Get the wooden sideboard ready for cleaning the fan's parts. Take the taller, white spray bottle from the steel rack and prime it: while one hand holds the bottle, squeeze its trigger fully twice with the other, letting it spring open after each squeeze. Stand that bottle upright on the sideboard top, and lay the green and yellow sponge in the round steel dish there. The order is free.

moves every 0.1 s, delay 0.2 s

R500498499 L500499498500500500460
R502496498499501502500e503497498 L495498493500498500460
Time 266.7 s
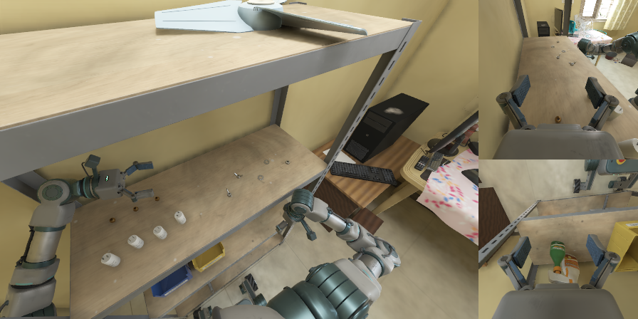C549 R552686320500600500412500453096e617662284 L434606325594517531531500405096e376637240

R505493498498501506500e507494491 L487498485500496501460
R508490497496502510500e510495483 L477497475500493502468
R510487497495503513500e507498480 L470496467500491503500
R511485497494504514500e507501478 L466495463500490503500
R512485498493504514500e506500480 L465496463499489503500
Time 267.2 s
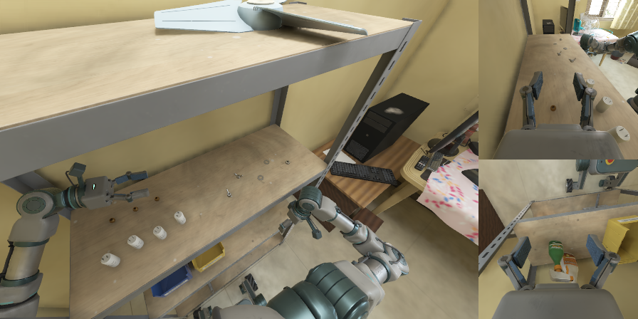C549 R555683319488599496412488455096e620661279 L426606318590519538539501408056e371637232

R511485498493504515500e505498483 L464497463500490501500
R511486498492504514500e506496485 L463497464501491499500
R510489498491505513500e507492488 L462498464503493497500
R509490499490505512500e507490492 L461498465505495494500
R508492499488506511500e507489495 L460500466506497491500e505508459
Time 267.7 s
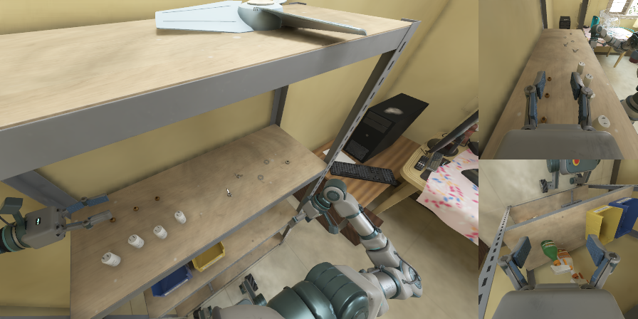C548 R562675319458589484417455467096e624660267 L405605297580519557557503418047e364635198

R507493500488506510500e508486496 L459500467508498488500e509521471
R506495500487506509500e508485497 L459501469510500486500e512536485
R505496500487507508500e508485498 L460502470511501485500e515546500
R505497501487507508500e506489499 L461504470511501485500e519552509
R505498500486506508500 L462508467511500485500e523552514
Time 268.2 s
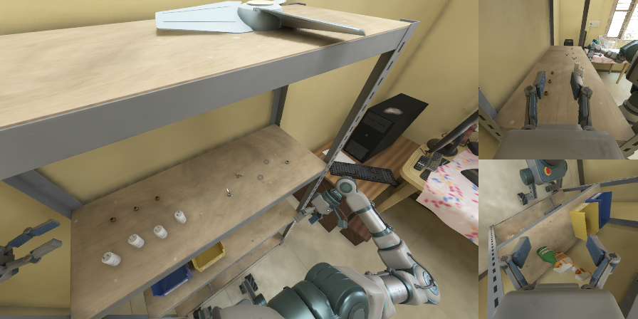C548 R565673320441576472424436487096e627655264 L385605282579496561561502421047e367643184

R504499500486506507500 L466514464509497486500e527551511
R504499500486507506500 L472522461507494489500e531548506
R504499500485507506500 L482530461503491493500e533542493
R503499501485506506500 L492536462499488497500e534532475
R503500501486506506500 L499540464496485500500e537526464
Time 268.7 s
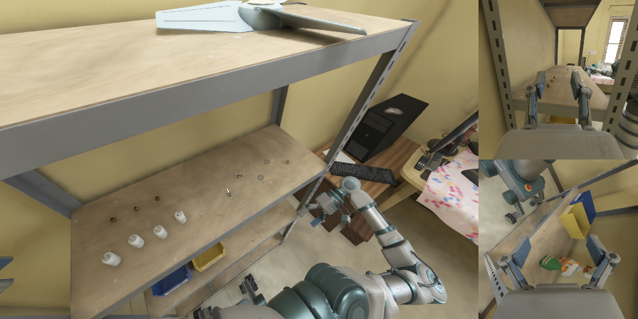C548 R568672320426556462435426518096e629652264 L367615261568468566569499427047e384673184

R503500501486506506500 L503542465494484503500e540522463
R503501501485506506500 L506542465493484504500
R502501501485506505500 L506543466493485503500
R502501501485506505500 L506543466493485503500
R502501502485506506500 L506543465493484504500
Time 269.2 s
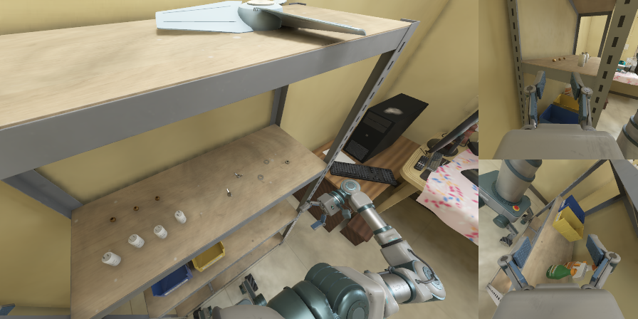C548 R569673321417537458446427543096e628652265 L367635245549477584586495449047e401683168

R502501502485506506500 L506543465492484504500
R503500501485506505500 L506543465492484503500
R503500501485507505500 L506543465493484503500e551502481
R502501502486506505500e496510496 L505543465493484504500e550499484
R501500502488505505500 L505538469493486503500e543499491
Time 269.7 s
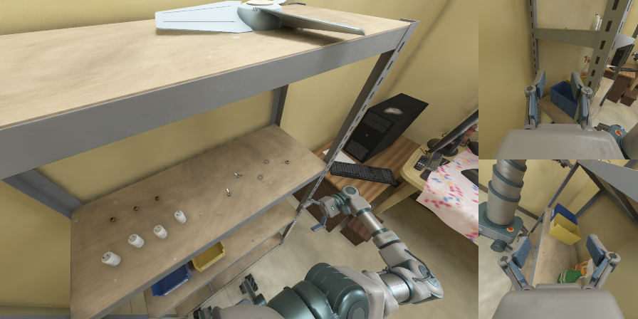C548 R570674323409514462461440570096e627654265 L371661224518493598598497481047e434689153

R501500501490504504500 L504529476494489502500
R501500500493503502500 L502518485496493501500
L500507493
hold
L499499500500500500500
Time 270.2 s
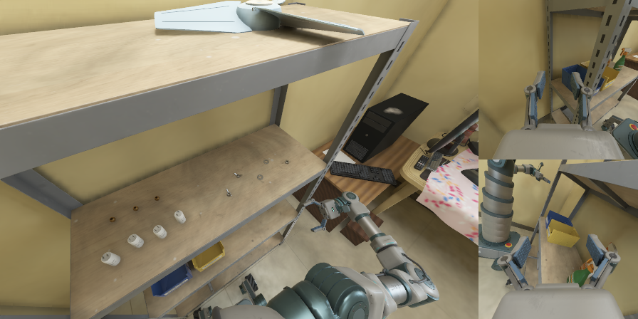C548 R571675324406503466469450581096e626657264 L372674214501502600600500499047e449689150

R499498499
L500499499
hold
R499497498 L499499498
hold
hold
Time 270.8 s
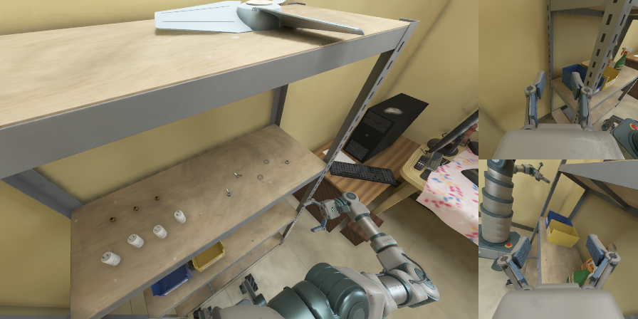C548 R571675324406503466469450581096e626657264 L372674214501502600600500499047e449689150

R500498499
L500499499
hold
B499496500
B496489501
B494480501
B491472502
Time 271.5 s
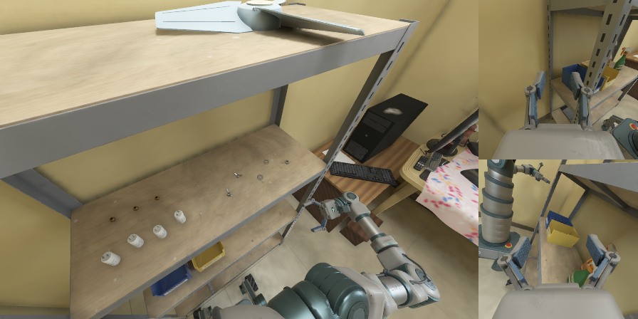C548 R571674324406503466469450581096e627657264 L373675214501502600600499499047e450689150

B489464502
B487458502
B485452503
B483447503
B482442503
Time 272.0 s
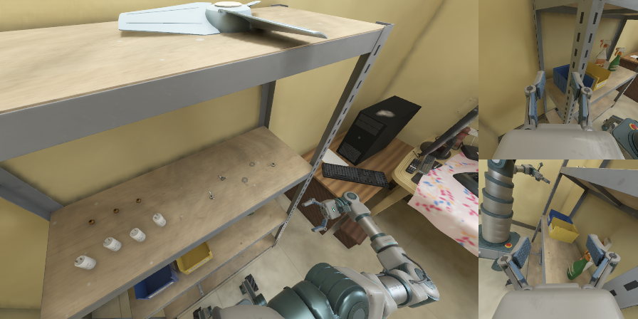C548 R572674324406503466469450581096e628657264 L374675214501502600600499499047e451689151

B481439504
B480436504
B479434504
B479433504
B479433504
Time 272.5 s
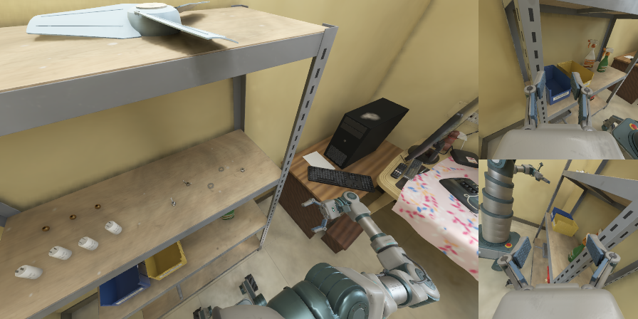C548 R571674324406503466469450581096e623657263 L373674214501502600600499499047e446689150

R500499500 B480434504
B480437504
B481441503
B482444503
B484449503
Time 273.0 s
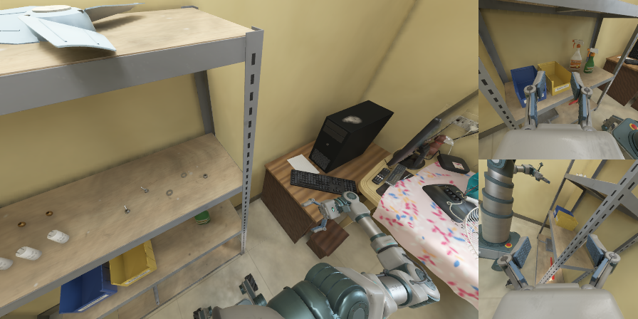C548 R570674323406503466469450581096e625657263 L372674213501502600600500499047e448689150

B486455503
B488462503
B491469502
B493477501
B495484501
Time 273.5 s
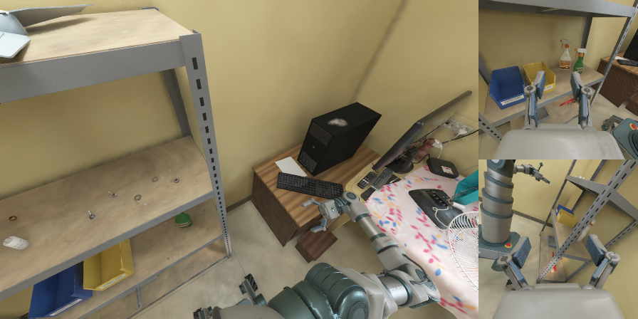C548 R569674323406503466469450581096e624657262 L371674213501502600600500499047e446689149

B497492500
hold
hold
hold
hold
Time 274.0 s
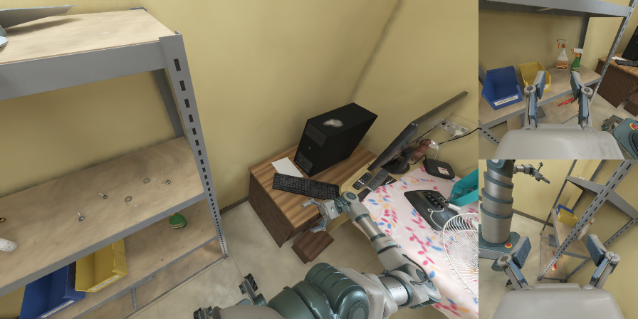C548 R569674323406503466469450581096e625657262 L371674213501502600600500499047e447689150

hold
hold
hold
hold
hold
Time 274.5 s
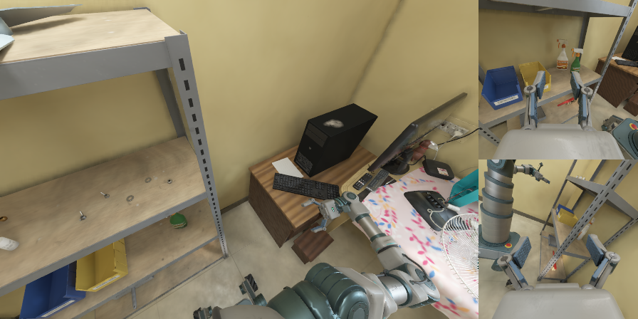C548 R571674323406503466469450581096e626657263 L372674214501502600600500499047e449689150

R489502494500503500500 L500502511
R477506488500507499500 L501505525500501500500
R465510482499511498500 L501507538499502500500
R457512479499513498500 L501509546499503500500
R454513478499514498500 L502510550
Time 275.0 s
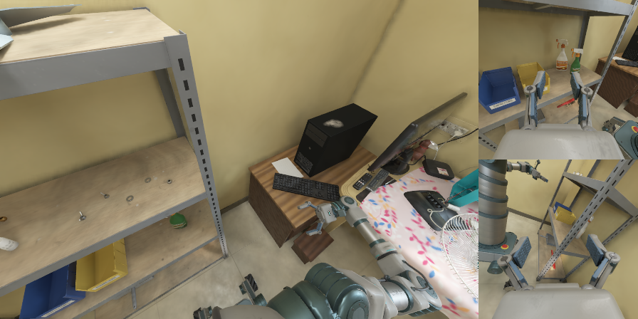C548 R562677319403504475476451584096e624660255 L372676224503503600600500497047e447691153

R454514478499515498500e489509459 L502510551500502500500
R455514477499515498500 L502510551499502500500e488512525
R455514477499515498500 L502510551499502500500e487511526
R455514478499515498500 L502510551499502500500e487510526
R454514478499514498500 L502510550499502500500e486508527
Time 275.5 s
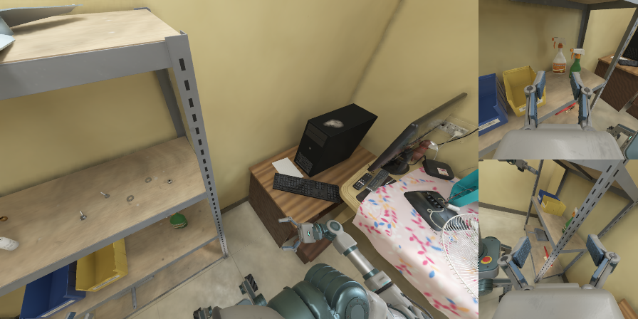C548 R537686308400507501498453588096e618666234 L374682252508503600600500492047e441697166

R454514479498514498500 L502510550499502500500e486507529
R454514480497514498500 L503510551499502500500e486506531
R454514481496512498500 L503510552499502500500e486506532
R454514483495511498500 L502510551499502500500e486504534
R453515486492510499500 L502509551499502500500
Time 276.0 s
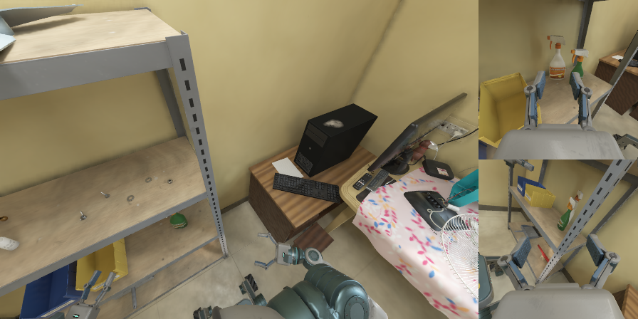C548 R514694299403510523517457589096e610670221 L376688278512504599599500488047e435700179

R453515489490508500500e481521506 L503509552499502500500
R454514494487504501500e474528510 L504510552499502500500
R456513500484500502500e465531508 L503510551499502500500
R461513504483498503500 L503510550498502500500
R465511506483497503500 L504509550499502500500
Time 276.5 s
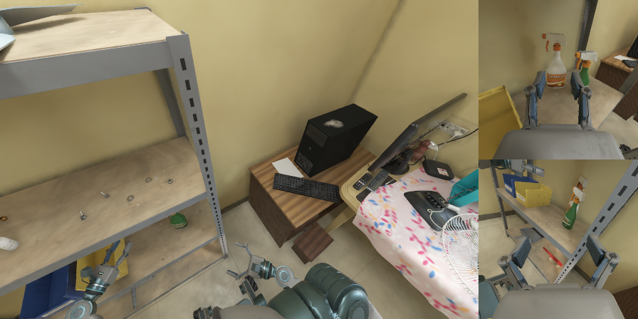C548 R488703293407515534529473592096e599680221 L378693306517505598599500483047e428701198

R471509506485496503500 L504509549499502500500
R479506505489497502500 L505508548
R490502502494498501500 L507507545499500501500
L508506542
R501499499 L507505534499500500500
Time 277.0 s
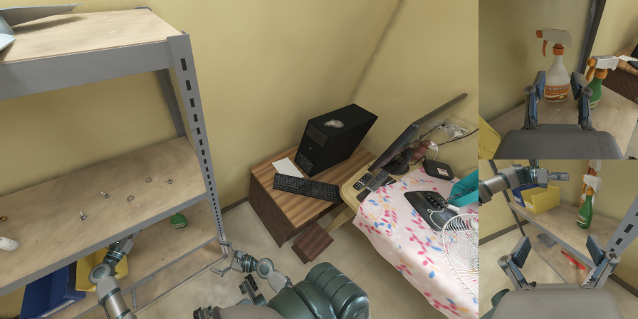C548 R472708296405517525525500597096e581693226 L380699336521506598598500479047e423696223

L507503525
L504501513
hold
hold
hold
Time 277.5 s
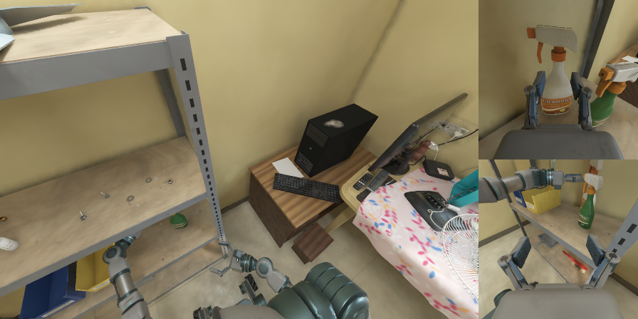C548 R472708296405517524525500597096e580693226 L383702347521507598598500479047e422692232

hold
hold
R502499500
R502500500 L501498500
hold
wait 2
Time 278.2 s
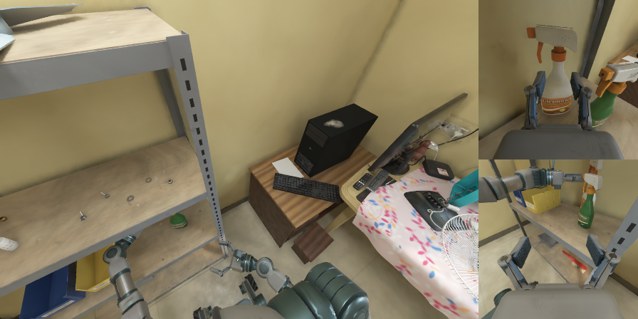C548 R473709296405517524525500597096e581693226 L383702347521507598598500479047e422692232

L502499507500501500500
L503500515500502500500
L504500522500503500500
L505501526500503501500
L507500526500502501500
L507500524
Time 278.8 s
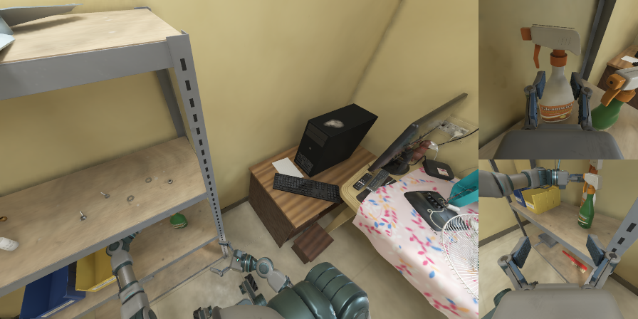C548 R473709296405517524525500597096e581693226 L384702356525506597597500475047e419686241

L506500520
L504499514
L502498506
L501498501
hold
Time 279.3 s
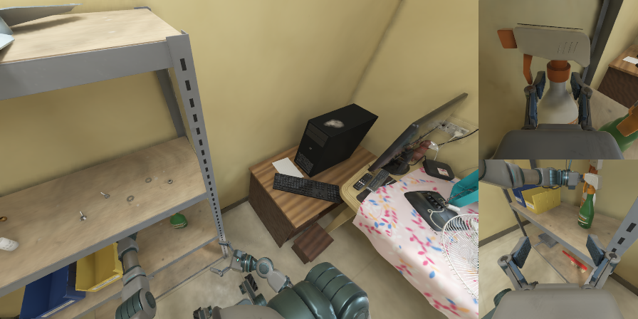C548 R473709296405517524525500597096e581693226 L387703365526506596597500474046e418680249

hold
L501498499500500500460
L501498499500500500460
L501498499500500500460
L501498499500500500469
R498499500 L501497499
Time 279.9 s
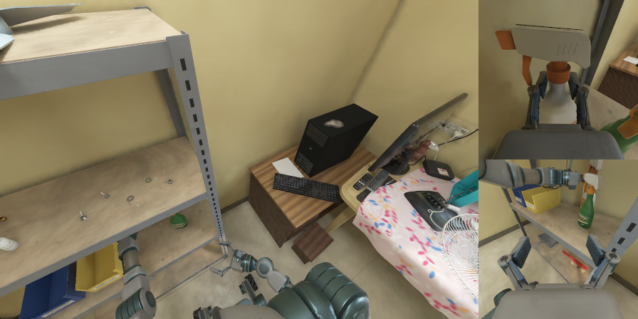C548 R473709296405517524525500597096e581693226 L387703366525507597597500475030e418679250

R484501504500501500500 L501492496
R472502507 L499487492
R479500505501501500500 L495480482
R493499500 L494478471501501500500
L494481459
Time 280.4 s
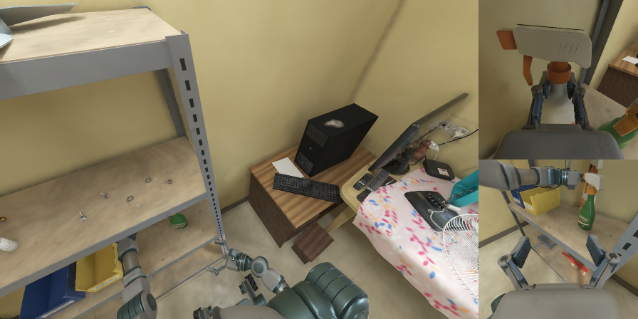C549 R466709298405517525525500597096e574696226 L387702364525508596597500475029e419681247

L493485453502502501500
L493490450502502501500
R501498500 L496490451502503500500
L505489451502503500500
L515488454501504500500
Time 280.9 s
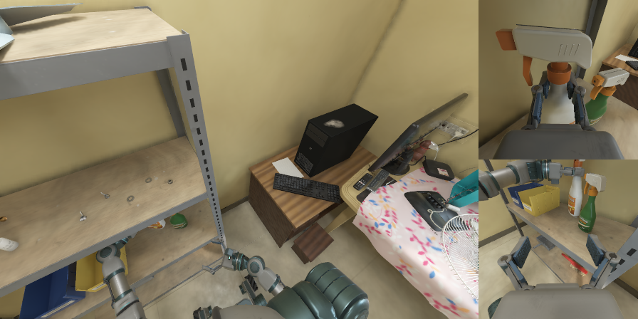C548 R464710298405517526526500597096e572696227 L383695340527508596596500473029e420694225

L529489462501504500500
L540488470502505500500
L549489479502505500500
L551489485501504500500
L552489487501504500500
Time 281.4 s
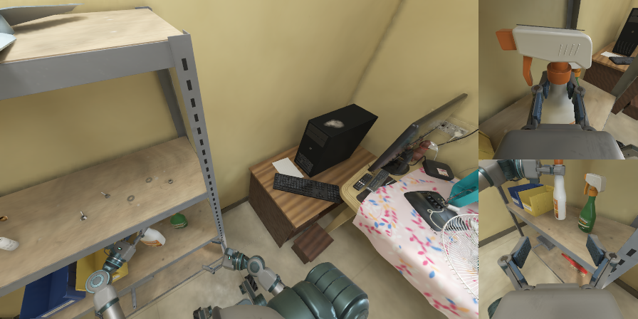C548 R464709299405517526526499597096e573696227 L396692319533508594594500467029e430701207

L552489487501505500500
L552490487501505500500
L552490487501505500500
L553490486501505499500e531501486
L551490487501504499500
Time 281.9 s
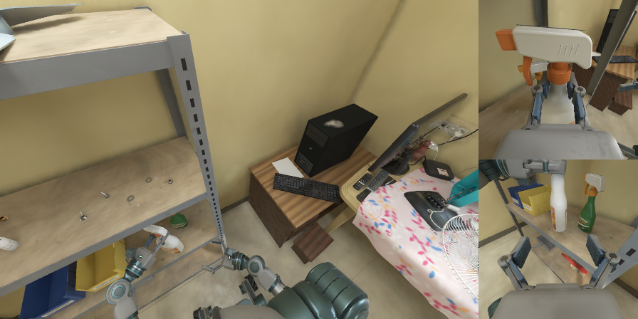C548 R464709299405517526526499597096e572696227 L420688313539508592592500461029e441703198

L542491489501504500500
L531493492501503500500
L517495496
hold
hold
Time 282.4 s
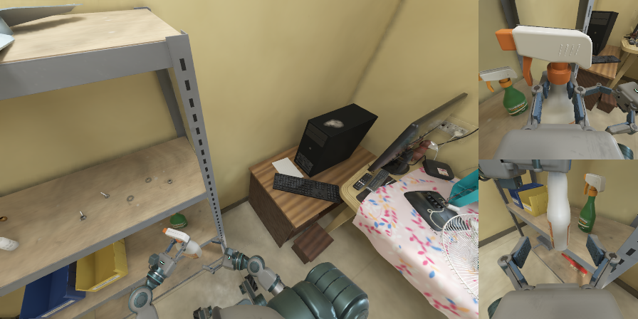C548 R464709299405517526526500597096e572697227 L444685306545508589589500455029e456703190

hold
R492500502
R483502504500501500500
R475504507
R470504508500501500500
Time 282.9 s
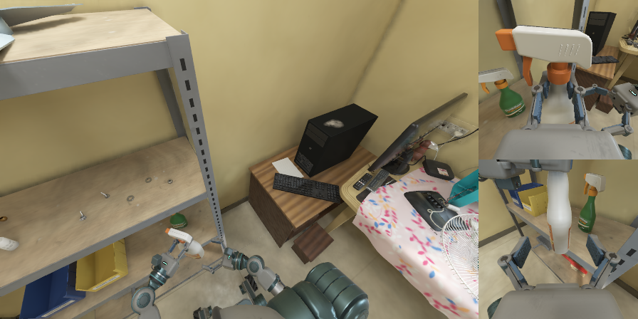C548 R462710299405517526526500597096e570697228 L445685306546507589589500454029e456703190

R469504508
R471504507
R477503506
R483501504
R492500502
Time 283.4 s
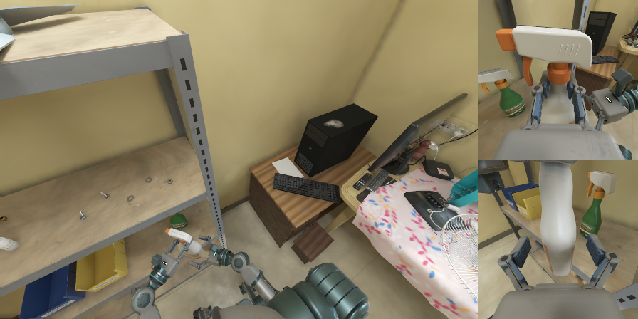C548 R447713304405517527527500596096e555701232 L445685306545507589589500454029e456703190

R498499500
hold
hold
R501498499500501500460
R501498499500500500460
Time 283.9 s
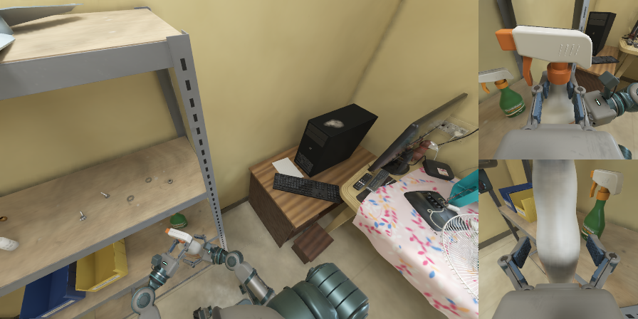C548 R442714305405517527527500596096e551701234 L445685306545507589589500454029e456703190

R501498499500500500460
R501499500500500500460 L501497499
R501499499500500500460
R501498500500500500490
R501498499500500500490
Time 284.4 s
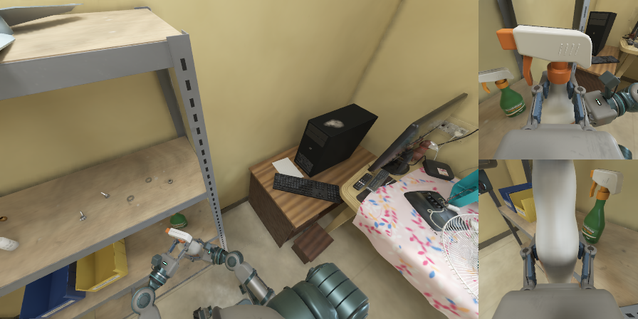C548 R442714305405518527528500596055e551701233 L445685306545507589589500455029e456703190

R501498500500500500490
hold
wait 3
L501498499500500500514
hold
hold
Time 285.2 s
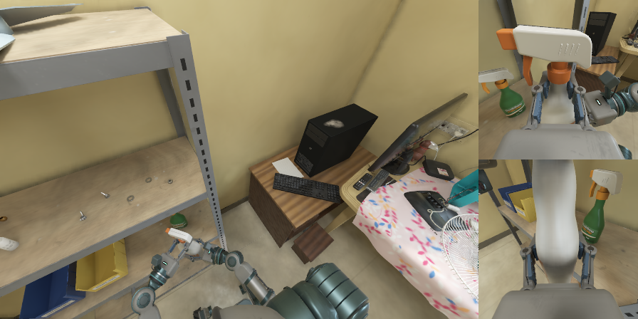C548 R442714305405518527528500596055e550701233 L445685306545507589589500455032e456703190

hold
L498499493
L493498484
L490496478
L490496476
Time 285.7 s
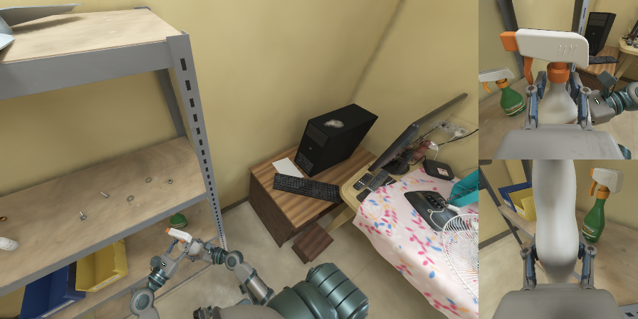C548 R442714305405518527527500596055e550701233 L443684303545507589589500455044e455703187

L492496481
L497497491
hold
hold
hold
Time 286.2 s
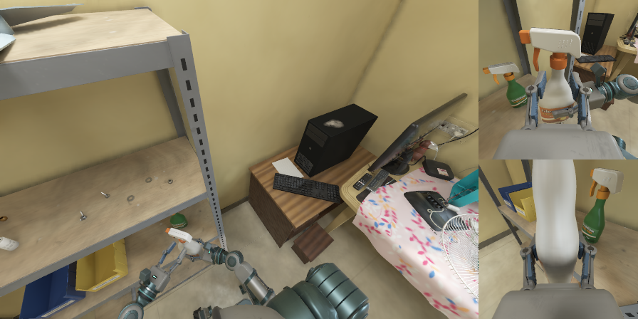C548 R442714305405518527527500596055e550701234 L440683296545507589589500455043e454702181

R501497499
L501499499500501500540
L501499499500501500540
L501498500500500500540
L501498500500500500529
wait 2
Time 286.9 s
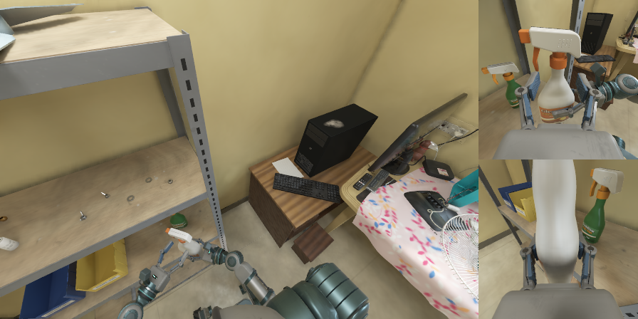C548 R442714305405518527527500596055e550701234 L440683296546507589589499454084e453702182

L501497500501498501500
L501495502501494500500
L501493506501490500500
L500492510501486500500
L501492515501487500500
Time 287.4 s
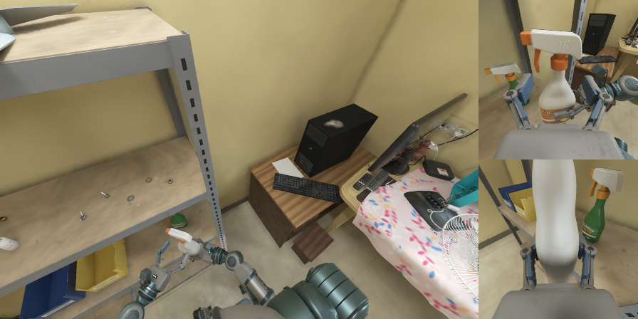C548 R442714305405518527527500596055e551701234 L440683297541507591591500459086e458702182

L504495519501492500500
L505497519
L505498515500499500500
L504498509
hold
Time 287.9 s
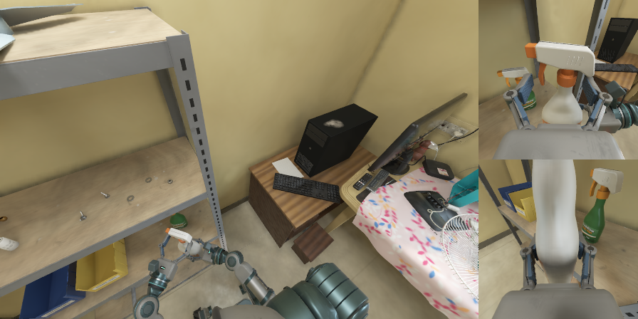C548 R442714305405518527528500596055e550701233 L440680306526505596596500474086e467701190

L501499500
hold
hold
L501498499500500500460
L501498499500500500460
L501498499500500500460
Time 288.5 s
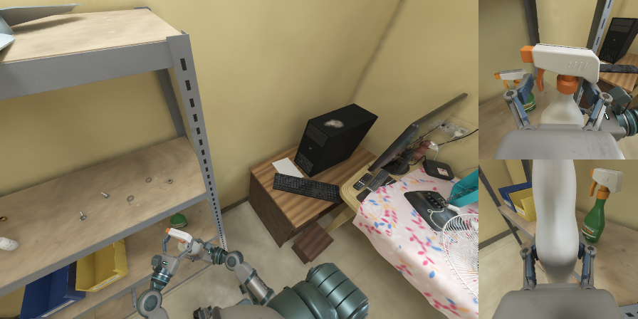C548 R442714305405518527527500596055e550701233 L441681308526505596597500474086e467701191

L501498499500500500460
L501499499500500500460
L500498500501500501490
L500498500501500501490
L500498500501499501490
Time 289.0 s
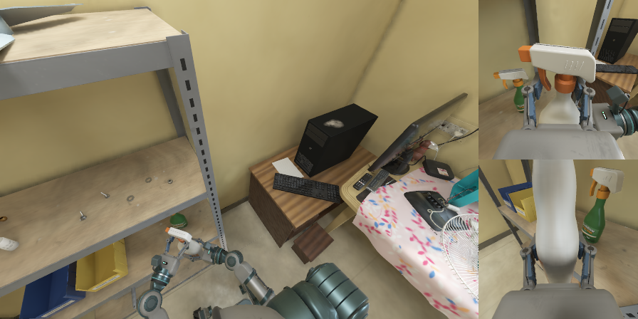C548 R442714305405518527528501596055e550701233 L441681308526505596596499474052e467701190

L500499500500499501490
hold
hold
hold
hold
L500498500501500501526
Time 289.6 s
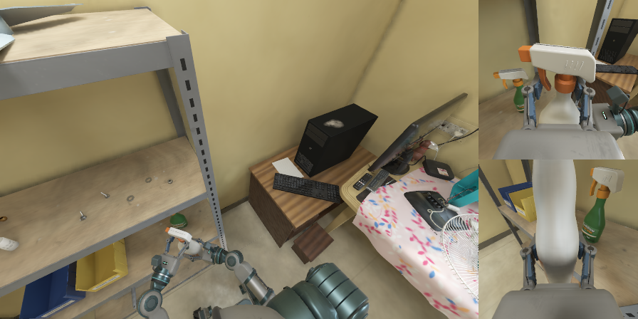C548 R442714305405518527527501596055e550701234 L441681308526505596597499474052e467701191

hold
hold
hold
hold
hold
hold
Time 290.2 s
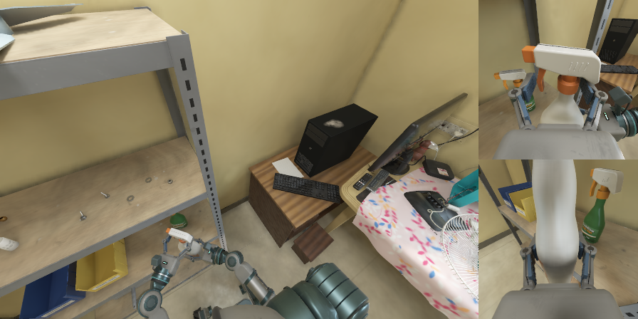C548 R442714305405518527527500596055e550701233 L441680308526505596597500474078e467701191

hold
L501498499500500501460
L501498499500500501460
L501499499500500500460
L501499499500500500460
L500498499500500500490
L499498500500500501490
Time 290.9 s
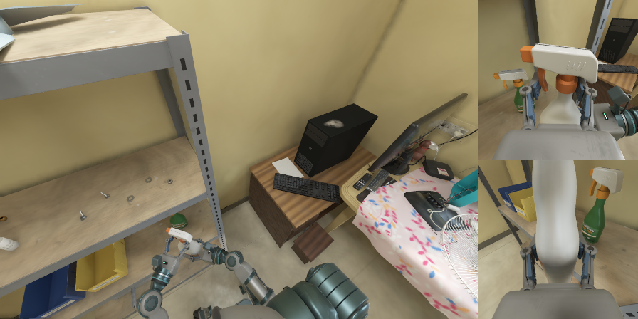C548 R442714305405518527528501596055e550701233 L441681308526505596597499474052e467701190

L500498500500500501490
L500499500500499501490
hold
hold
L500498499501500501500
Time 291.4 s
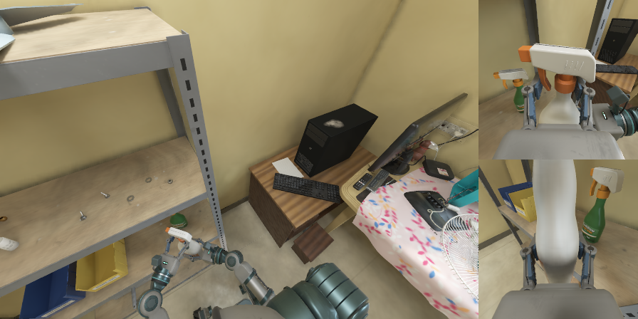C548 R442714305405518527527501596055e550701233 L441681308526505596597499474052e467701190

hold
hold
L500499500500500501534
hold
hold
L501498499
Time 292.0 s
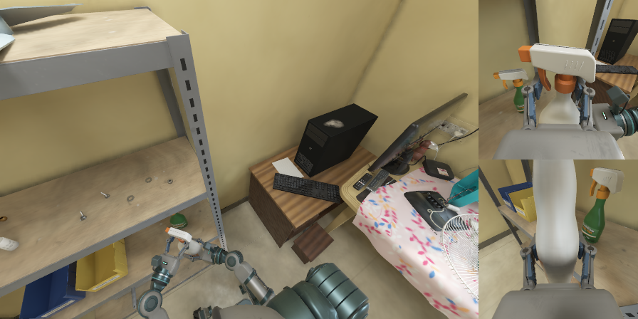C548 R442714305405518527527500596055e550701233 L441680308526505596597499474062e467701191

hold
hold
L500498498
L498498490
L496497481
L493496472
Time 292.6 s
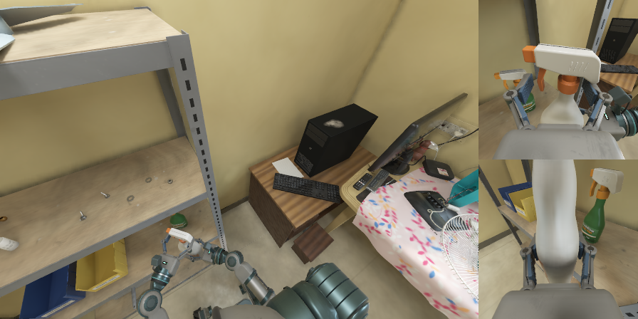C548 R442714305405518527527500596055e550701233 L441680308526505596597500474086e467701190

R502497499 L487495467499500501500e495497476
R512496500 L475493469495501502500
R524494501500501501500 L463491475491502503500
R536492503 L457489481487503505500
R543491503500501500500 L458488485485503505500
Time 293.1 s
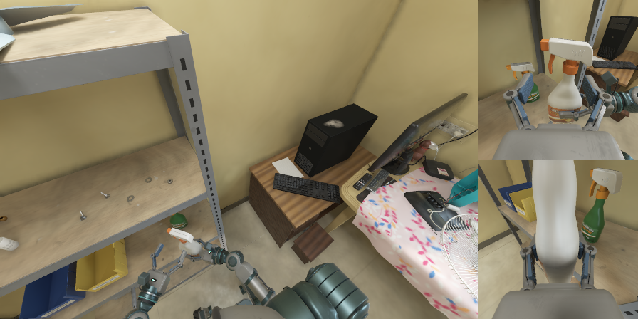C548 R444714305405518527528500596055e552701233 L434679294526509596596500474086e462700180

R547489504501502500500 L467486490484503506500
R549489505 L478485494483503506500
R549490507500501501500 L487484497482503506500
R548491508500501501500 L494484499483503506500
R548490510500502500500 L497486500486502505500
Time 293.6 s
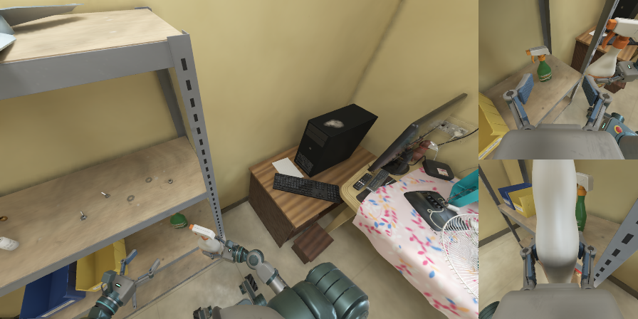C548 R467710307406518530530500595055e571698231 L415673287529538588595501468086e431700184

R547490512500502500500 L499489500490502504500
R546490513 L500493500494501502500
R546491514501502500500
R546490515 L501498499
R546490516
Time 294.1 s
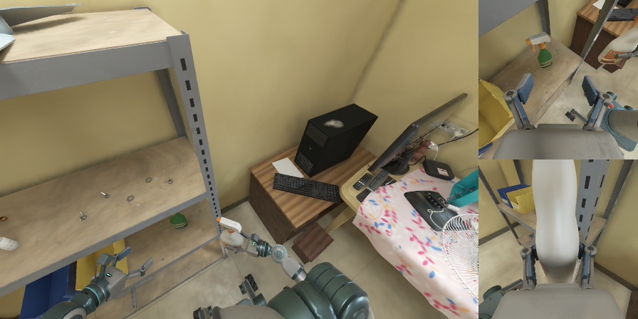C548 R495705314407517532533500595055e594688231 L412668287528559576593501464086e410694194

R546491517500502500500e513490498
R544492517e509492497
R536492514e509493500
R527493510501501500500e508495502
R515495505e504498501
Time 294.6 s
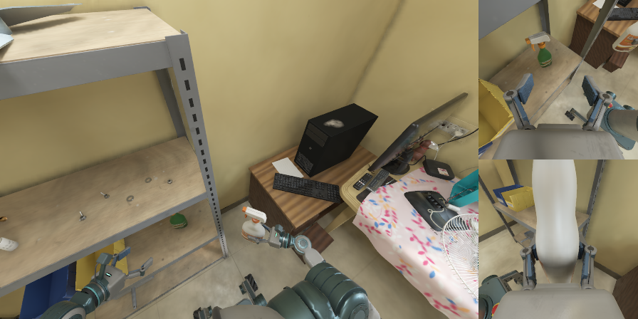C548 R519701322408517535535500594055e602682230 L412668287528559576593501464086e410694194

Re501499501
hold
hold
hold
hold
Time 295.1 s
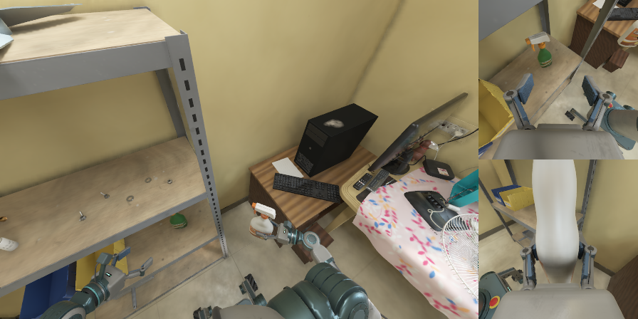C548 R524701324408517536536500593055e603681230 L412668287528559575593501464086e410694194

B499500501
B497503503
B494506507
R500496498 B490510511
B487514515
B483517519
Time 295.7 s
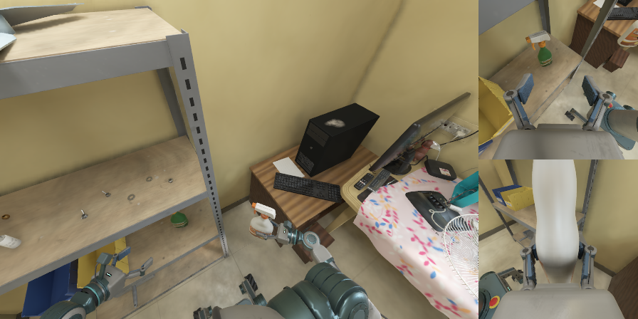C549 R524701324408517535536500593055e602681229 L411667286528559575593501464086e409694191

B480520523
B477523526
B474526529
B470528533
B468531537
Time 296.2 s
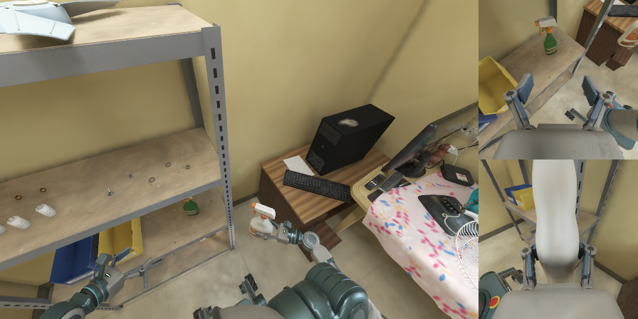C549 R523701324408517536536500593055e602681230 L411668286528559575593501464086e409694193

B465533539
B462536542
B460539545
B458541547
B455542550
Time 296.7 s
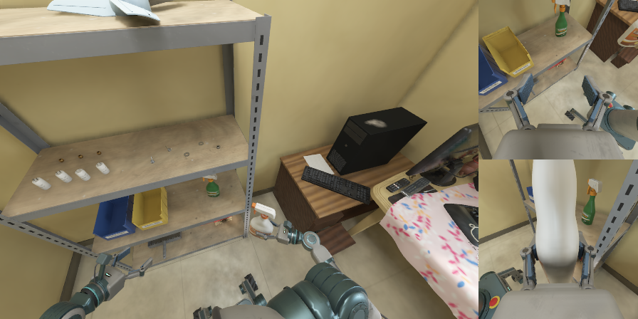C549 R524701324408517536536500593055e603681229 L411668286528559575593501464086e409694193

B453544552
B451545554
B449547556
B449548557
B448549558
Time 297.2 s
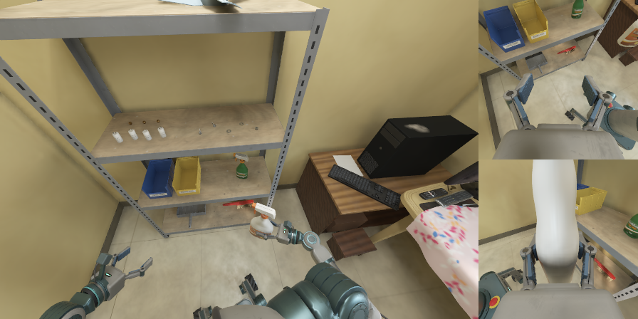C549 R524701324408517536536500593055e603681230 L411668286529559575593501464086e410694193

B446550558
B445551559
B446550560
B445551561
B445551560
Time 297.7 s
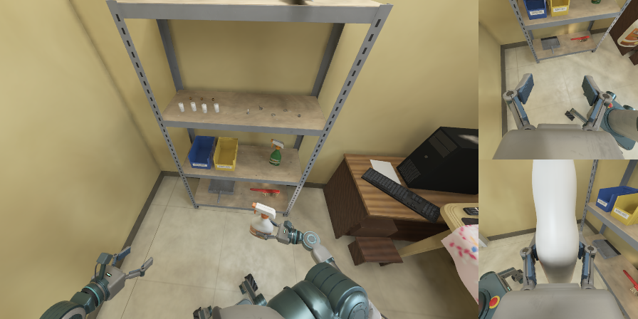C548 R524701324408517536536500593055e603681230 L412668287529559576593501464086e410694194

B446550560
B446550560
B446549559
B448548557
B449547556
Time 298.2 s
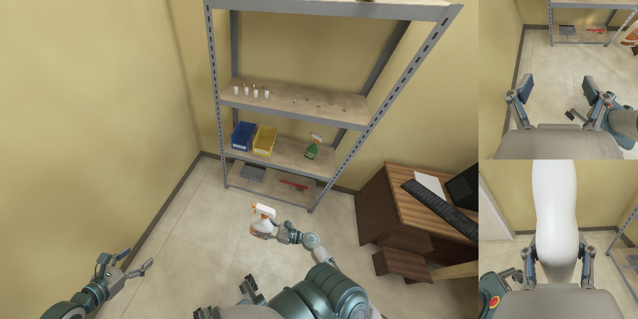C548 R524701324408517536536500593055e602681229 L412668287529559576593500464086e410694188

B451546554
B453545552
B454543551
B456542549
B459539546
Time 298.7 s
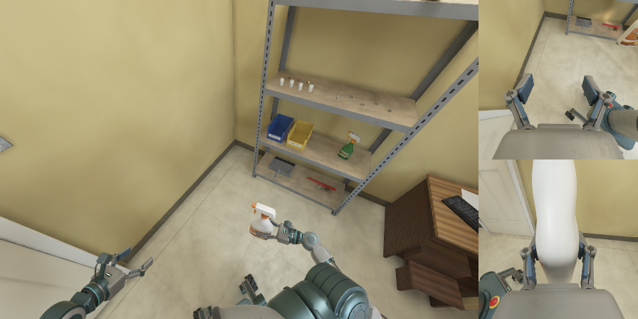C548 R525701325408517536536499593055e604681231 L412668287529559576593500464086e410695194

B461537543
B463535541
B466533538
R501497499 B469530534
B472527532
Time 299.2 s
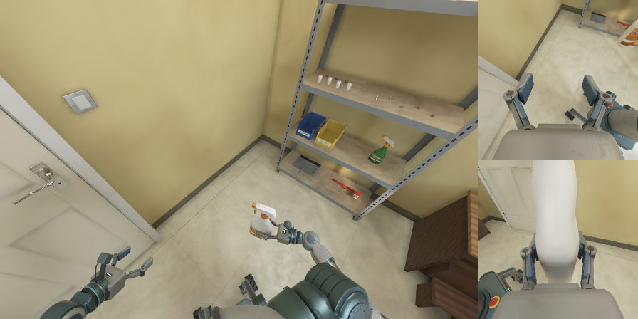C548 R525701325408517536536499593055e603681230 L412668287529559576593501464086e410695191

R502498500500500501500 B475524528
R502498500 B479521524
B482518521
B485515517
B488512513
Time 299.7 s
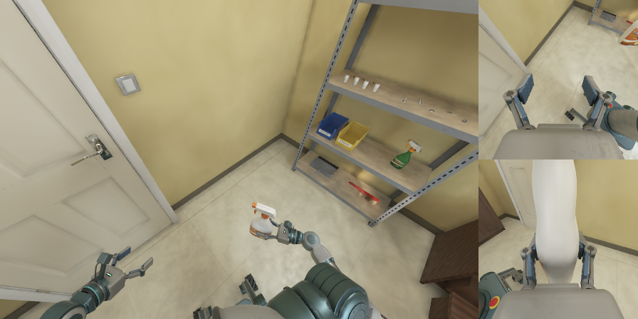C548 R525701325408517536536500593055e603681231 L412668287529559576593501464086e410695195

B492508509
B496504506
hold
B504502505
B510504511
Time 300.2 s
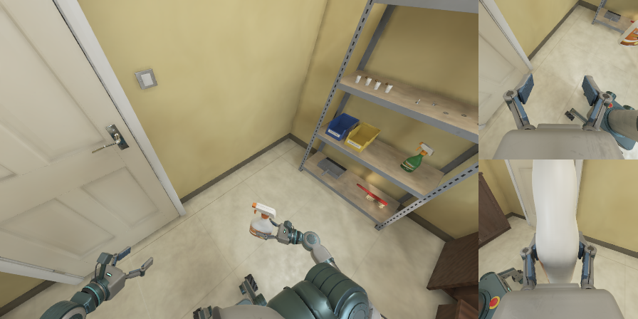C548 R525701325408517536536500593055e604681231 L412668287529559576593500464086e411695195

B516507519
B521510527
B527512534
B533514541
B538517548
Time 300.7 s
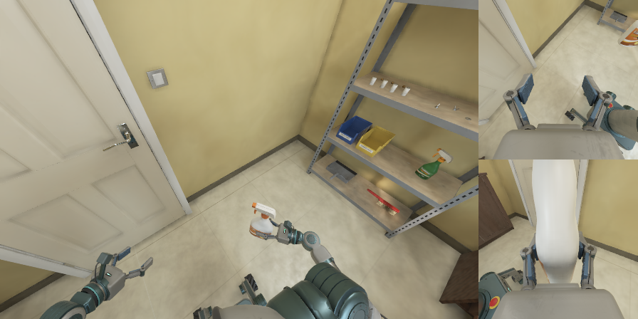C548 R523701324408516536536500593055e600681233 L411667287528559575593501464086e407694193

B542520553
B546522559
B550523564
B554525569
B557527573
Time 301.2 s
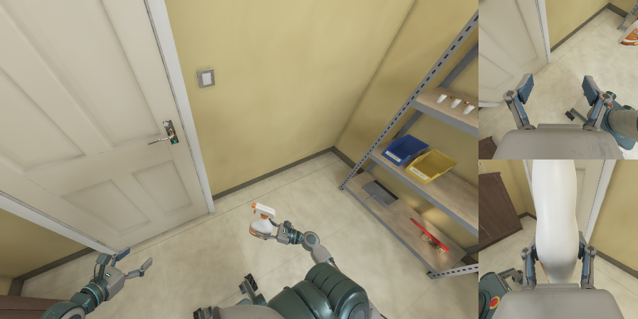C548 R523701324408516536536500593055e599681235 L410667286528559576593501464086e406694193

B560529576
B562531579
B563532581
B564532583
B564532583
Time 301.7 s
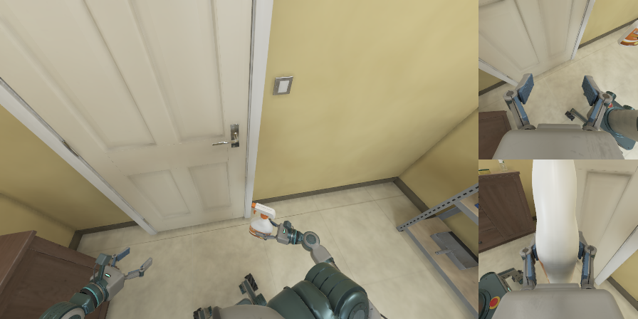C549 R523701323408516535536500593055e601681229 L410667286528559575593501464086e408694192

B564532582
B564531582
B563531582
B561530579
B560529576
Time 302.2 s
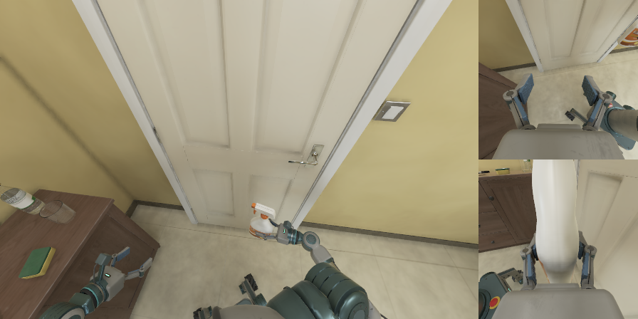C549 R523701324408517535536500593055e598681235 L411667286528559575593501464086e406694192

B557528573
B554526569
B550524564
B546522559
B542520553
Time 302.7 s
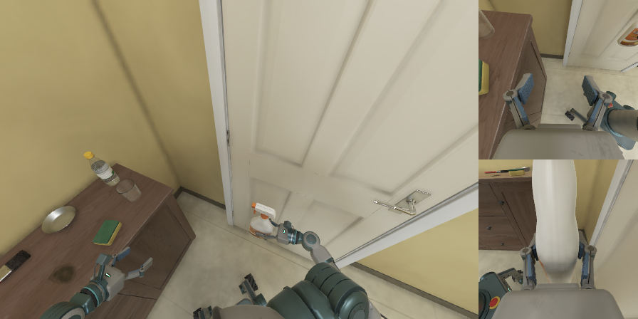C549 R524701324408517535536500593055e603681229 L411668286529559575593500464086e409694193

B537517547
B532514541
B527512535
B521509527
B516507519
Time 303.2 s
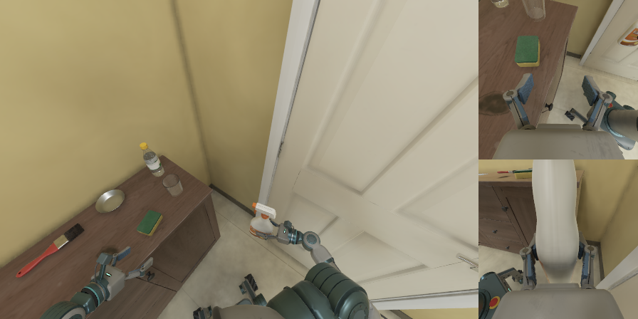C548 R524701324408517536536500593055e603681230 L412668286529559575593500464086e410694194

B510504512
hold
hold
hold
hold
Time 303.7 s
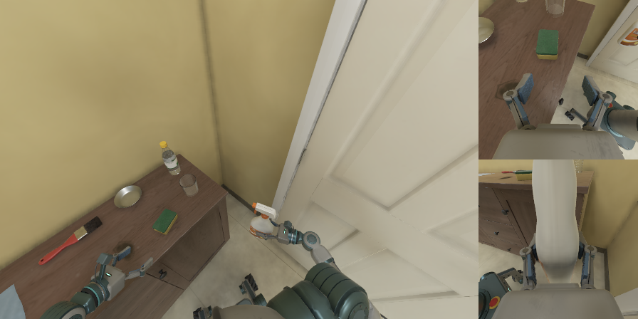C548 R525701324408517536536500593055e604681230 L412668287529559575593500464086e411694194

hold
hold
hold
L500500509498500501504
L499501520495500502500
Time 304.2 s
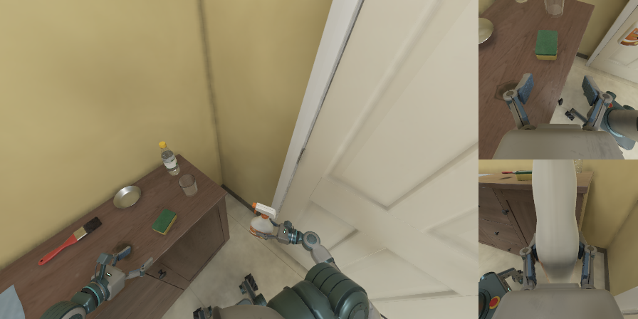C548 R524701324408517536536500593055e603681230 L412668287528559575593501464086e410694194

L498503531493500502500
L498503538492500503500
L498503541491500503500
L498503540491499503500
L498502533492499503500
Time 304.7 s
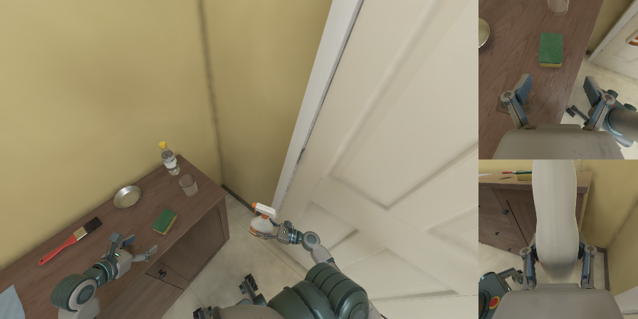C548 R524701324408517536536500593055e603681230 L411670302526569568593500464090e403689213

L499501523495500502500
L500499512498500501500
hold
L499498498
hold
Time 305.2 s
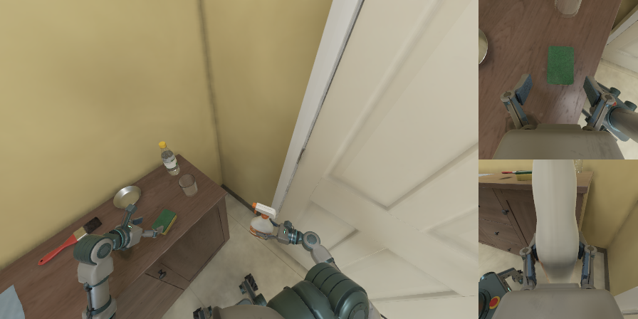C549 R524701324408517536536500593055e603681230 L411671316524577560593499464090e401684225

hold
hold
L499498498
L498498498
hold
hold
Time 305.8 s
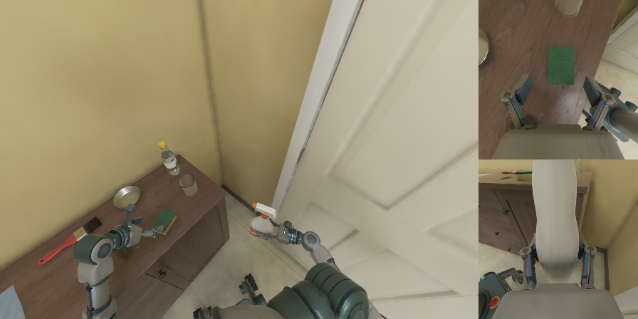C548 R524701324408517536536500593055e603681230 L410671315523576560593500464090e401684225

hold
L503505503
L506511509
L509517514
L510521516500501501500
L508522514
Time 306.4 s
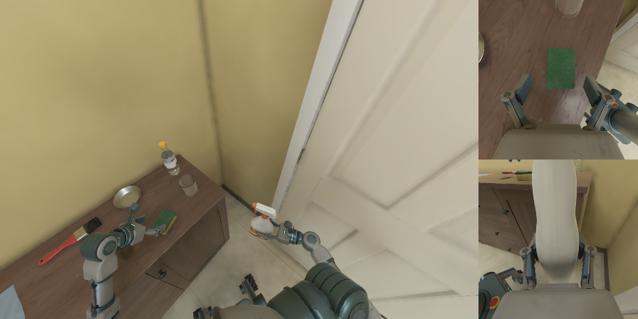C548 R524701324408517536536500593055e603681230 L412675319523576560593500464090e402685225

L506520510
L503515506
L501511503
L501505500
hold
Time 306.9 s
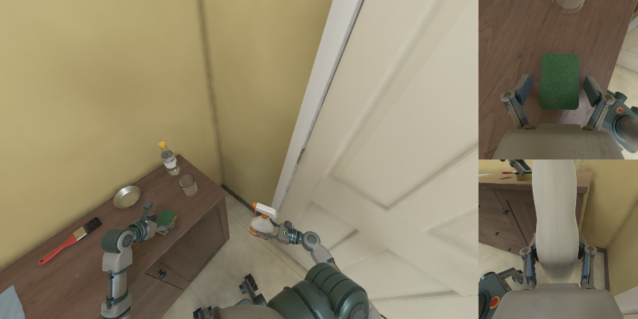C548 R524701324408517536536500593055e603681230 L416686325523577560593500463090e407688226

hold
hold
L499498499500500500460
L499498499500500500460
L500498499500500500460
L500499498500500500472
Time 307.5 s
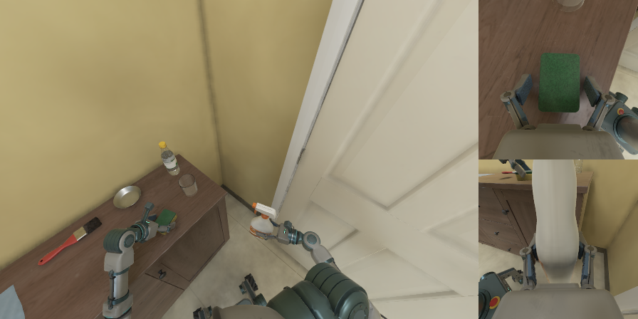C548 R524701324408517536536500593055e603681230 L416687325523577560593500463083e408688226

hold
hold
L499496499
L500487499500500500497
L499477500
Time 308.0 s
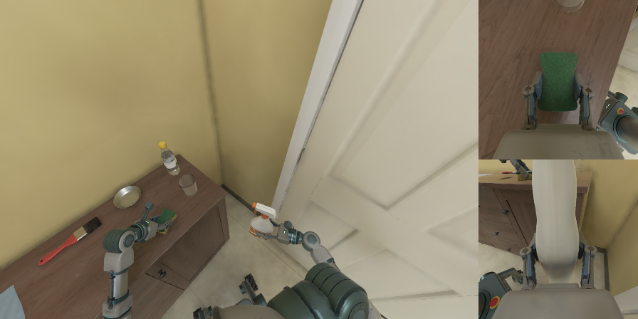C548 R524701324408517536536500593055e603681230 L416687325523577560593501463050e407688226

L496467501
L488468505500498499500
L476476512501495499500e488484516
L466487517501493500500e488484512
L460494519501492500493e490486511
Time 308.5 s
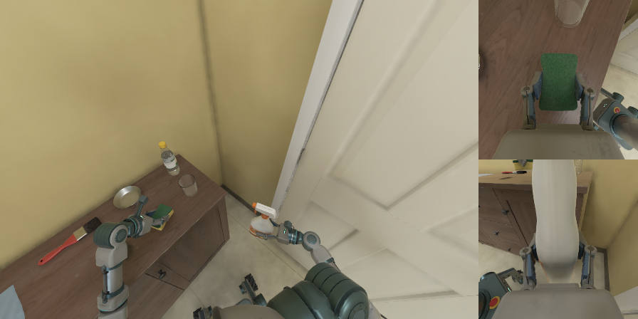C548 R524701324408517536536500593055e603681230 L412674328522577560594500466054e403682234

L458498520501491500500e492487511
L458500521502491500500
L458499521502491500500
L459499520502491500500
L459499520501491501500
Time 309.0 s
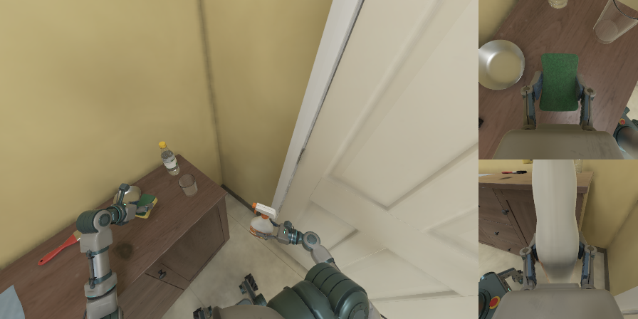C549 R524701324408517536536500593055e603681230 L391672340514576564598499480054e399674240

L459500520501491501500
L462500518502492501500
L470499514502494501500
L481498508501495501500
L491499502
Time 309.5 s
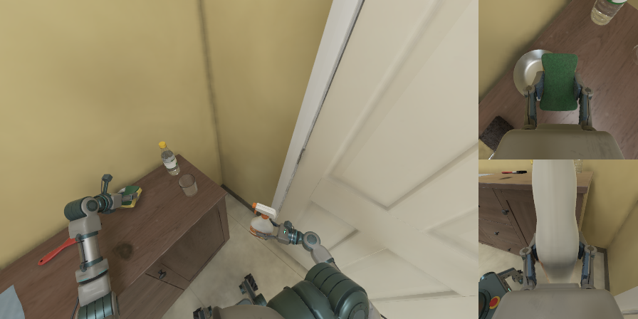C549 R524701324408517536536500593055e603681229 L371673350505575566600499493049e397666247

L498499499
hold
hold
hold
L495505501
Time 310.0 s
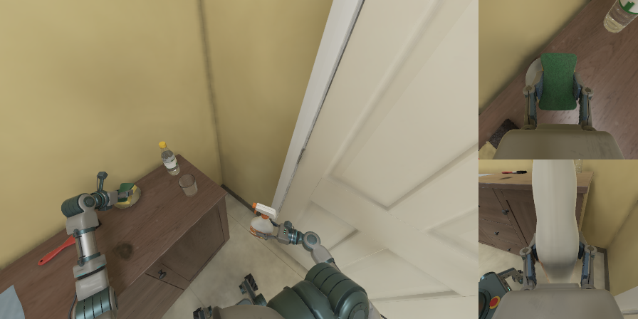C549 R524701324408517536536500593055e603681229 L366673353502574567600500497049e396663249

L491511504
L491517505
L492519504
L495516501
L498510499
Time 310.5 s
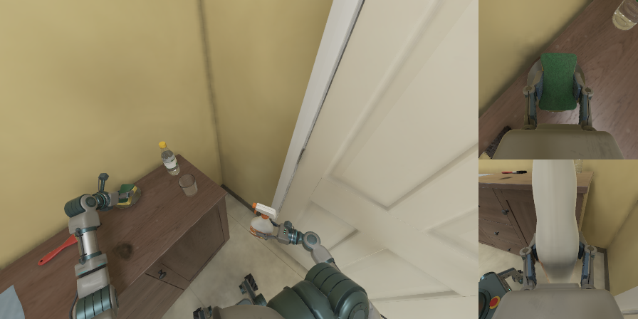C549 R524701324408517536536500593055e603681229 L363680355502575567600500497049e397662250

L500505498
hold
hold
hold
L500499498500500500523
hold
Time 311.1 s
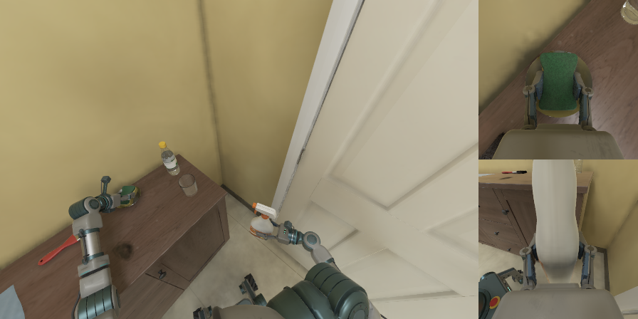C549 R524701324408517536536500593055e603681230 L362683355502574567600500497049e397663250

hold
hold
hold
hold
R494494499 L500493497e496496499
R484487498500499500500 L499486495
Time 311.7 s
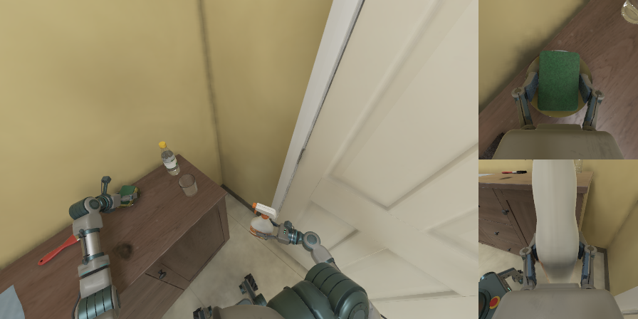C549 R524701324408517536536500593055e603681229 L362684355502574567600500497072e397663250

R472479498500498500500 L499477490
R462472498501497500500 L499471485
R456469498501496500500 L498470476
R454467498500496501500e496511539 L496475464501499499500
R454467498500496501500e485517537 L495483454501498499500
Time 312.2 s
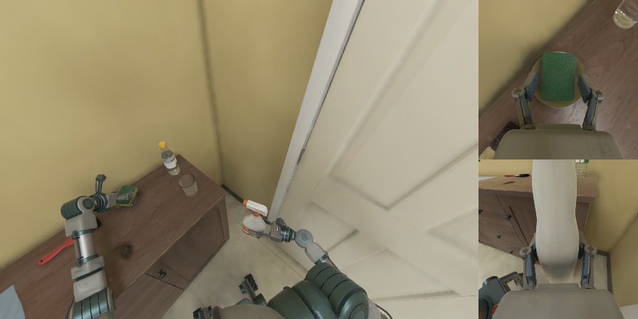C549 R513694324407517533534500594055e605682237 L362675352501574567600500498072e395663248

R454466497501496501500e474522535 L494489448501498499500
R454466498501497501500 L494491446501498500500
R455467498501497500500 L494492446501498500500
R454468499501496501500 L494492446500498499500
R453470499501496501500 L494492445500497499500e493509461
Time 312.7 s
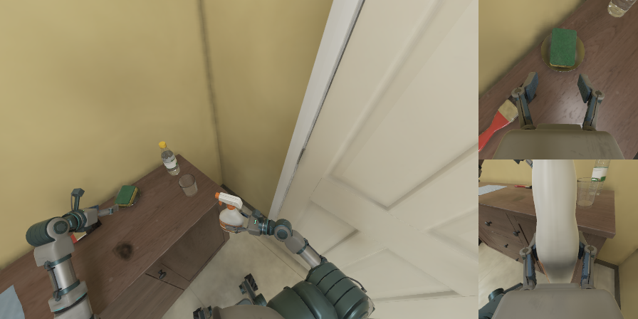C549 R485677324405518526527500596055e590694260 L360666325498573569600501502072e389673227

R452474499500497501500 L495493452
R450477498500497501500e436512520 L497494461500499500500
R449483499500496501500e432509512 L498496474500499499500
R448488499500496501500 L499497488
R447491499500496501500 L501498497500500500500
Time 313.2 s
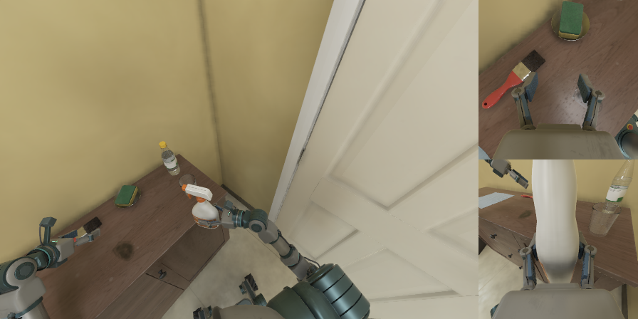C548 R458664324404518520520500598055e559701273 L357663301495572569600500506072e388677210

R447493499501496501500
R449496499501497501500
R450498499500497501500
R457503499
R466511499500499501500
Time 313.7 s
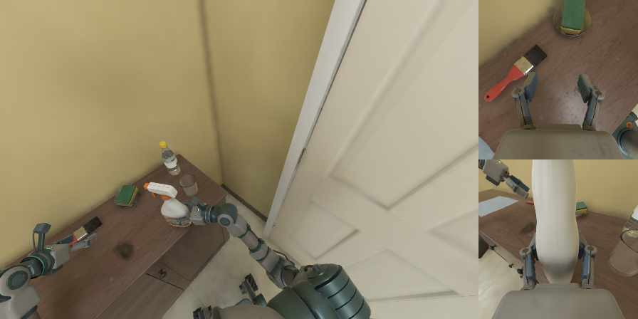C548 R430663325402518513513500599055e534698279 L357663300496572569600500507072e388677210

R478516499500499501500e490497502
R489517499e498499501
R496514499e501500499
R500508499
R502504499
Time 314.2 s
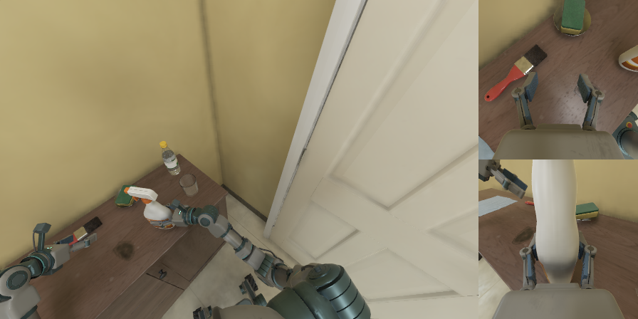C548 R416671325402517510511500599055e530697280 L358663300496572569600500507072e389677210

hold
hold
hold
L501498500
hold
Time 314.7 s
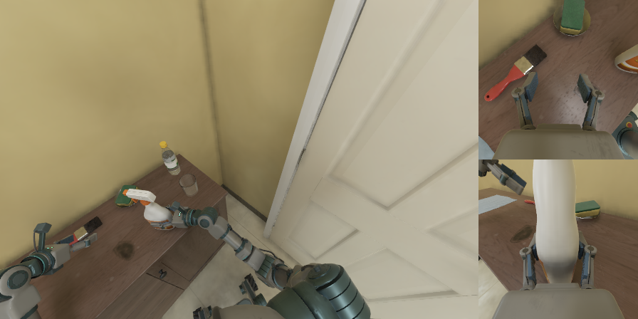C548 R415673325402516511511500599055e530697280 L357663300496572569600500507072e389677210

hold
L503497501
hold
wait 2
R502503500500500499540
hold
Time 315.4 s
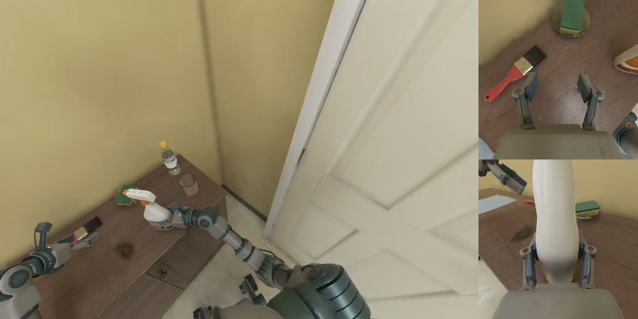C548 R415673325402516511511500599055e530697280 L358663301496572569600500507072e389677211

R501501499
hold
hold
hold
R505498499
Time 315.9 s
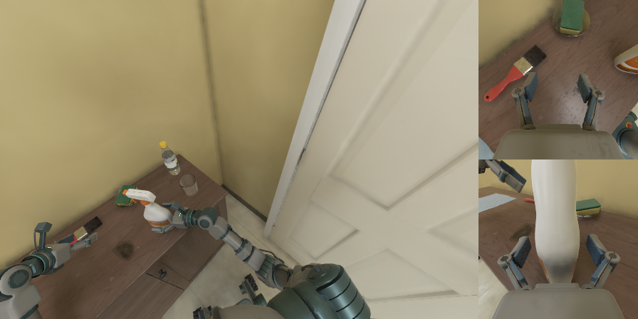C548 R415674325402517511511500599096e530697279 L358663300496572569600500507072e389677211

R513496499
R522493498
R530491496
R536490496500500498500
R539488496500500495500
R541487495499499492500e517501504
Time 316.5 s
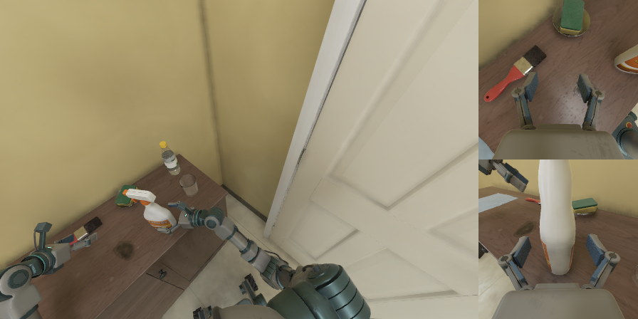C548 R425672324402518511511500599096e539700277 L358663300496572569600500507072e389677211

R542486496499499488500e501501499
R539486496499500486500e487500496
R531489497499500487500e483498499
R520492498499500491500e486497502
R510496499e492498502
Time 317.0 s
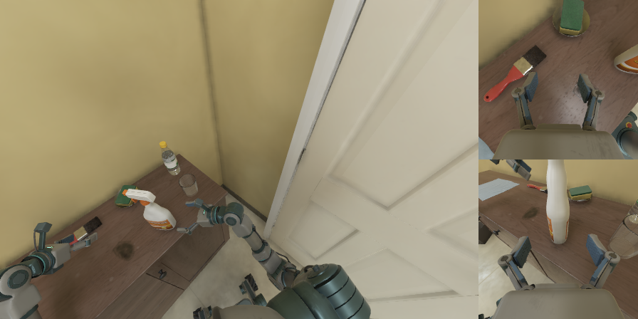C548 R444666322406534510511499599096e541700276 L357663300496572569600500507072e388677211

hold
hold
hold
hold
hold
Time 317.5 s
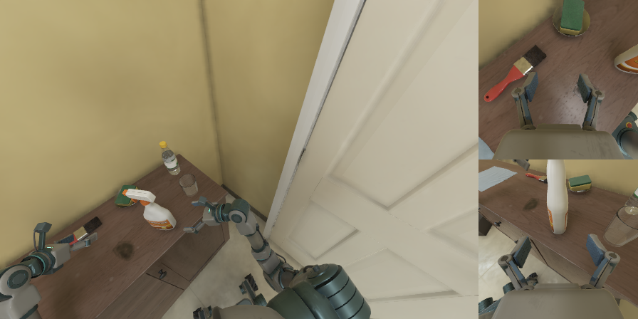C548 R450664321409541510511500599096e538700276 L357663300496572569600500507072e388677211

hold
hold
hold
hold
hold
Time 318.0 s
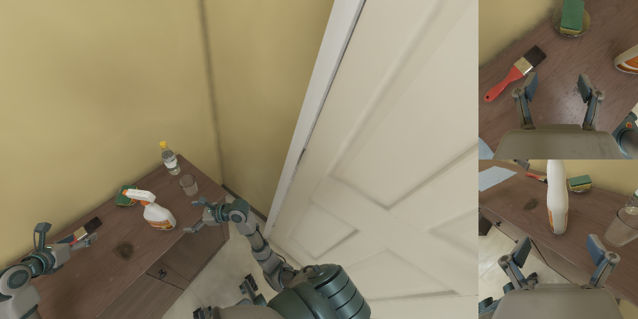C548 R450664321409541510511500599096e538700276 L357663300496572569600500507072e388677211

hold
hold
hold
hold
hold
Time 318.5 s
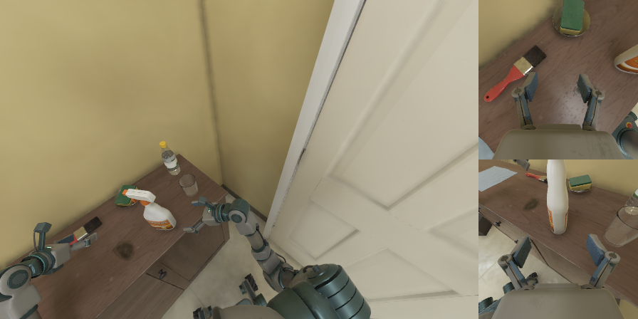C548 R450664321409541510511500599096e538700276 L357663300496572569600500507072e388677211

done
